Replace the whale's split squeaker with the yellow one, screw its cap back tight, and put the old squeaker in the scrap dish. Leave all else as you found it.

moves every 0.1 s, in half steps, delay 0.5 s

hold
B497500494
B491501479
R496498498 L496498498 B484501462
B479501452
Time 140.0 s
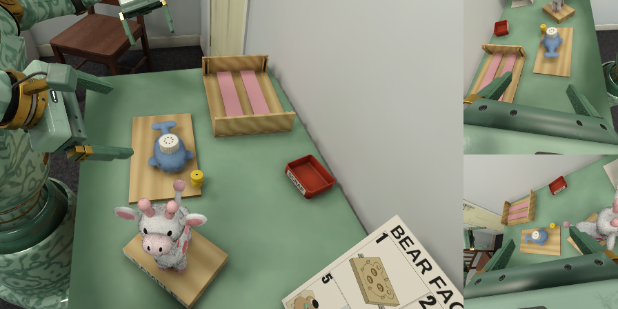C548 R460588344554565554539538416110e421604264 L448617465535568436407530481110e371618523

B478502453
B483502462
B492501480
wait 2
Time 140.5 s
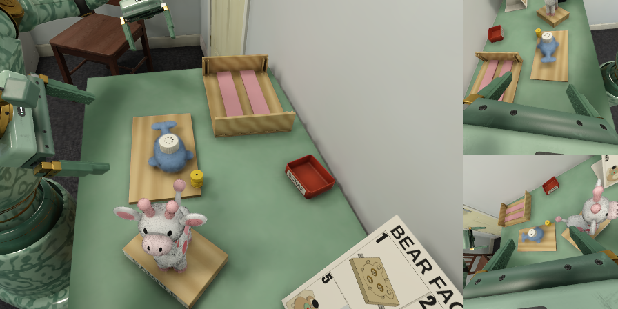C548 R454588337557565550534537414110e410604259 L449617458531568434406530486110e376618520

hold
hold
hold
hold
hold
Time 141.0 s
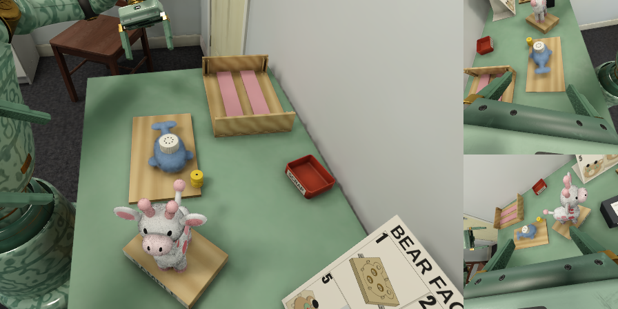C548 R440588323563565544524538411110e389604251 L450617444524569431405530497110e384618514

R501500502500498500500
R508502510501496502500
R515506522503492503500
R521510534505488505500
R526514544504486507500
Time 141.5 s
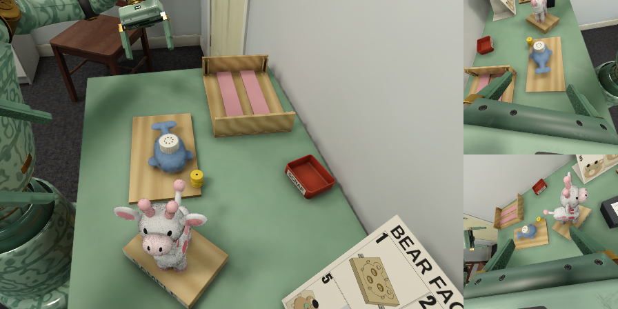C548 R441588323562565544524538411110e389604251 L450617444524568431405530497110e384618514

R531518559502482507500
R531522574499478506500
R529524585495476505500
R524526596491474504500e576488558
R518530601485472503500e572474561
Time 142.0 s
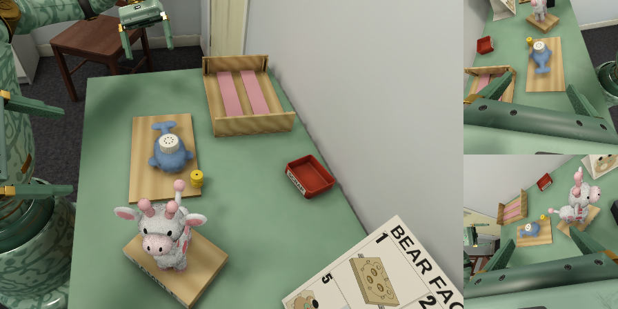C548 R445590329557566550529541413110e394605253 L450617444524568431405530497110e384618514

R514532602479472501500e570468569
R507536598476474498500e563462571
R500540591473478493500e552458566
R502540577473480491500e542456566
R501536564473484491500e533456559
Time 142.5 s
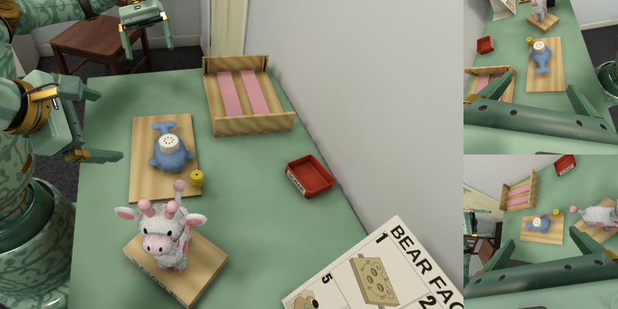C548 R452596349542571557544539419110e414606266 L450617444524569431405530497110e384618514

R501534548475488492500e524458553
R502528535480490491500e517466541
R501518523485492492500
R500510510491496496500
R499504504
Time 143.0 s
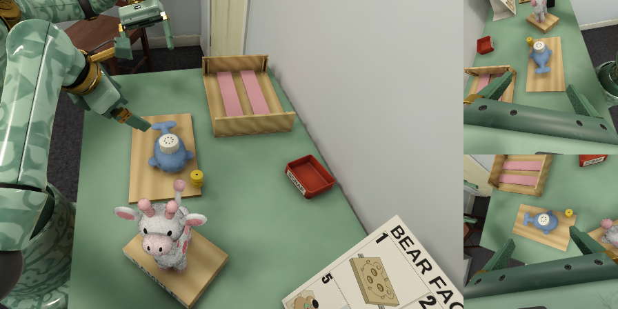C548 R454607375532583546563518425110e431595285 L450617444524568431405530497110e384617514

hold
R498498500500500500500
R498498500
hold
hold
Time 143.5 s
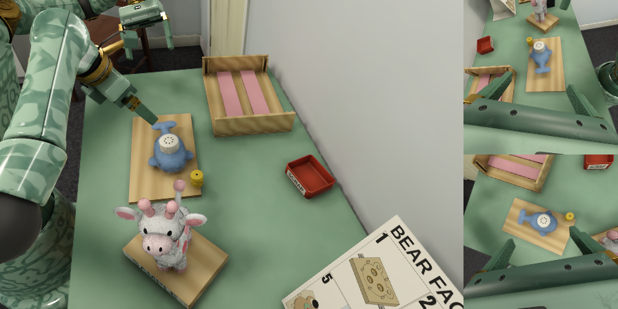C548 R455614384534588534570500429110e435587296 L450617444524568431405530497110e384618514

hold
R498498500
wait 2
R502508500500500500460 L502508492499498504478
R507522506 L504522483498496510500
R518542511 L512542468497494514500
R525558516 L517558457496490517500
R527566517 L519570447493490519500
R525564516 L520574443493490519500
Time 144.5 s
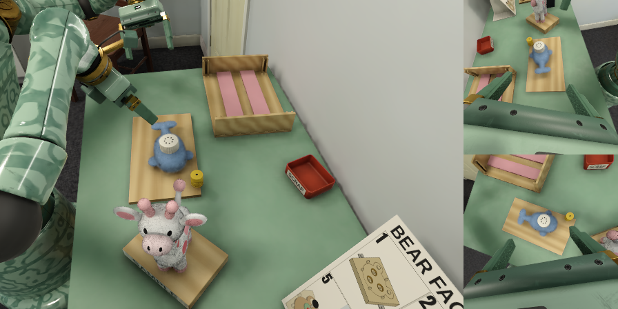C548 R455614384534588534570500429110e435587296 L450617444524568431405530497110e384618514

R519546513 L520572445495490519500
R511526507 L518564451496490517500
R503512503 L513546464497492514500
L506528477498494510500
hold
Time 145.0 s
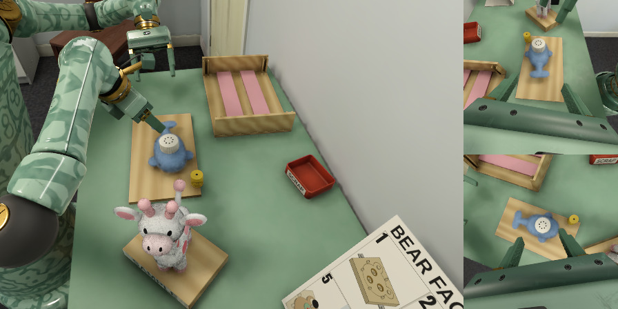C548 R460629388534588533570500429070e437595298 L454632433518569429402514489088e389625509

L500502498
hold
L500498500500500500500
R500500500500500502494 L500498500
R500504500493506511500 L499506496500496500500
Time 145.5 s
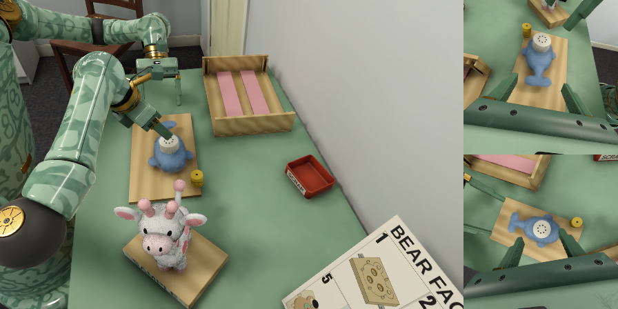C548 R463635390534588534570500429070e437599300 L458646423514568428402500481088e395634501

R502512500485514521500 L500518492500494500500
R506524508481518526500 L502536484498490500500
R511532513479518526500 L504552476498488500500
R513536514479518526500 L504554474500488500500e489538479
R513534514481518526500 L504550476500492500500
R508526510481518526500 L502536482500496500500
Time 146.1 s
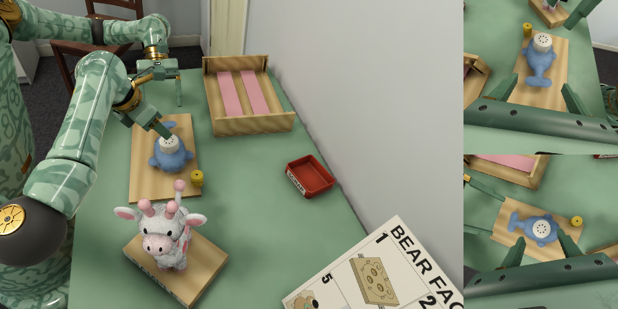C548 R463635389533589533570501428064e438599301 L458646423514568428402500481088e395634501

R501516504484524525500 L502522490
R500506502490556514500 L501510496
R500500500497588503500 L499502498500500500460
R499498498500604500500 L498500500500500500460
R499498498500606500500 L498498500500500500460
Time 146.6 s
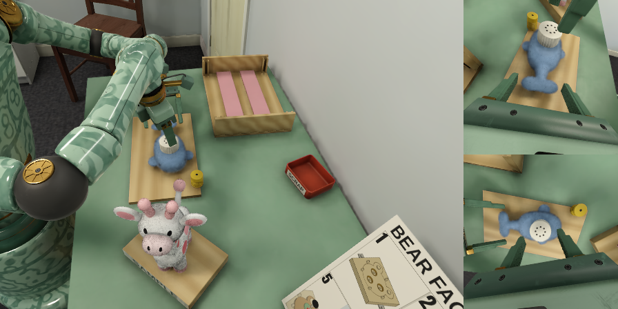C548 R466644392511599509554502416064e441596317 L460659417521568430404500471088e392643496

R500500500500606500500 L500498500500500500490
R500500500500606500500e499528506 L500498500500500500490
R498498500500606500500 L498498500500500500490
R498498500500606502500e499512504
R498500500498606501500
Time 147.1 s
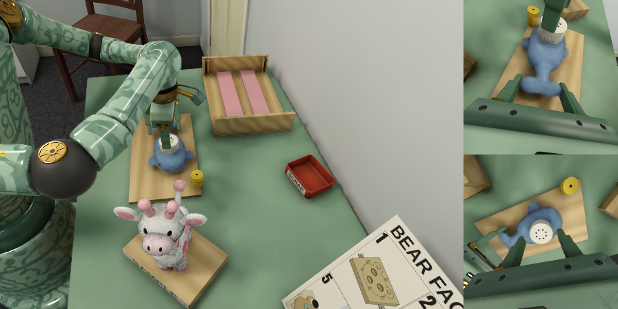C548 R466646393500600500495500400064e441597325 L460663415522568430404500470072e392644495

R500500500498606500500e501502502
R498500501500606500500e500496498
R498498500500600500500
R498496500500562500500
L500500500
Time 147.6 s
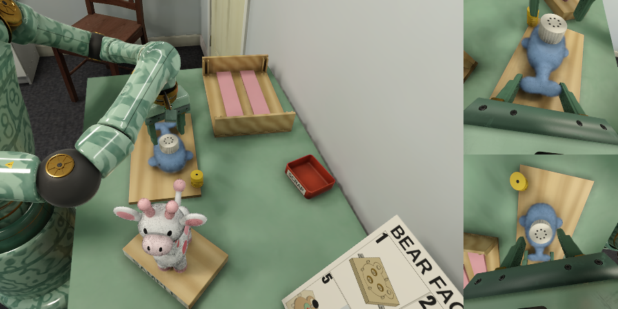C548 R466646393500600501412500453064e441603325 L460663415521568430404500470072e392644495

R500500500500502500500
hold
R498500500500500500496
R500506500500504500500
R500514500500508500500
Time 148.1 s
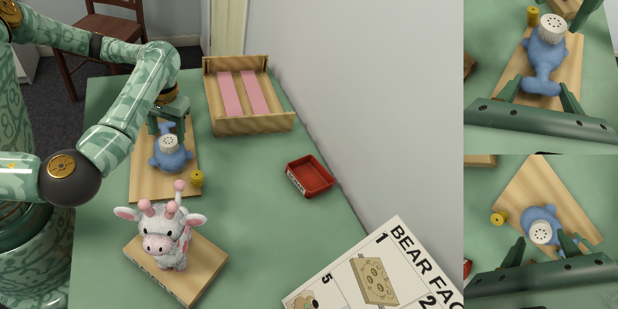C548 R466646393500600500406500535064e441604326 L460663415521568430404500470072e392644495

R500522500500512500500
R500526500500514500500
R500524500500512500500
R500514500500510500500
R498506500
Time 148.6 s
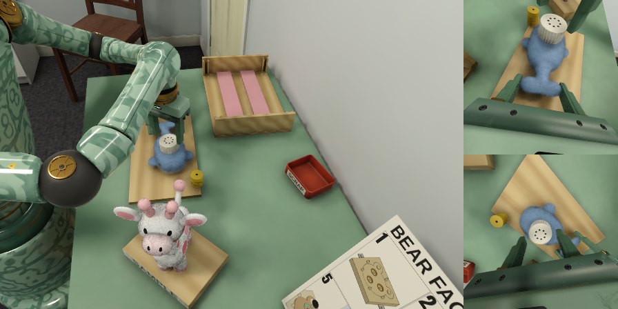C548 R466647393500600500408500540060e441605326 L460663415521568430404500470072e392644495

R498502500
hold
R500500500500500500460
R500498500500500500460
R500498500500500500460
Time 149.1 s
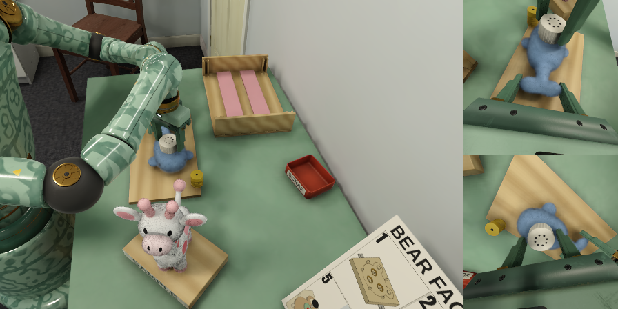C548 R467653393500600500413500550060e440609326 L460663415521568430404500471072e392644495

R500498500500500498490
R498498500500492498490
R498498500500454500490
R500498500500414500500
R500498500500396498500
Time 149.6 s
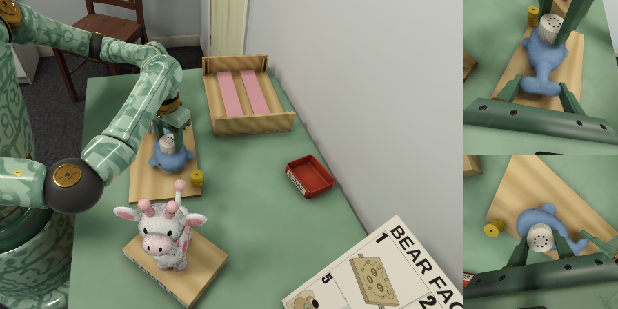C548 R467653393500600500414500550048e440609326 L460663415522568430405500470072e392644495

R500498500500394498500
R500498500500394498500
R500498500502392500500
R500498500502392499500
R500498500502394499500
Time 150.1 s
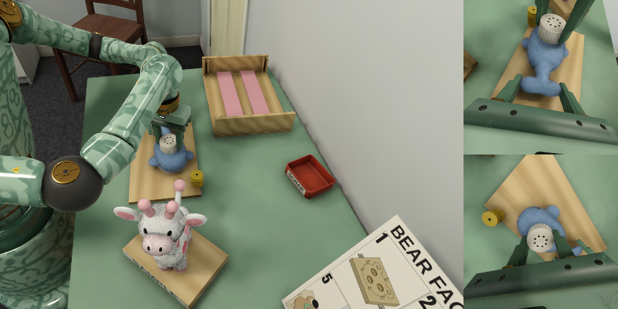C548 R467653393500600500404500528048e441607326 L460663415522568430405500470072e392644495

R500498500502392499500
R500498500502394499500
R500498500502394500500
R500498502502392500500
R500498502502394500500
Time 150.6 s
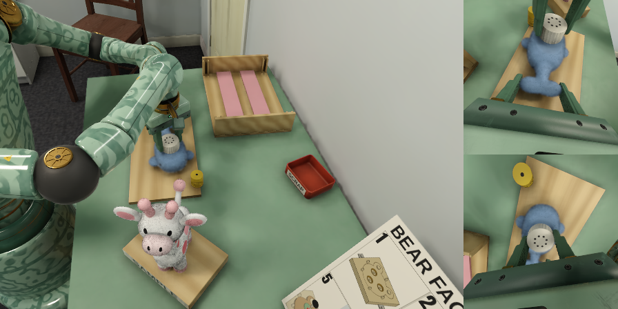C548 R467653393500600499433499425048e441600325 L460663415522568430405500470072e392644495

R500498502502394500500e500492500
R500498502504392501500
R500498502504392501500
R498498501502392500500
R497498503502394500500
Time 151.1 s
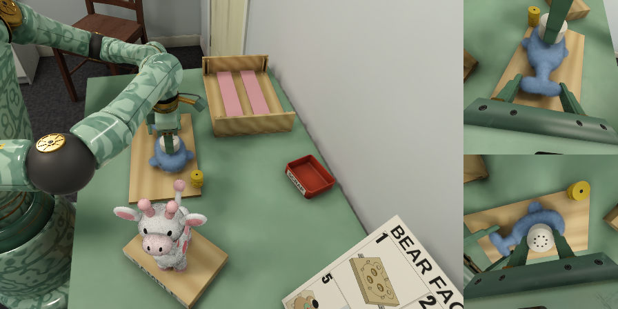C548 R467653393500600499529499404048e441594325 L460663416522568430405499470072e392644495

R497498503502394500500
R498498501502392500500
R498498501502392500500
R498498501502394500500
R497498503502394500500
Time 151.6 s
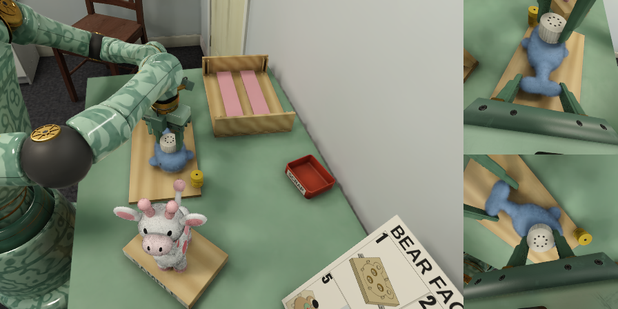C548 R467653393501600499597499476048e441590325 L460663416522568430405499470072e392644495

R497498503500394500500
R498498501500392500500
R498498501502400500512
R498498501502440500500
R500498500500478500500
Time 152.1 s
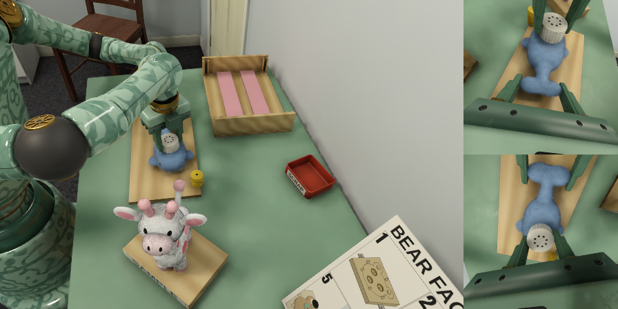C548 R467653393501600500571500571048e440586326 L460663416522568430405500470072e392644495

hold
R498500500500508500500
R498500500500548500500
R500498498500588502500
R500498498500606502500e503516497
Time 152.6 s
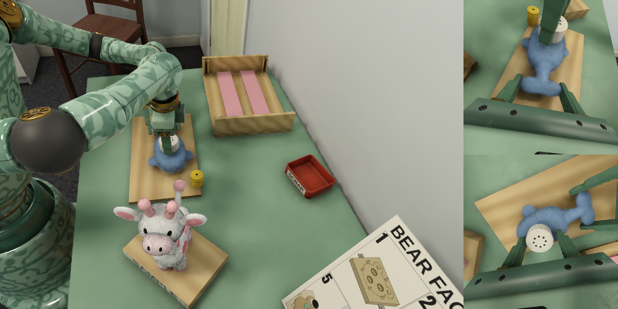C548 R467653393500600501491499600060e440583326 L460663415521568430404500470072e392644495

R498498500498610500500
R498500500498608500500
R500500500500608500500
R500498500500610500500
R498498500500608500500
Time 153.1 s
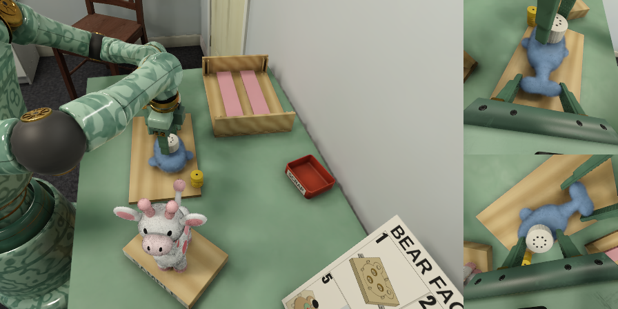C548 R467653393500600500524500597060e440584326 L460663415521568430404500471072e392644495

R498500500500608500500
R500500500500608500500
R500498500500608500500e502520499
R498500500500610500500
R498500500500608500500
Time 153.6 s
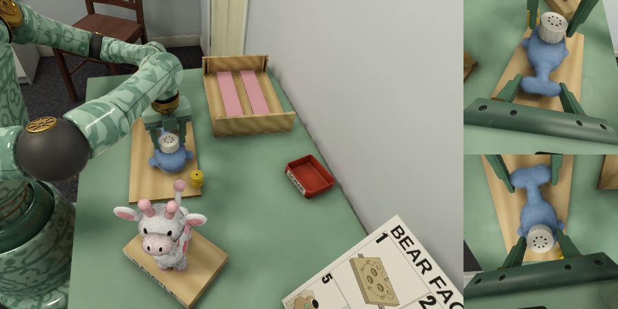C548 R467652393500600500596500527060e441587326 L460663415521568430404500470072e392644495

R498498500500608502500
R500498500500608502500
R500500500498608500500
R498500500498610500500
R498498500500608500500e500526500
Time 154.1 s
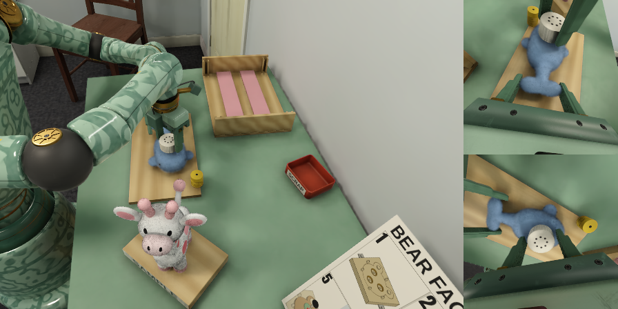C548 R467653393500600500572500430060e441592325 L460663415521568430404500470072e392644495

R500498498500608500500
R500500498500600500500
R500500500500562500500
R498500500500522500500
hold
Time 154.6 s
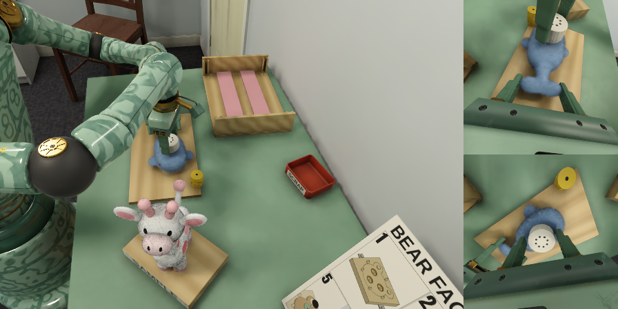C548 R467653393500600500487500401060e441596325 L460663415521568430404500470072e392644495

R498498500500498500460
R500498500500498500460
R500498500500500500460
R500498500500500500490
R498498500500492500490
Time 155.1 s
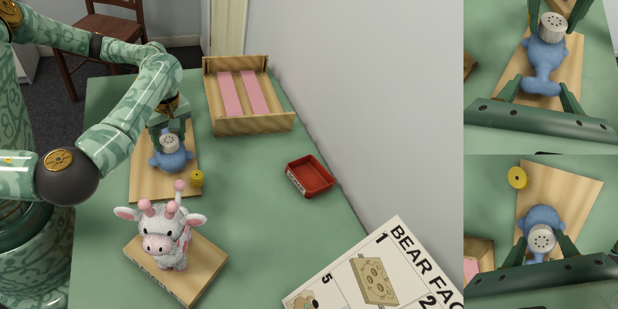C548 R467653393500600500419500441060e441601325 L460663415521568430404500470072e392644495

R498498500500454500490
R500498502500412500500
R500498502500394500500
R498498501500392498500
R498498500502392499500
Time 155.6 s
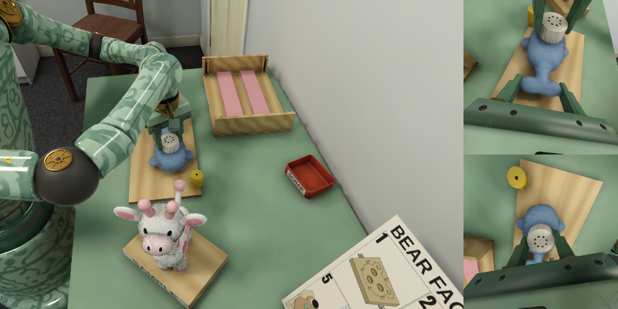C548 R467653393500600500419500441048e441601325 L460663415522568430405500470072e392644495

R500498500502392499500
R500498500500392498500
R500498502500390498500
R500498502502392499500
R500498502502390499500
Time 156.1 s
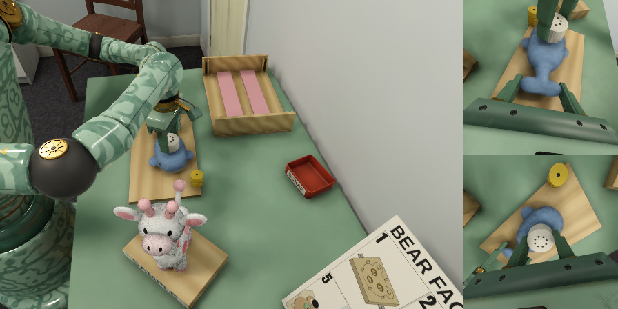C548 R467653393500600500483500401048e441596325 L460663416522568430405500470072e391644495

R500498502502390499500e500492500
R498498501502392500500
R498498501502392500500
R498498501504392501500
R500498502504392501500
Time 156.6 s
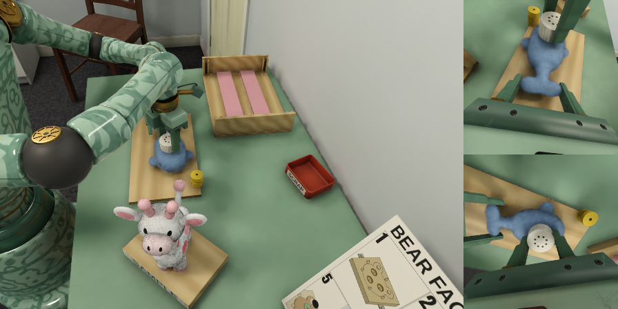C548 R467652393500600499576500436048e441590325 L460663416522568430405500470072e391644495

R500498502502392500500
R500498502502390500500
R498498501502390500500
R498498501504392501500
R498498501504400501500
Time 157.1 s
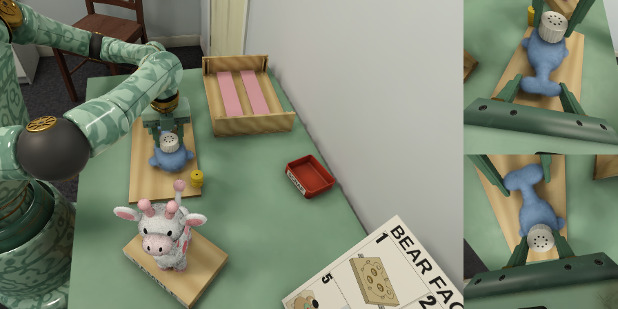C548 R467652393500600499594500534048e441587326 L460663416522568430405500470072e392644495

R498498501502438500500
R498498501502478500500
hold
hold
R500498502502502500512
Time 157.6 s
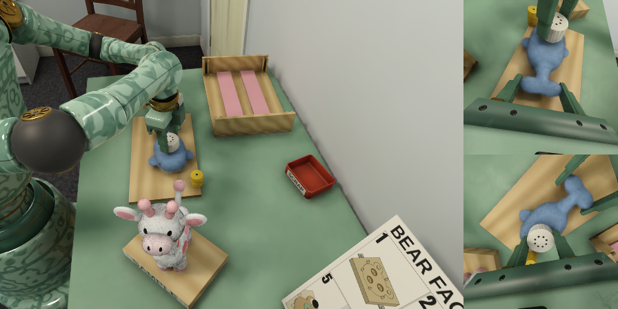C548 R467652393500600499517501598048e440583327 L460663416521568430405499470072e392644495

hold
hold
hold
R499500498500524502500
R498500500500566502500
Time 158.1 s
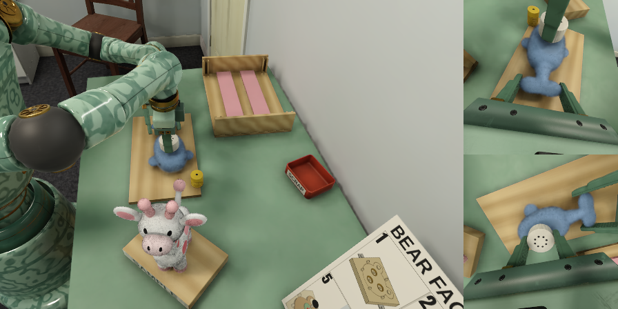C548 R467652393501600499489501599048e440583327 L460663416521568430405499470072e392644495

R500500500500594500500
R500498500500602500500e502516492
R498498500500602500500
R499500498500604500500
R500500500500604500500
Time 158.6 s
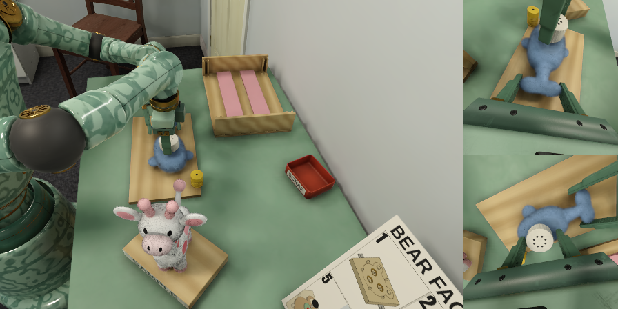C548 R467652393500600500504500600060e440583327 L460663415521568430404500471072e392644495

R500498500500602500500
R498498500500602500500
R498500500500602502500
R500500500500604502500
R500498500498604500500
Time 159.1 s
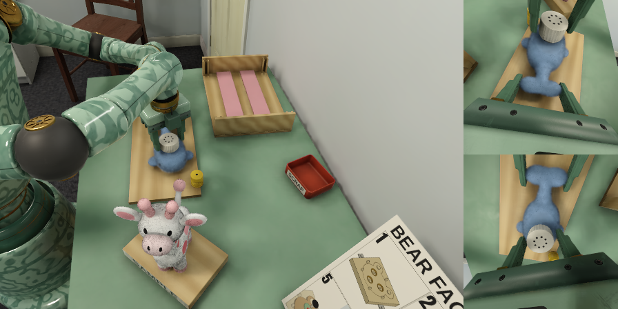C548 R467652393500600500585500552060e440586326 L460663415521568430404500470072e392644495

R498498500498604500500
R498498501500602500500e502524499
R498500500500602500500
R499500498500604500500
R500498498500602500500
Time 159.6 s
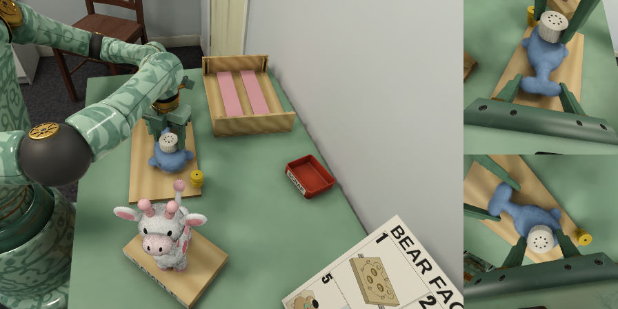C548 R467652393500600500590501457060e441589325 L460663415521568430404500470072e392644495

R500500500500602502500
R500500500500580502500
R498500500498538500500
R498498500
hold
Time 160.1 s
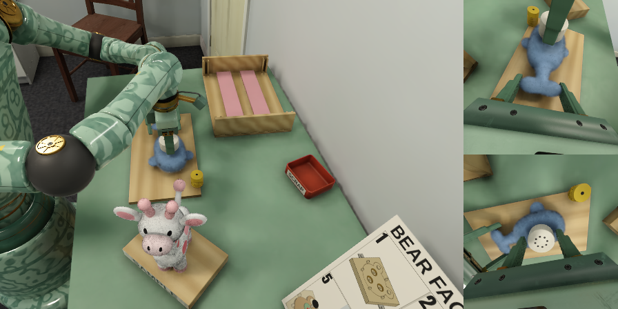C548 R467652393500600500523500403060e441594324 L460663415521568430404500470072e392644495

R498498500500500500460
R498500500500500500460
R500500500500498500460
R500500500500500500490
R500500500502476500490
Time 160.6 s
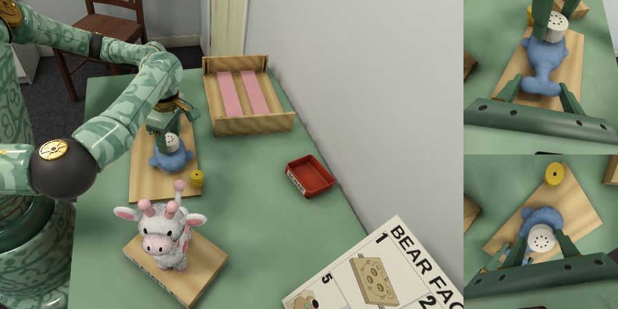C548 R467652393500600500468500405060e441597325 L460663415521568430404500470072e392644495

R500498500502434499490
R500498502500406498500
R500498502500398500500
R498498501502396500500
R498498501502396499500
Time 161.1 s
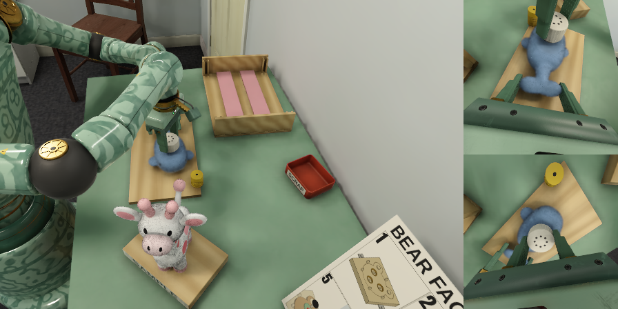C548 R467652393500600500468500405048e441597325 L460663416522568430405500470072e392644495

R498498501502396499500
R500498502502398500500
R500498502502398500500 L499498498500500500500
R500498502502398499500
R498498501502396500500
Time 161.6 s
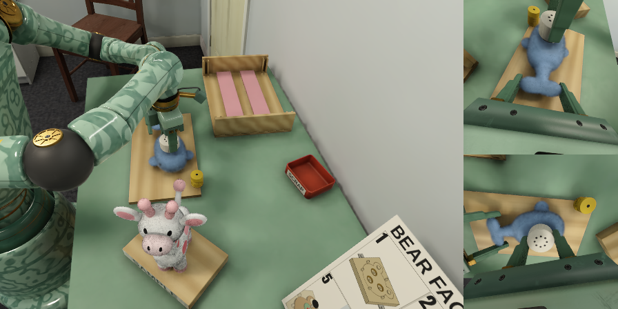C548 R467652393500600499557500418048e441592325 L460663416522568430405500470072e392644495

R498498501502396500500
R498498501502396500500
R498498501502398500500
R500498502502398500500
R500498502502396500500
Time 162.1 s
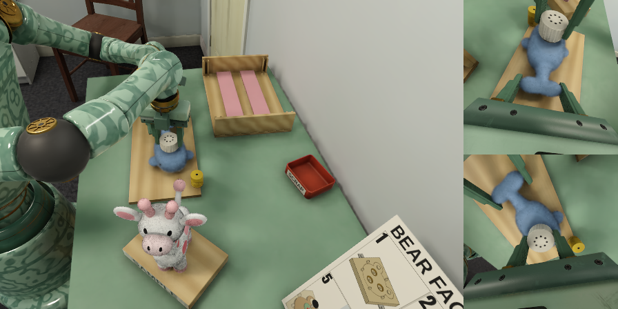C548 R467652393500600499600500502048e441587326 L460663416522568430405500470072e392644495

R498498501502396500500e500500500
R498498501502396500500
R498496501502420500500
R500490502502462500500
R500486502
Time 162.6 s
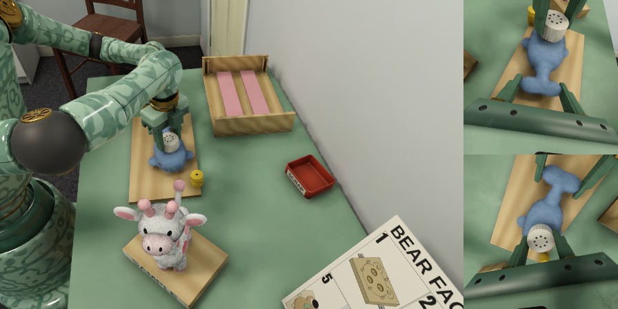C548 R467652393500600499553500585048e440584326 L460663416522568430405499470072e392644495

R498484501
R498486500
hold
hold
hold
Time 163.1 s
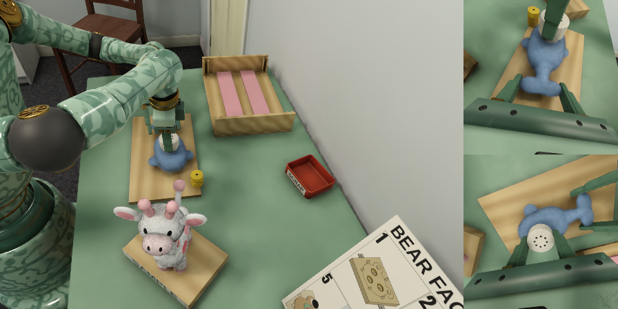C548 R467651393500600500489500599048e440583326 L460663415522568430405500470072e391644495

L500500502500500500513
hold
L498498500
hold
R498492500500502500500 L498492500
R498480500500504500500 L500480500
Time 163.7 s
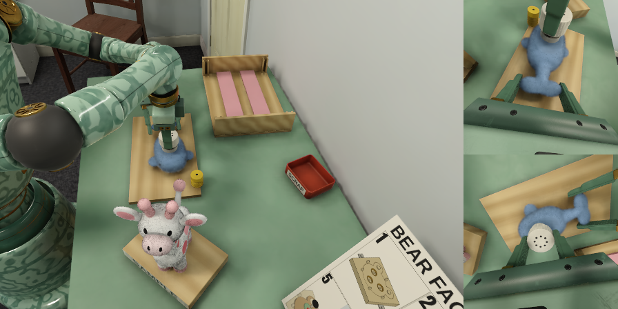C548 R467649393500600500489500599048e440581326 L460663415522568430405500470072e392644495

R489472487500508500500 L502462492
R471470466500512500500 L506444475502496500500
R452476445500512500500 L514438452506494501467
R439486430500512502500 L521444431510492502500
R435494422500514502500 L525452422509490504500
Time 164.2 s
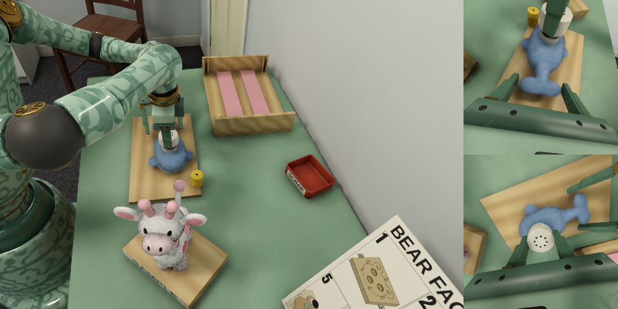C548 R467648393500600500491500600048e440581326 L460661415522568430405500470085e392643495

R433498420498514501500 L524458426509488504500
R434498424498512501500 L517466440510490502500
R437496429500512502500 L510478459508494502500
R450496443500512502500 L505488479504496501500
R468498463498510501500 L502494492
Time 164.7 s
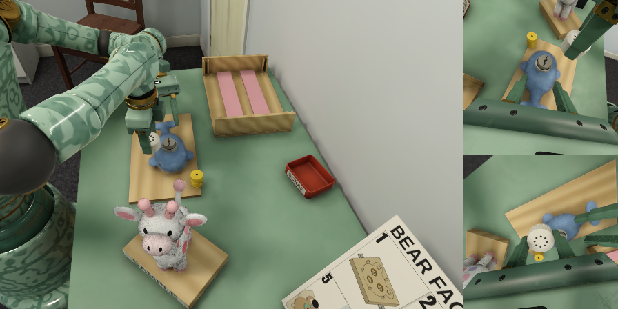C548 R456642380500600501502499600048e437576312 L464647403524572435406500465052e404638489

R482500481498506500500 L500498500
R492500492
hold
hold
hold
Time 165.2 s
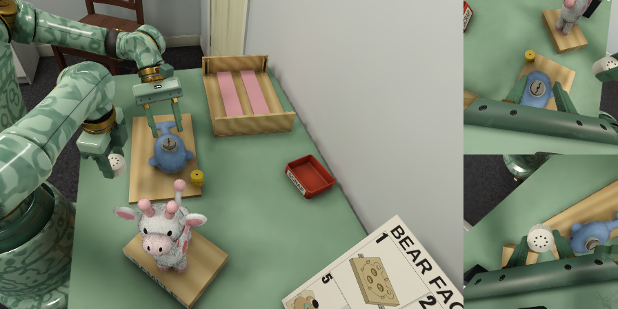C548 R441641362500600501514499599048e430575291 L468641391527577441409500459052e416631477

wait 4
L496506499500500500493e497510497
L496516499e495516497
L496528499e490520500
L498536501
L498530501
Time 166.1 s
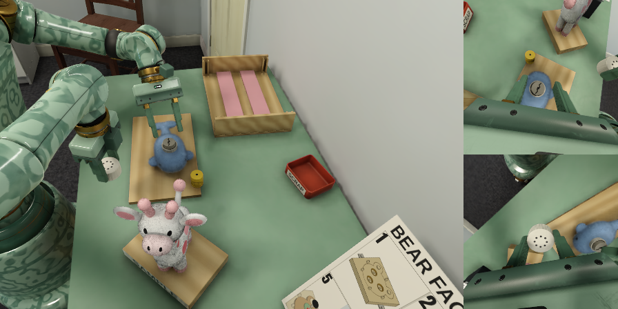C548 R439641360500600500515500599048e429575289 L468641391527576441409500459052e417631477

L498518500
L498510500
hold
hold
L500498500500500500483
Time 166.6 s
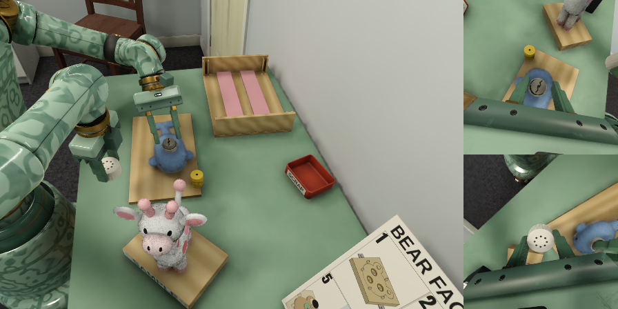C548 R439641360500600500515500599048e429575289 L467648391526576441409500459045e414635477

hold
hold
hold
L498498500
L498490500
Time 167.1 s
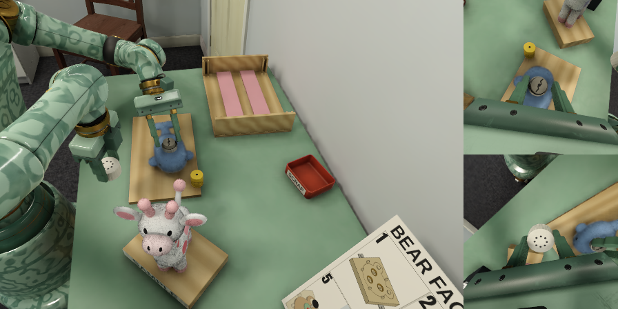C548 R439641360500600500515500599048e429575289 L467650392527576441409500459043e413636477

L498480500
L498468500
L498462500
L500466500
L500474500
L500486500
hold
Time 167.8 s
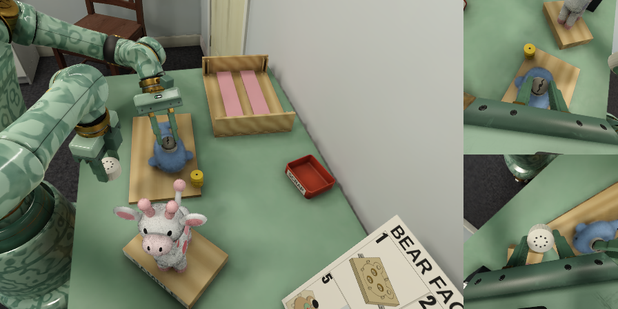C548 R439641360500600500515500599048e429575289 L467648391527577441409500459031e414635477

hold
L498486500
L498470500
L500448500
L500430500
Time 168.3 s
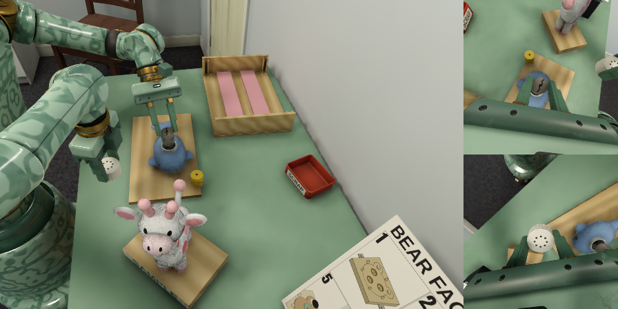C548 R439641360500600500515500599048e429575289 L467640391527576441409500459031e417631477

L499418498e526452488
L500416490e528450480
L504428466e530450462
L506444440
L510476418
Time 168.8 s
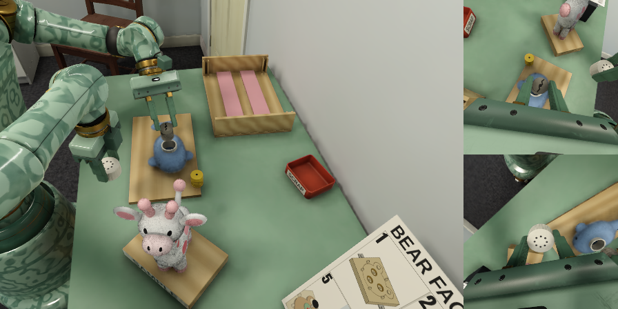C548 R439641360500600500515500599048e429575289 L467636391526576441409500459031e419627477

L511512412
L508552434
L503582462
L500598484e481570493
L499600496e475572502
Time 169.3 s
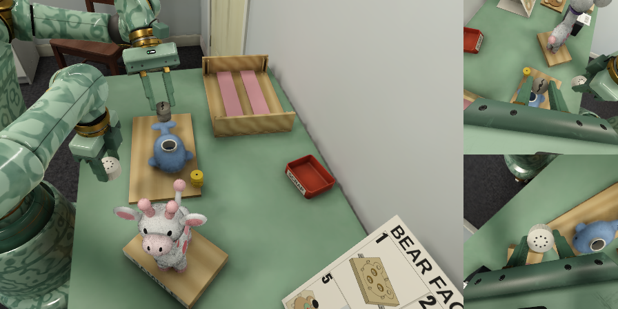C548 R439641360500600500515500599048e429575289 L468614384526577441409499459031e427613469

L498602500e472568505
L498598501
L498586501
L498568501
L498546500
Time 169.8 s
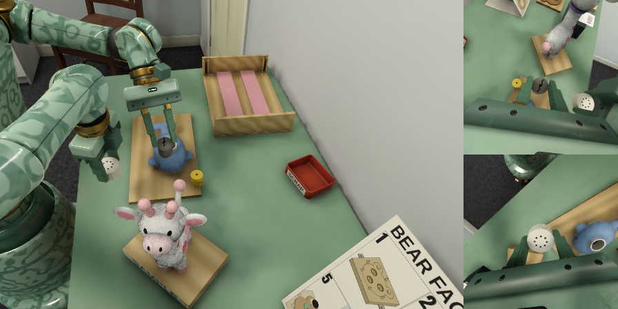C548 R439641360500600500515500599048e429575289 L471629369526577441409500459031e427622458

L498528500
L500514500
L500504502500500500514
hold
L498498500
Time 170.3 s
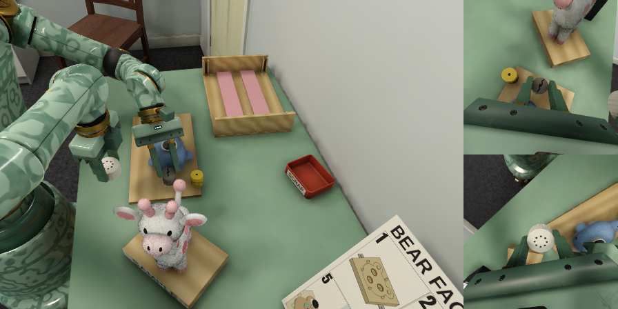C548 R439641360500600500515500599048e429575289 L471654369526576441409500459031e420637459

hold
hold
L500488500
L502476500500500500505
L519466505
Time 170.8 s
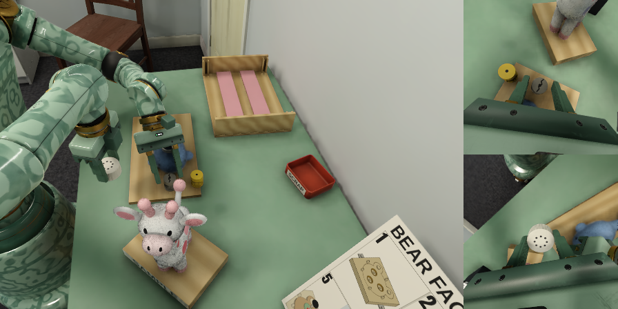C548 R439641360500600500515500599048e429575289 L471659369526576441409500459045e419639459

L541462508
L559474512
L567488514
L553496511e511486480
L532498506
L514498503500498498500
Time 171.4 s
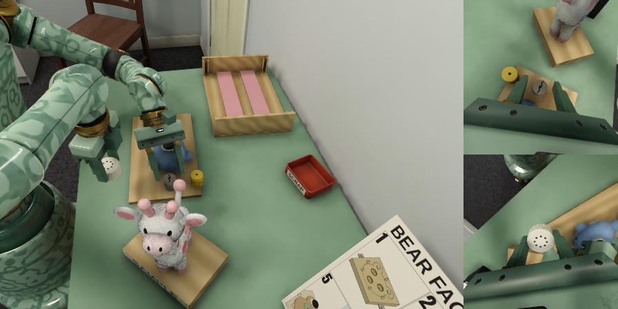C548 R439641360500600500515500599048e429575289 L471655369526577441409500459050e420636459

hold
hold
hold
L500508502500500500495
L500516502
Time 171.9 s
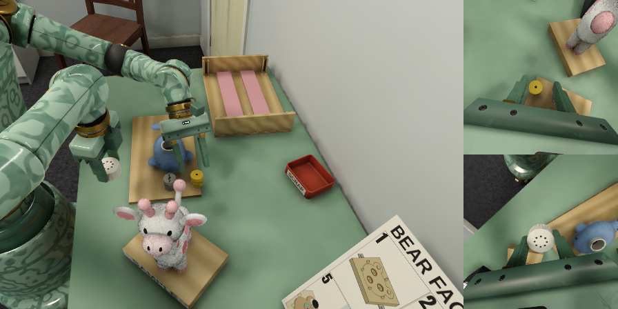C548 R439641360500600500515500599048e429575289 L486651372526577441409499459050e424630454

L500526502
L500532502
L500526502
L500516500
L498508500
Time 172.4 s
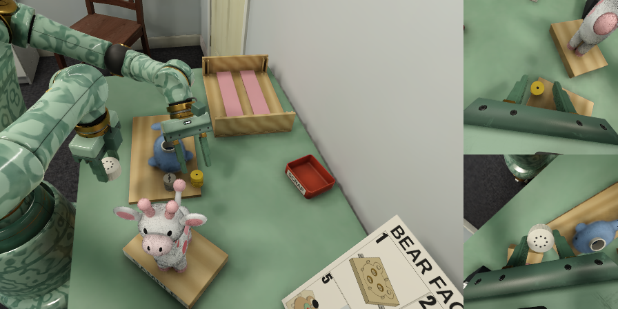C548 R439641360500600500515500599048e429575289 L487651372527576441409500458050e424630454

L498504500
hold
hold
L498498500500500500483
hold
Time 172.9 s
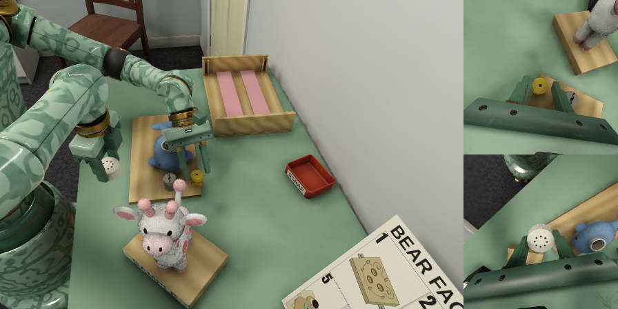C548 R439641360500600500515500599048e429575289 L487658373527576441409500458045e423634454

hold
hold
L500496500
L500488500
L498476501
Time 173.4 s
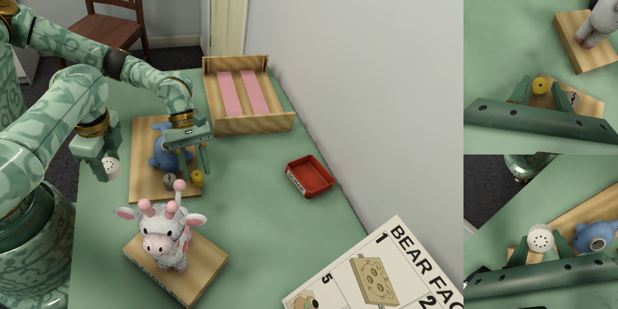C548 R439641360500600500515500599048e429575289 L487659373527577441409500458037e422634454

L495458505
L491440510
L480436524
L466442539
L454458553e486498556
L446476563e476510566
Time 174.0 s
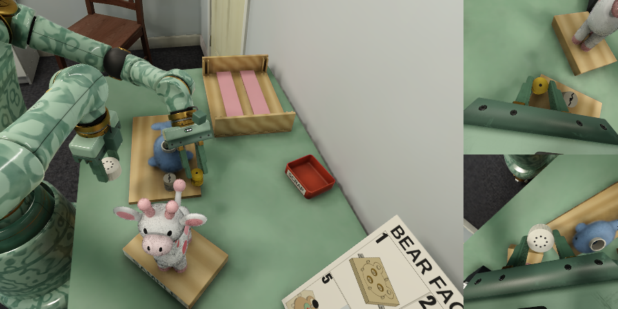C548 R439641360500600500515500599048e429575289 L487657373527577441409500458031e423633455

L442488570e468512572
L440496570e462512573
L446496563e463510565
L452498554e466506554
L466500539e474504537
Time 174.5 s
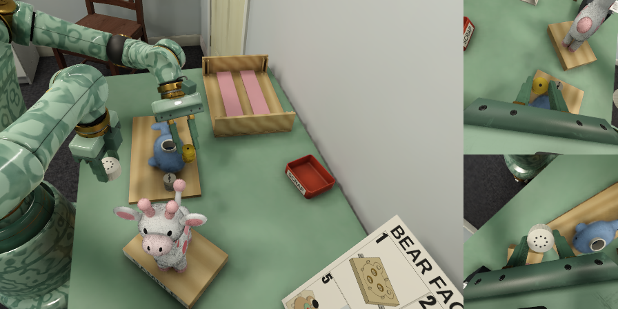C548 R439641360500600500515500599048e429575288 L480642381527576442409500458031e423628465

L478498523
L489500510
hold
hold
hold
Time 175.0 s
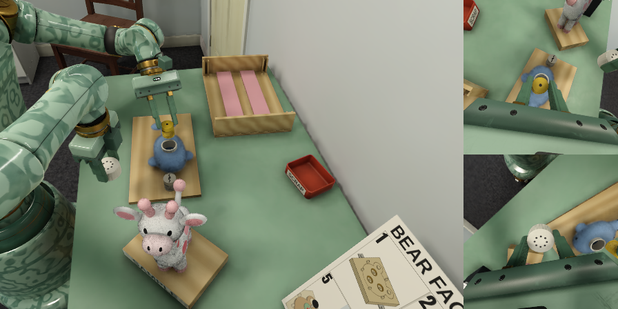C548 R439641360500600500515500599048e429575288 L466640399527576441409500458031e413631483

L502498492
L506500483
L514500468
L519502457
L515508463
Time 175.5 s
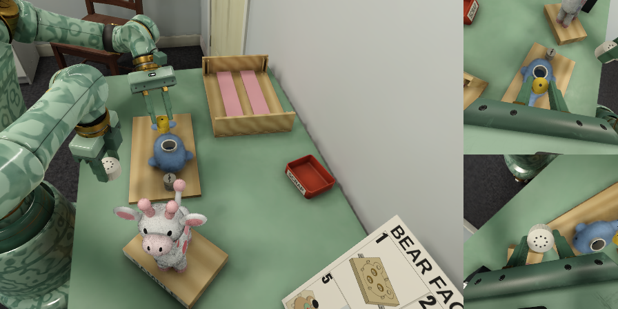C548 R439641360500600500515500599048e429575289 L463640402527576441409500458031e411631486

L511514474
L505516489
L501520496
L498524500
L498526500
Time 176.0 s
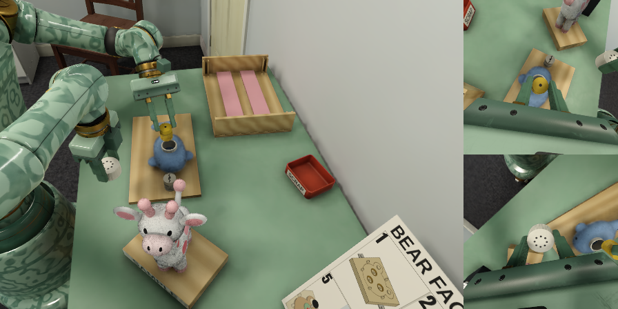C548 R439641360500600500515500599048e429575289 L466640394527577441409500458031e415631481

L498524500
L498518501
L498510501
hold
hold
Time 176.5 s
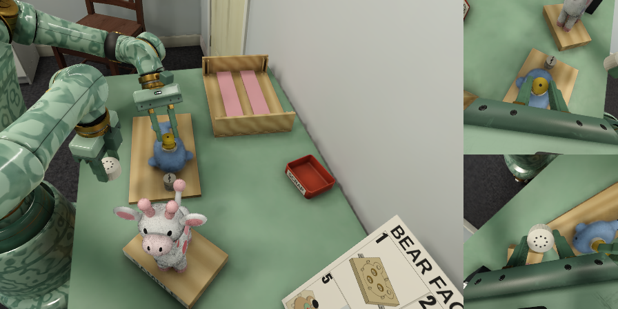C548 R439641360500600500515500599048e429575289 L468646392527577442409500458031e415633478

L500498500
L500498500500500500514
hold
hold
hold
L498496500
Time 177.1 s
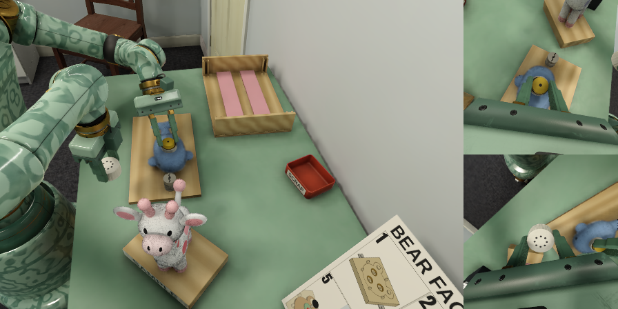C548 R439641360500600500515500599048e429575289 L467650392527577441409500458031e413636478

L498486500
L497478505500500500540
L490482531498502500540
L482494557496506499526
L475508578493508496500e444516560
L473518586491510496500e429522565
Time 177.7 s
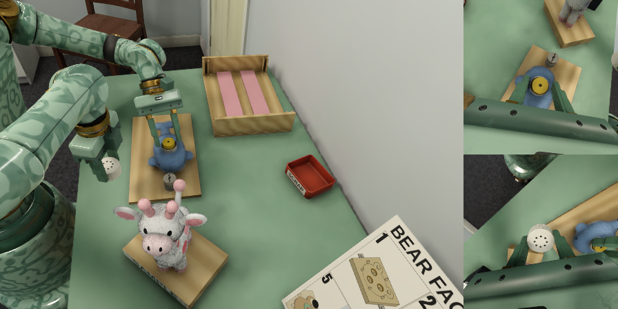C548 R439641360500600500515500599048e429575289 L467650392527577441409500458045e414635478

L474522582490512498500
L476518572490510498500
L483512553493508496500
L488508532495506497500
L495504513
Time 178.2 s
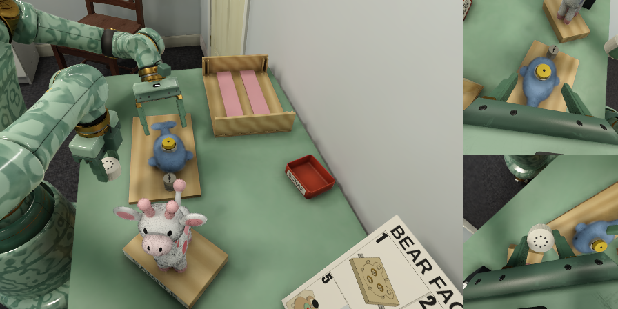C548 R439641360500600500515500599048e429575288 L464647403526574438408500462088e407636488

hold
L500498500
hold
R500498502 L500500500
R509500506500502500500 L501510494
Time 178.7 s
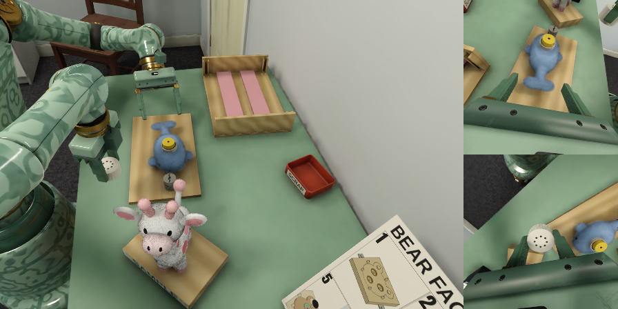C548 R439641360500600500515500599048e429575288 L458652420522568430405501470088e392638500

R521502513500506500500 L501520488
R541504526500510500500 L504534483
R561504538500512500500 L505544479
R573506547500514500500 L504536483
R580508551502514499500 L501524488
R584508553502512499500 L501512494
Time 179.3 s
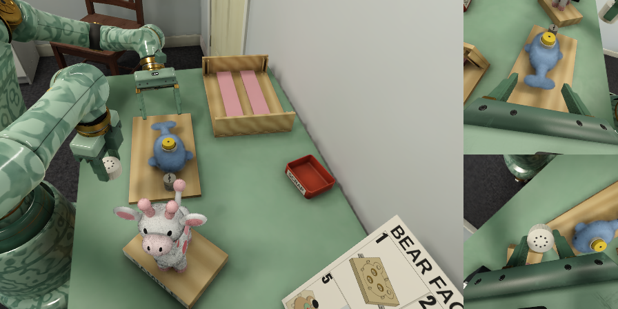C548 R440641361500600500516500599048e429575289 L458653420522568430405500470088e392638500

R584508553500512498500 L500504498500498500460
R576508550500514498500 L500500500500498502460
R568508541500514498500 L498498500500500500460
R551504529500510498500 L498498500500500500490
R528502519500506498500 L498498500500500500490
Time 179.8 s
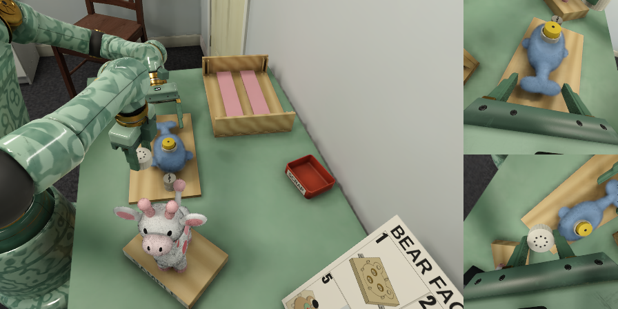C548 R457643371499600500527500596048e435577302 L460662416522568430405500470088e392642496

R512500509500504498500 L498498500500500500490
hold
hold
hold
hold
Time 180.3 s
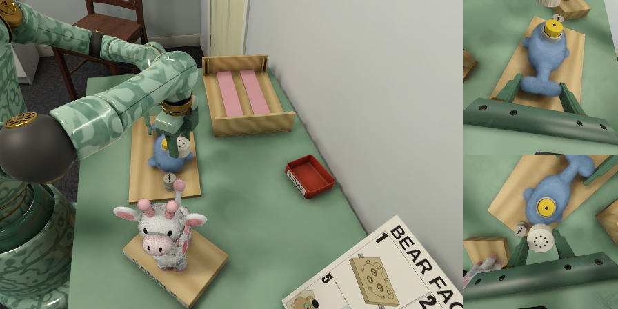C548 R476645383499600500538501592048e439581321 L460663415522568430405500469072e392643496

hold
R493498504
R485500509
R475500517
R466500522
R458500527
R456502526
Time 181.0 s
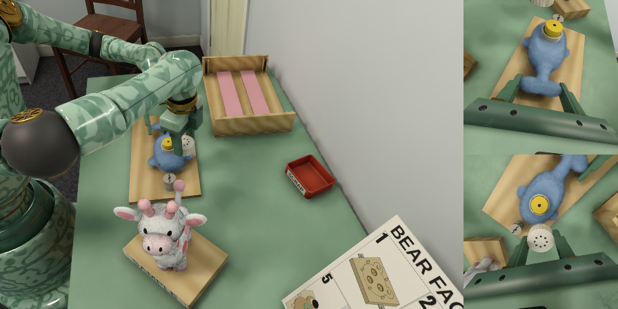C548 R478646385500600500540500592048e440581323 L460663415522568430405500469072e392643496

R469510519
R485520509
R495522503
R498518501
R498514500
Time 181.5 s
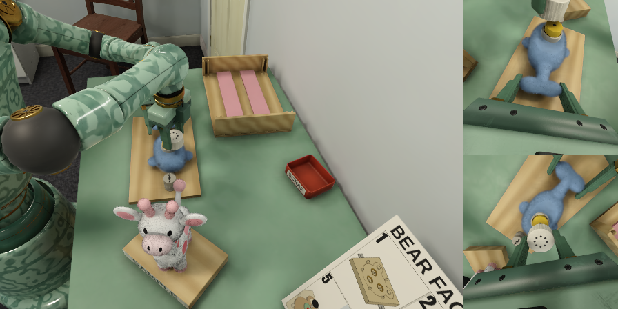C548 R471646390500600500540500592048e439581324 L460663415522568430405500469072e392643496

R498512500
hold
hold
R500504500500546500500
R500504500500592500500
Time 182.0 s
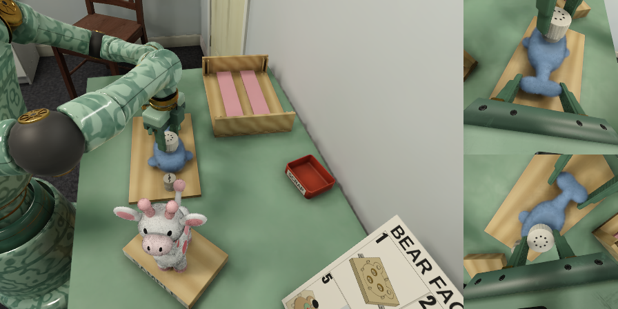C548 R466651392500600500540500592048e440583325 L460663415522568430405500469072e392643496

R500504498500608500500
R500502498500610500500
R500502498500610500500
R500502498500610500500e503522495
R500502498500610500500
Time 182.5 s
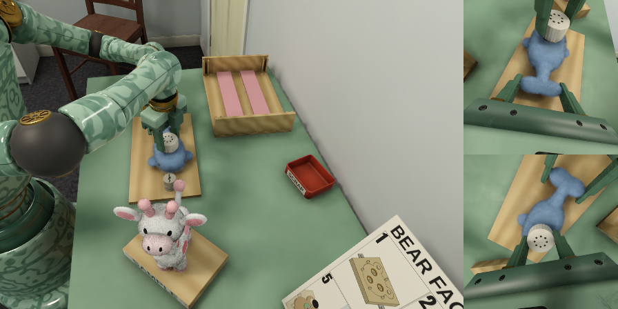C548 R466652393500600500561500580048e440584326 L460663415522568430405500469072e392643496

R500502498500610500500
R500502498500610500500
R500502498500610500500
R500502498500610500500
R500502498500610502500
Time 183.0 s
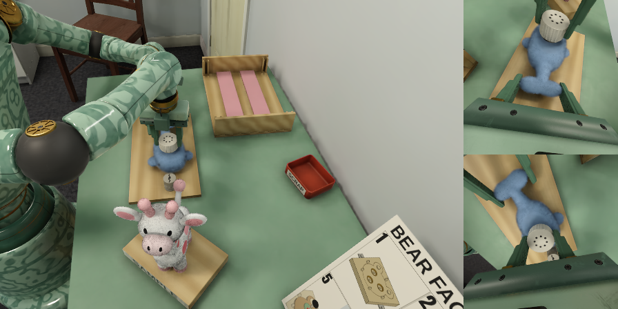C548 R466652393500600500600500498048e441588325 L460663415522568430405500469072e392643496

R500502498500612502500
R500502498500610500500
R500502498500610500500e500528498
R500500498500610500500
R500500498500610500500
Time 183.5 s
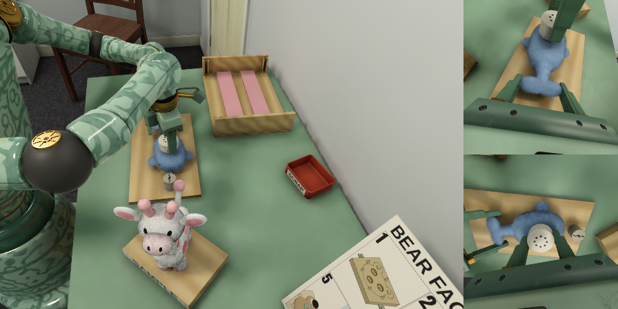C548 R466652393500600500540500408048e441592324 L460663415522568430405500469072e392643496

R500500498500610500500
R500500498500610500500
R500500498500608500500
R500500498500608500500
R500500498500602500512
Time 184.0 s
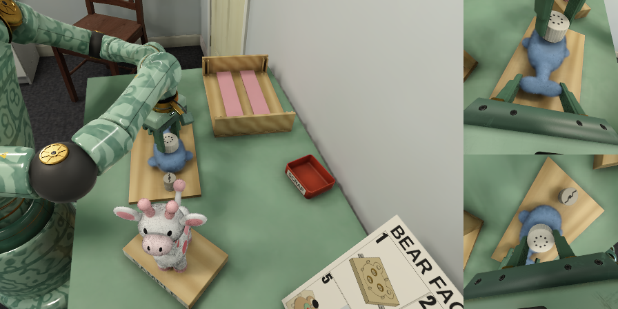C548 R466652393500600500440500420048e441598324 L460663415522568430405500469072e392643496

R500500498500564500500
hold
hold
R498498500500492500500
R498498500500454500500
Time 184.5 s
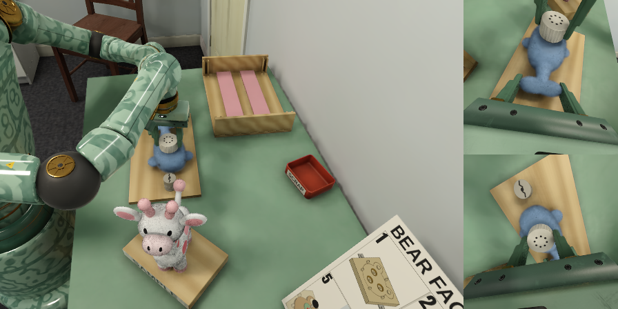C548 R466652393500600500401500511048e441603324 L460663415522568430405500469072e392643496

R498498500500414500500
R500498500500396500500
R500498500502394500500e500484498
R498498501502394499500
R498500500500394498500
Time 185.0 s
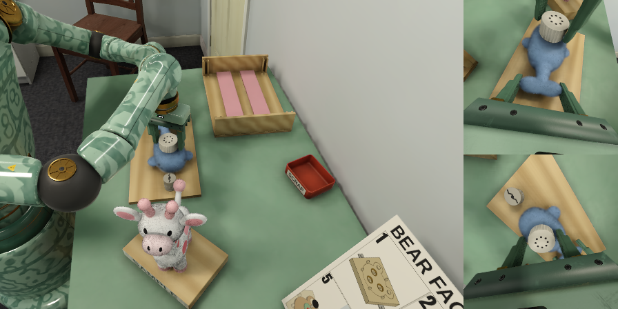C548 R466652392500600500404500527060e441605324 L460663415522568430405500469072e392643496

R500498500500394500500
R500498500500394500500
R498498500500394498500
R498498500502394499500
R498500500500394500500
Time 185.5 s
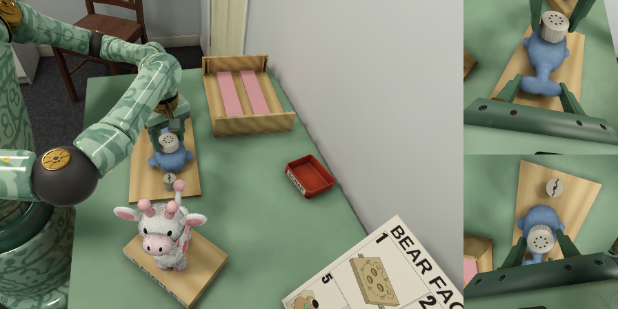C548 R466652392500600500428500431060e441600324 L460663415522568430405500469072e392643496

R498498500500394500500
R500498502500394500500
R500498500500394500500
R498498500502396500500
R498498500502396499500
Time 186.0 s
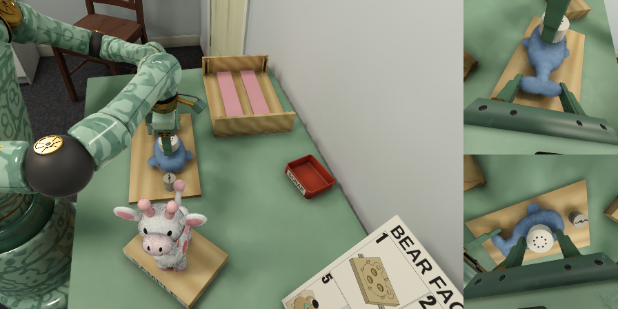C548 R466652392500600500510500401060e441594324 L460663415522568430405500469072e392643496

R498500500500394498500e500494500
R500498500500394500500
R500498500500394500500
R498498500500402500500
R498500500500440500500
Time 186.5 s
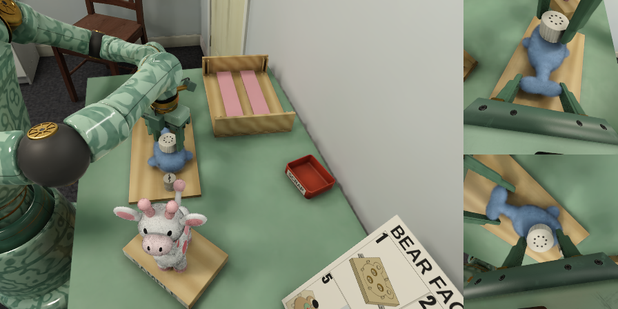C548 R466652392500600500594500466060e441589325 L460663415522568430405500469072e392643496

R500500502500480500500
hold
R498498500500500500460
R499498498500500500460
R498498500500500500460
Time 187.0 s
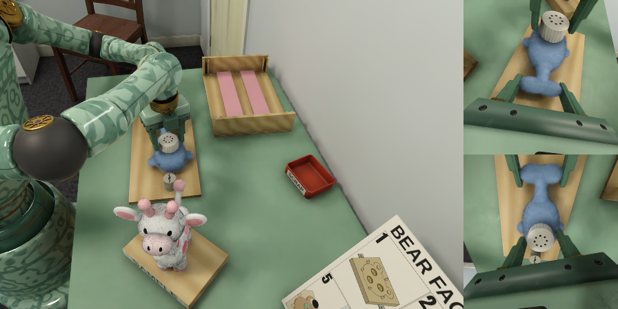C548 R466652392500600500583500556060e440586325 L460663415522568430405500469072e392643496

R500498500500500500490
R498498500500508500490
R498498500500546500490
R500500500500586500500
R500500500500602500500
R498498500500604500500
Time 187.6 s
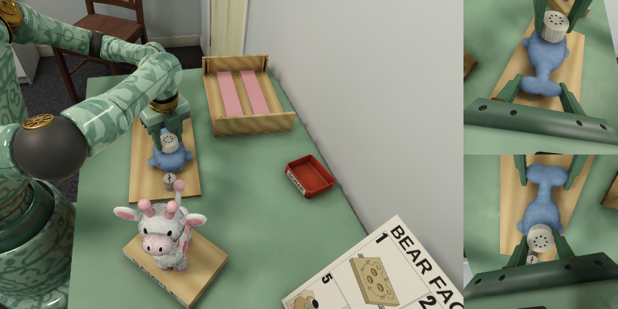C548 R466652392500600500580500560048e440586325 L460663415522568430405500469072e392643496

R499498498500606500500
R500498500500606500500
R500500500500606500500e501522496
R500500500500606500500
R500498498500606500500
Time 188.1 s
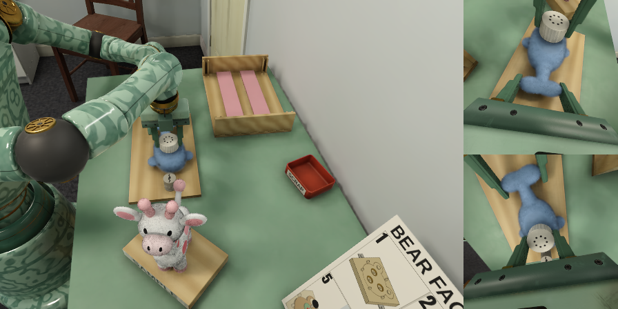C548 R466652393500600500600500509048e441587325 L460663415522568430405500469072e392643496

R500500498500606500500
R500498498500606500500
R499498498500606500500
R499498498500608500500
R500500500500606500500
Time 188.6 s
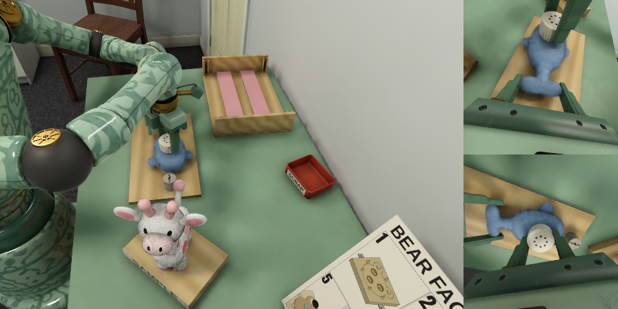C548 R466652393500600500568500427048e441592324 L460663415522568431405500469072e392643496

R500500500500604500500
R500498498500606500500e500528500
R500498498500608500500
R500500498500606500500
R500500498500606500500
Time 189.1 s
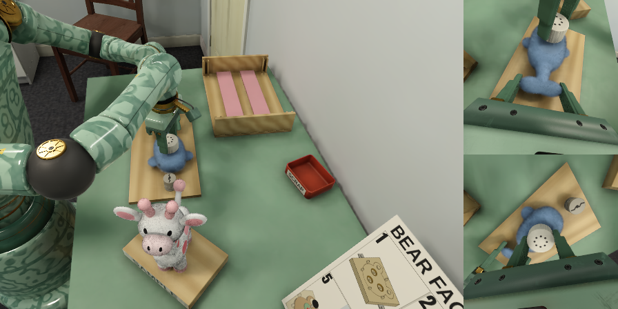C548 R466653392500600500463500407048e441596324 L460663415522568431405500469072e392643496

R500500498500598500500
R500498498500560500500
R500498498500520500500
hold
hold
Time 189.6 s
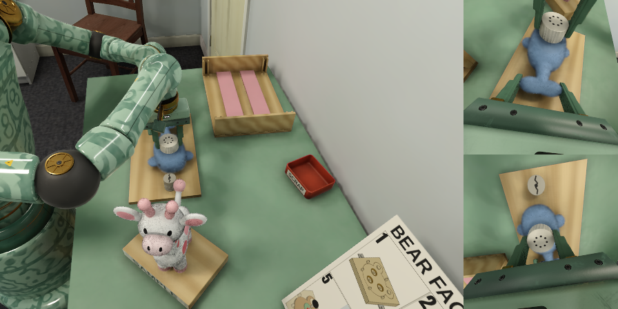C548 R466653393500600500404500472048e441603324 L460663415522568431405500469072e392643496

R500498498500500500512
hold
hold
hold
R498500501500476500500
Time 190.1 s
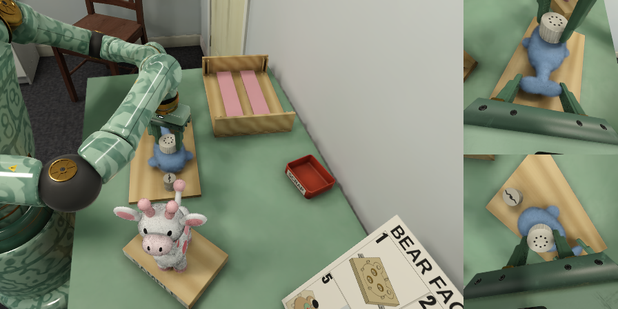C548 R466653393500600500404500530048e441606325 L460663415522568430405500469072e392643496

R498500501500434498500
R498498500500408498500
R498498500500402500500
R498498500500400500500
R498498500500400500500
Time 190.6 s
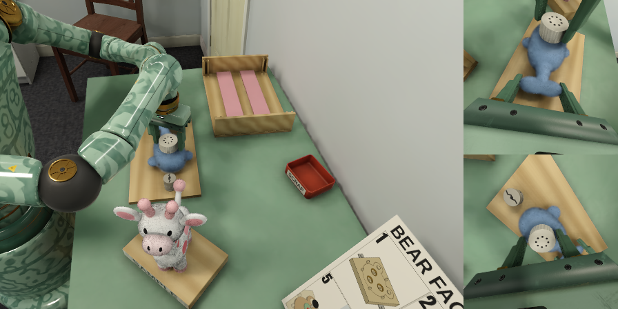C548 R467653392500600500405500530060e441605325 L460663415522568430405500469072e392643496

R498498500502402500500
R500498502502400500500
R500500500500400498500
R498498500500402498500
R498498500500400500500
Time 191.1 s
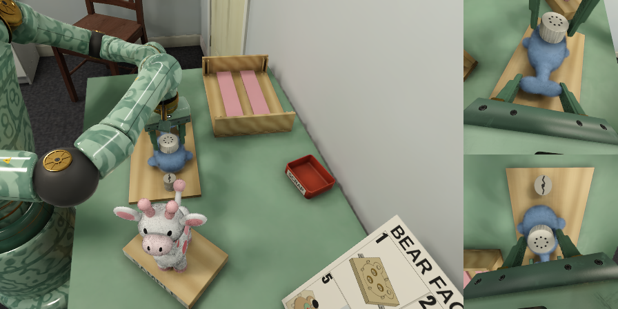C548 R466653392500600500408500460060e441600324 L460663415522568430405500469072e392643496

R500498500500400500500e500490502
R500498500500402500500
R498498500502402500500
R498498500502400499500
R498500500500400498500
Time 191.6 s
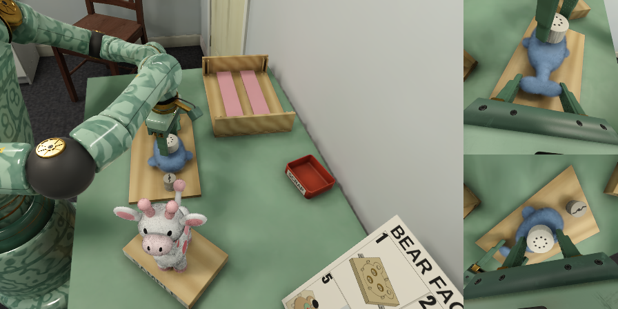C548 R466653392500600500489500401060e441595324 L460663415522568430405500469072e392643496

R498500500500400500500
R500498500500400500500
R500498500500402498500
R498498501502400499500
R498498500500400500500
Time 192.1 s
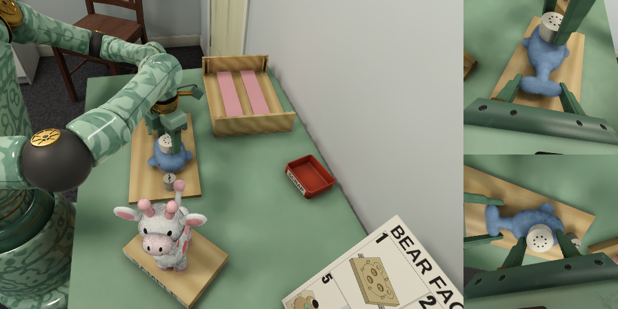C548 R466653392500600500575500434060e441591324 L460663415522568430405500469072e392643496

R500498500500400500500
R500498502500424500500
R498500500500464500500
hold
hold
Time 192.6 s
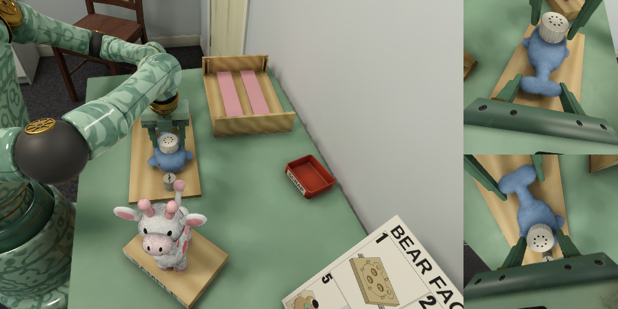C548 R466653393500600500597500524060e441587325 L460663415522568430405500469072e392643496

R498498500500500500460
R498498500500500500460
R500498500500500500460
R500498500500500500490
R498498500500524500490
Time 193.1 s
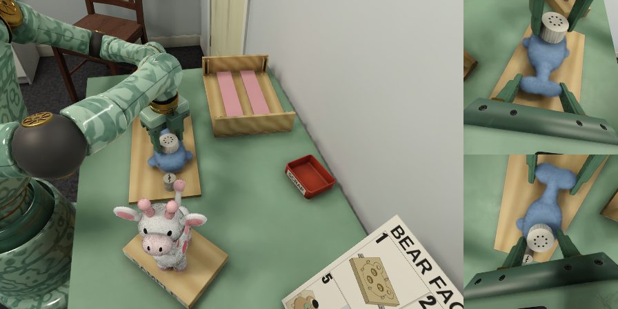C548 R466653392500600500570500571060e440585325 L460663415522568430405500469072e392643496

R498498500500564500490
R498500500500592500500
R500500500500600500500e503518497
R500498500500600500500
R500498500500600500500
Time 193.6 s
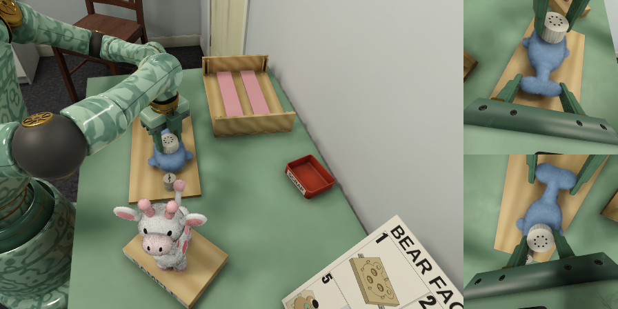C548 R467653392500600500570500571048e440585325 L460663415522568430405500469072e392643496

R498500500500598500500
R498500500500598500500
R500500498500600500500
R500500498500600502500
R500500498500600500500
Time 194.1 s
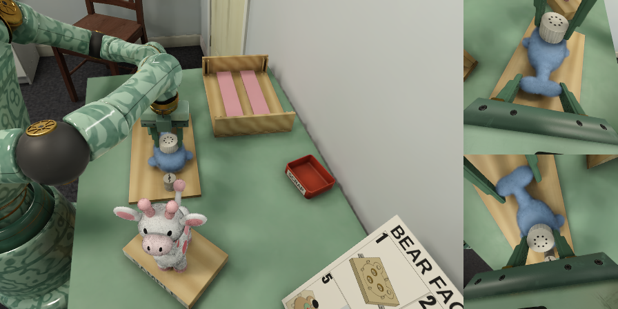C548 R466653392500600500600500498048e441588325 L460663415522568430405500469072e392643496

R500500500500600500500
R500500500500600500500e500524498
R500500498500600500500
R500500498500600500500
R500500498500598500500
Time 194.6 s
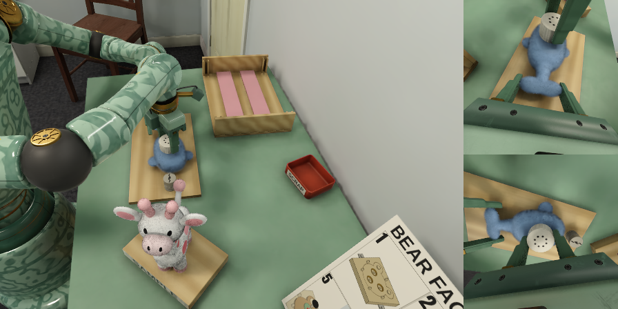C548 R466653392500600500556500417048e441591324 L460663415522568431405499469072e392643496

R500500498500600500500
R500500498500600500500
R500500498500600500500
R500500498500600500500
R500500498500600500500
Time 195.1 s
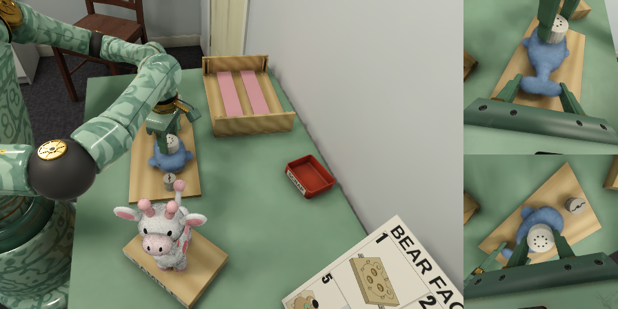C548 R466653393500600500464500407048e441597324 L460663415523568431405500469072e392643496

R500500498500600500500
R500500498500576500500
R500500498500536500500
R502500499500516500500
hold
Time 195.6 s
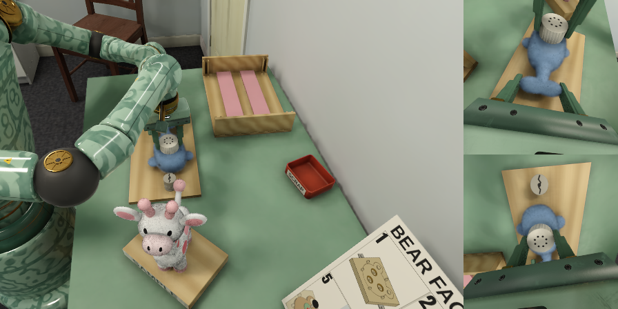C548 R466653393500600500403500476048e441602324 L460663415523568430405500469072e392643496

hold
R502500500500508498527
hold
hold
R500498500500504500500
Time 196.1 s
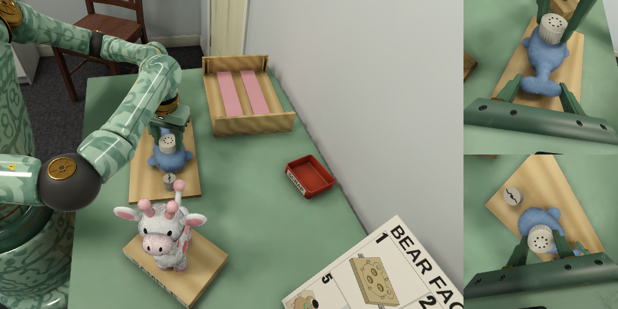C548 R466653392499600500403499525048e441605324 L460663415521568430404499471072e392643496

R498498500500478500500 L500498500500500500516
R498498500500434500500
R498498500500404500500e500486498
R500498500500394498500
R500500500502394499500
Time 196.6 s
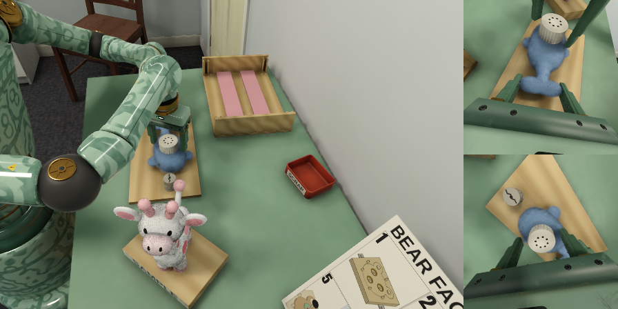C548 R466653392500600500404500528075e441605324 L460663415522568430405500469072e392643496

R498498500500394500500
R498498500500394500500
R498498501500392500500
R498492500500416500500 L498494500
R498482500500462500500 L498484500
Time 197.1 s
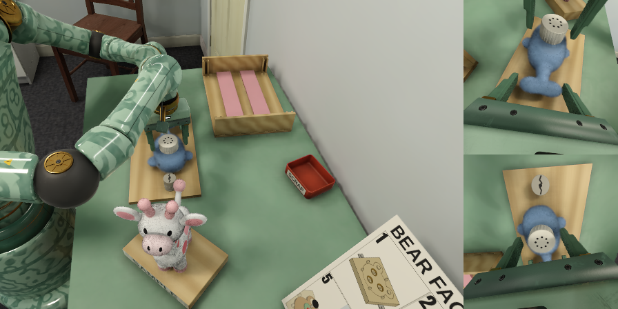C548 R467653392500600500410500456075e441602324 L460663415522568430405500469088e392643496

R497464495501488496525 L500464498
R497442487503488488500 L501442494
R492426473504482483500 L502432482502502500500
R485420459505476479500 L507432463506502501500
R483420451506472477500 L512446443510502502464
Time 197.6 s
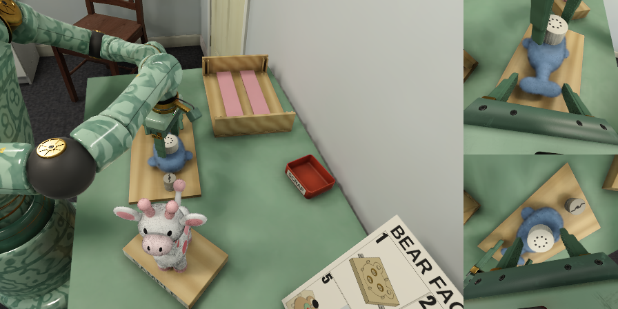C548 R466652392500600500477500403075e441595324 L460662415522568430405500469088e392643496

R482418448504472474500 L514468425514502503500e572476439
R479418450504472474500 L517486416516502504500e574478425
R479418450504472476500 L518496410517504504500
R481416450504472476500 L518506410517504504500
R481418452504472476500 L517516412516502504500
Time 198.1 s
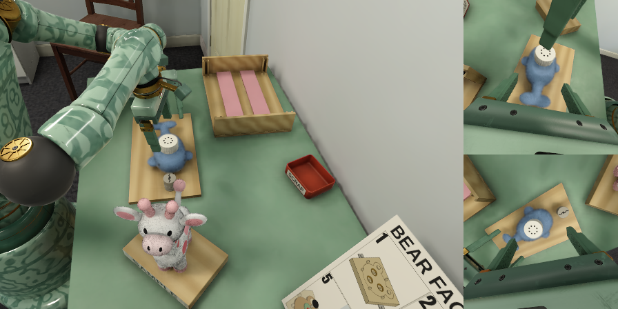C548 R465637387512599503492504400100e440585314 L461648411521570432405500470088e400636494

R479418452504470476500 L516524417516502504500
R479416452506470477500 L513528429516504504500
R480420454506472475500 L511528447514502503500
R483428459504472474500 L506522466512502503500
R487444470503474478500 L502512484
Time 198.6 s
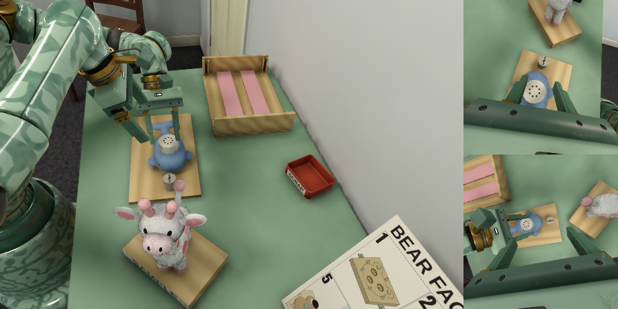C548 R460612372535592516523508403100e431574294 L467645386516581444404500473052e419629475

R492460482505478481500 L501504494502500499500
R496478491503486486500
R497492497
hold
hold
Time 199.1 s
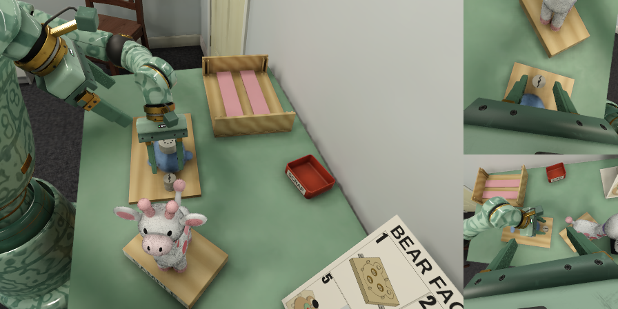C548 R455592360548582530548504413100e418571276 L470651371511588454403499475052e427623455

hold
L498508500500500500493
L498520500
L500530502
L500536502e488528499
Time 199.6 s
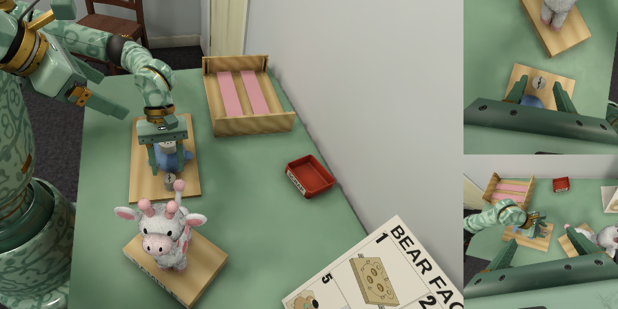C548 R454587358552576538558500419100e414573270 L470652370512588455403500475052e427623454

L498532500498500500500
L498522500
L500510500
L500504500
hold
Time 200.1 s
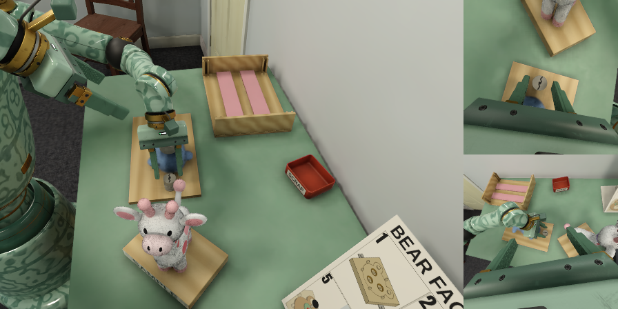C548 R454587357552576538558500419100e414572270 L470657370512589455403500475045e426625454

hold
L498498500500500500483
hold
hold
hold
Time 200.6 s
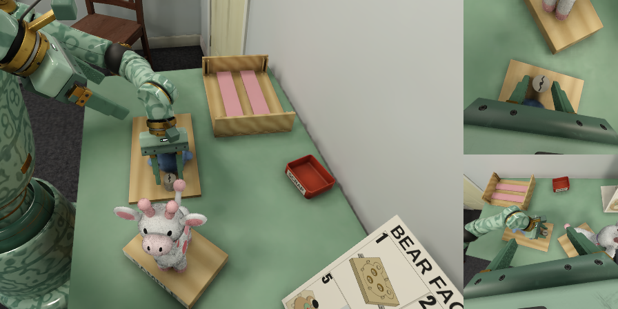C548 R454587357552576538558500419100e414572270 L470662370512588454403500475045e425629454

L500496500
L500488502
L500476502500496500500
L510456509500484500500
L524442518500470500500
L545446534500464500500
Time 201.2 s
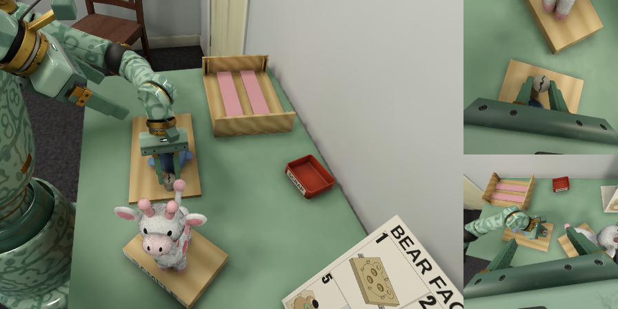C548 R454587357552576538558500419100e414572270 L470662370512588454403500475031e425629454

L566458551502462500500
L575466557500462500500
L576468560500462500500e509464513
L576468560500462500500e508460508
L576470560500462500500e508462500
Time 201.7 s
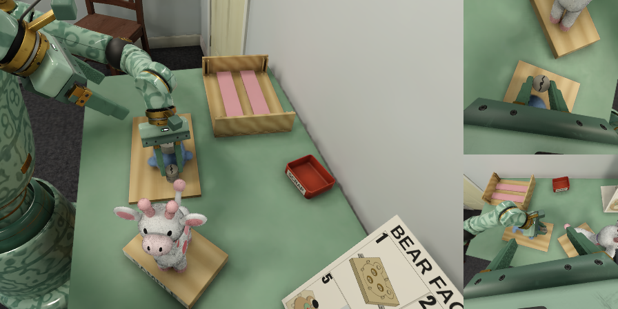C548 R454587357552576538558500419100e414572270 L473653372517588456407500464031e426624455

L569472554502462499500e509460498
L560476548502460499500e507462496
L543482535500462498500e506470493
L525488523500466498500e503474497
L510494511500480500500
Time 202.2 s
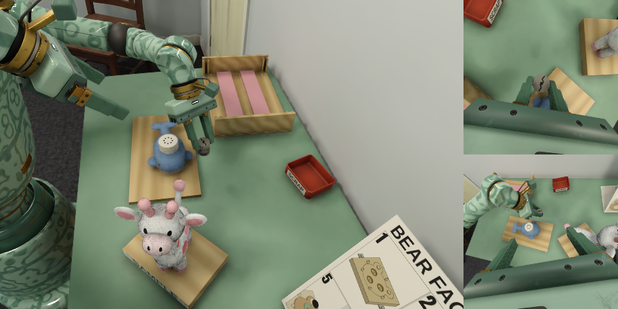C548 R454587358552576538558500419100e414572270 L490644386530588464424499436031e429615458

L503496503500494500500
hold
hold
R498498500 L496498501
L495500505 B501500499
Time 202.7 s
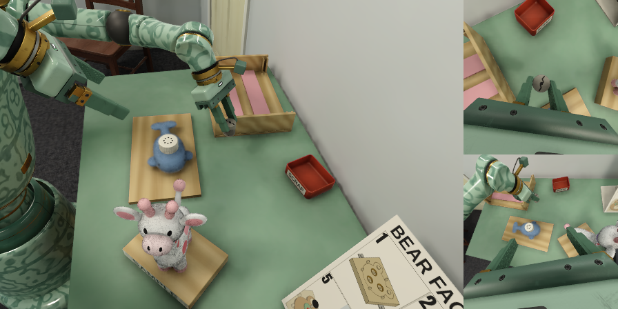C548 R454587358552576538558500419100e414572270 L507637399542588478454500411031e431605457

L494500509500498500500 B502499497
L492500515 B502498495
L489500520500498500500 B503497494
L485498527500496500500 B505496492
L484498533 B506495490
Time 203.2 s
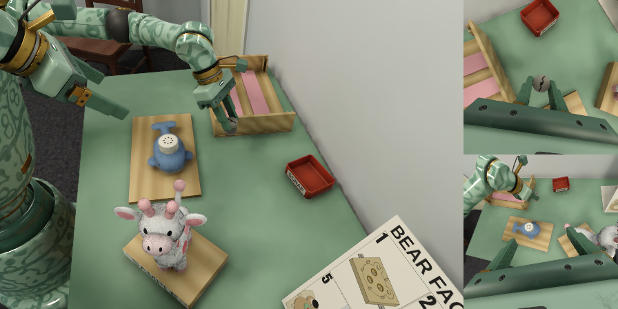C548 R454587357552576538558500419100e414572270 L507637399542588479457500410031e431605457

L483500537500496502500 B507494489
L479498542500494502500 B508494488
L476498548500494500500 B509493486
L474500552500494500500 B509492484
L474500554502494500500 B510492483
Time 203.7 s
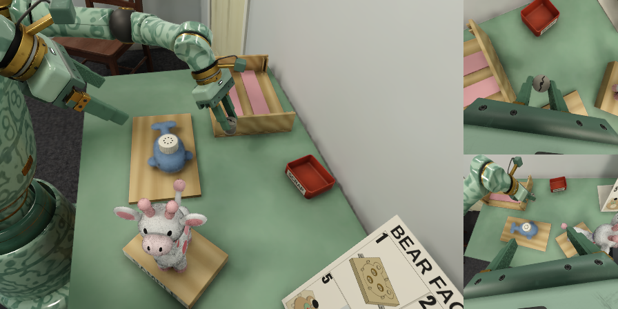C548 R455586354553576537556500417100e413572268 L507637400543588480457500410031e433606460

L472500558502494502500 B511492482
L470500562500492502500 B511491481
L468500566500492500500 B512490480
L465498566500492500500 B512490480
L467500567500492502500 B512490479
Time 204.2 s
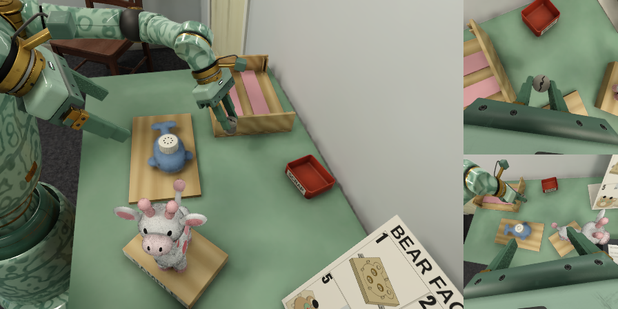C548 R458587344555576534552500415100e412573260 L507637400543588479457499410031e438607464

L465500571500492502500 B513490479
L467498570500492500500 B513490479
L466500570500492500500 B513489479
L465498569502492502500 B512489479
L466498567502492502500 B512490479
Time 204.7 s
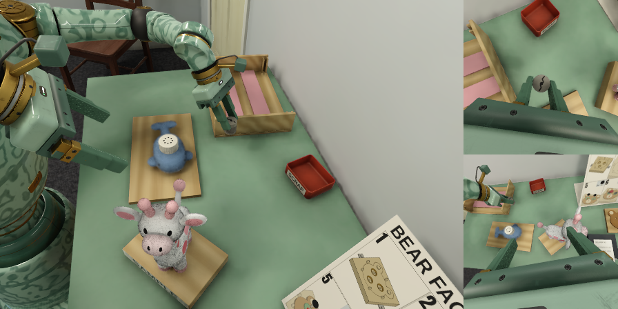C548 R461586331557576530546500411100e409573250 L507637400543588479457500410031e443608468

L467500566500492500500 B512491479
L470500566500492500500 B512491480
L471498563500492502500 B512491481
L472498557500492502500 B511491482
L473498555500494500500 B510491483
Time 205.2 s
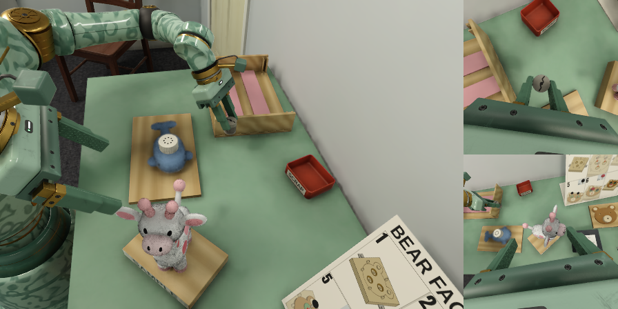C548 R464587314560576525538500408100e406573238 L507637399542588479457500410031e447608470

L473500552500494500500 B509492484
L478500548500494500500 B508493486
L480500544500494500500 B508494487
L482498538 B507495489
L485498532500498500500 B506495490
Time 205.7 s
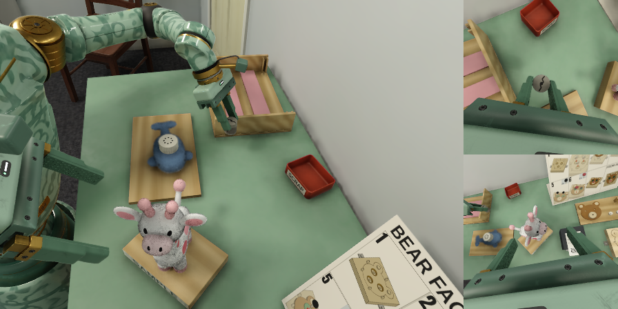C548 R466587299561576520531500405100e401573228 L507637399542588479457499410031e448606471

L487500526500496502500 B505496492
L488498520 B504497494
L492500515500498500500 B503498495
L495500509
hold
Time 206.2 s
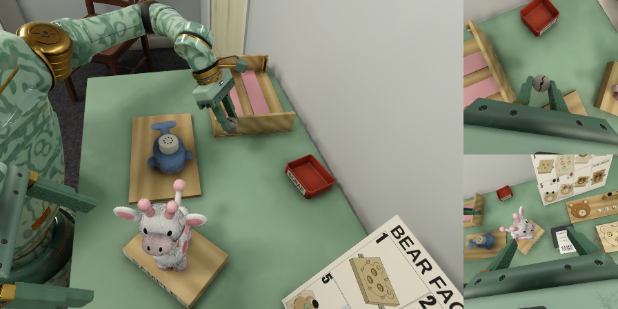C548 R466587288562576517526500403100e398573221 L507637399542588479456500410031e446603470

L498498502
hold
hold
L500500500
L510502497
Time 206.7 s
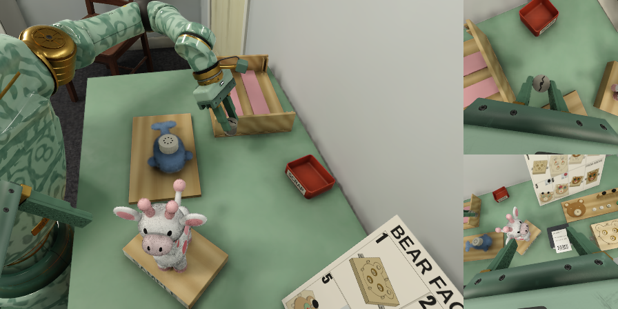C548 R466587284563576515524500403100e396572218 L507637399542588479456499410031e445601470

L523506493
L545512488
L566516485
L582520480
L589522475
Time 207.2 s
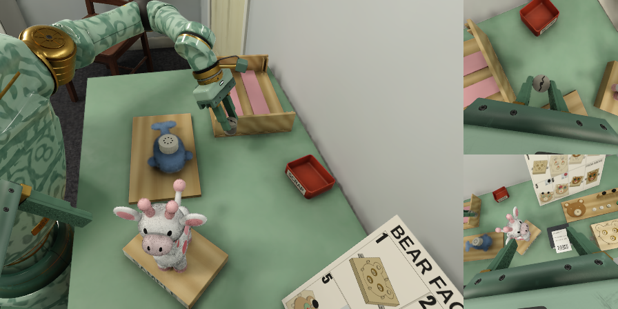C548 R465586284563576515524500403100e396572218 L507637399542588479457499410031e445601470

L591522475501498496500
L592522477
L586520478
L574516481
L553510487
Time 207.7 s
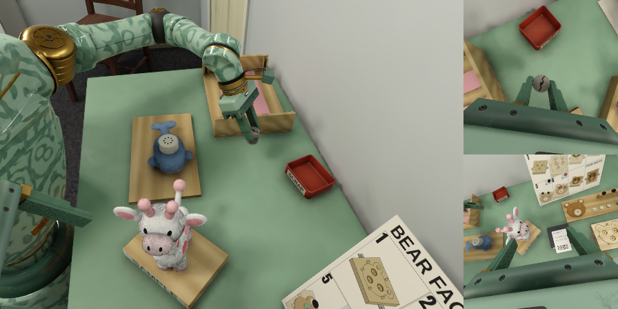C548 R465586284563576515524500403100e396572218 L522641395541589479456499410031e455606462

L533506491
L516502496
hold
hold
hold
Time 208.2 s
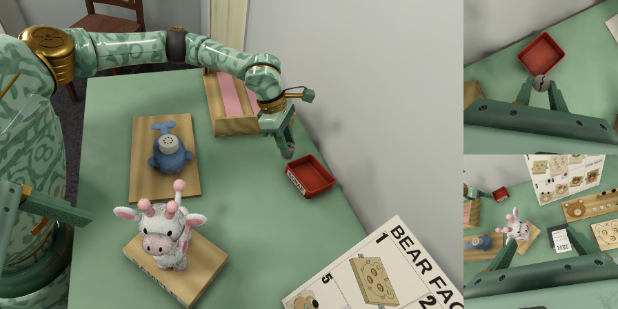C548 R466587284563576515524500403100e396572218 L547648389542589480457499410031e468611447

hold
L508500497
L519502491
L536506481
L551512477
L547532477
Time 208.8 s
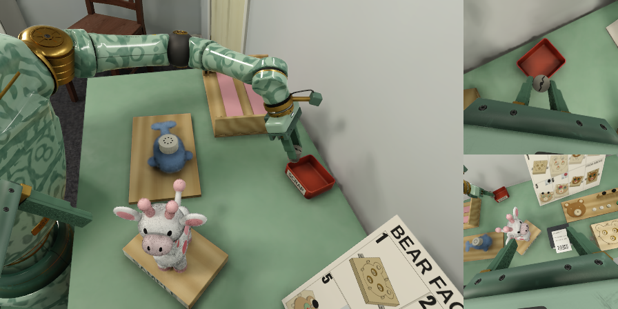C548 R466587284563576515524500403100e396572218 L550648388542588480457500410031e470612443

L534550483
L517550492
L504540499
L498528500
L498520500
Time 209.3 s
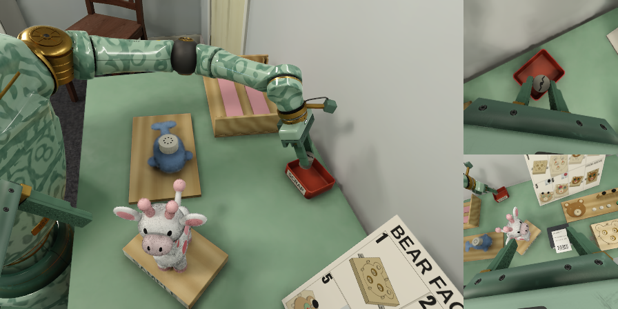C548 R466587284563576515524500403100e396572218 L559651384542589479457499410031e475612435

L498510500
hold
hold
L498500500500500500512
hold
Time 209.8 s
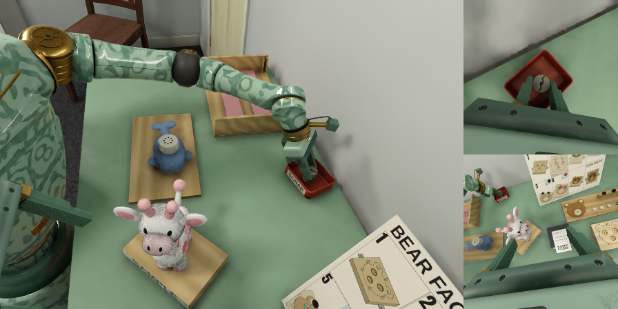C548 R465586284563576515524500403100e396572218 L562662382542588480457500410031e476617429

hold
hold
hold
L500486500
L498470502
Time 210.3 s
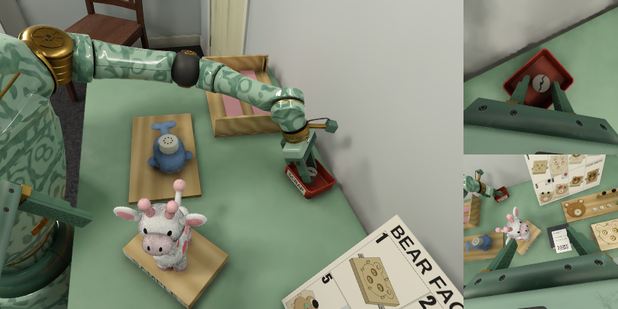C548 R466587284563576515524500403100e396572218 L562663382543588480457500410043e476618429

L491446505
L477428511500500500540
L454424521500500502540
L435432529500500502540
L430440534500500500517
L434448532
L451462523
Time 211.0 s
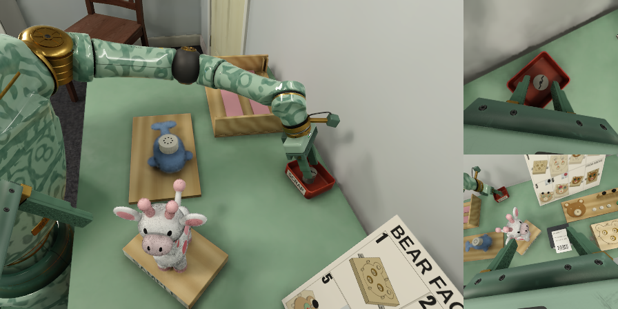C548 R466587284563576515524500403100e396572218 L562659382543588480457500410043e476615431

L470476514
L485488506
hold
hold
hold
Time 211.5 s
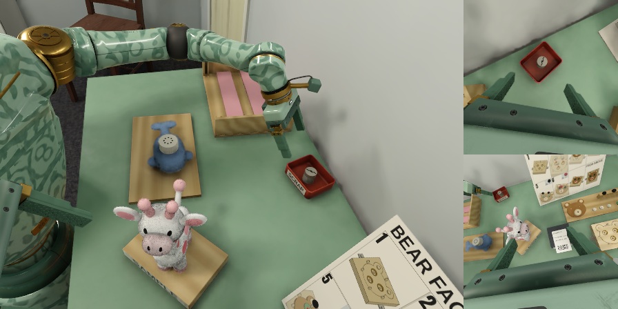C548 R465587284563576516524500403100e396573218 L548640389543588480457500410100e469607447

hold
hold
hold
hold
hold
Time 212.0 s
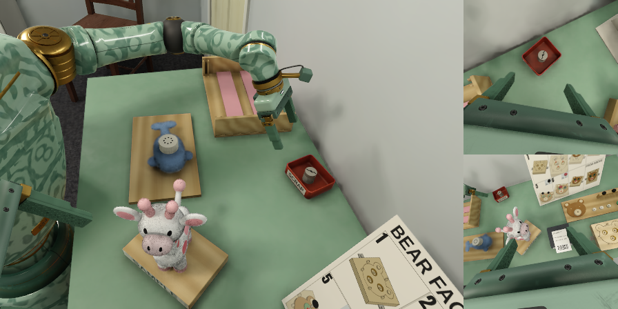C548 R465587284563576515524500403100e396572218 L542636392543588480457500410100e467606450

hold
hold
hold
hold
hold
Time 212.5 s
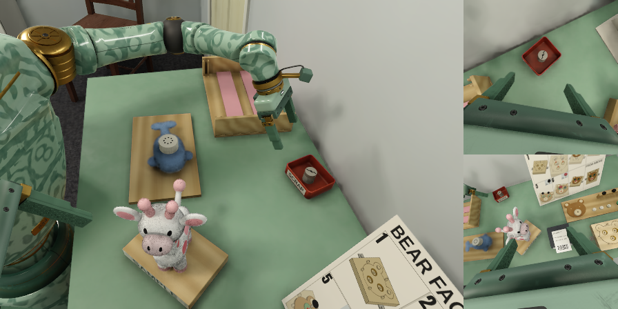C548 R466587284563576515524500403100e396572218 L542636392543588480457500410100e467606450

done
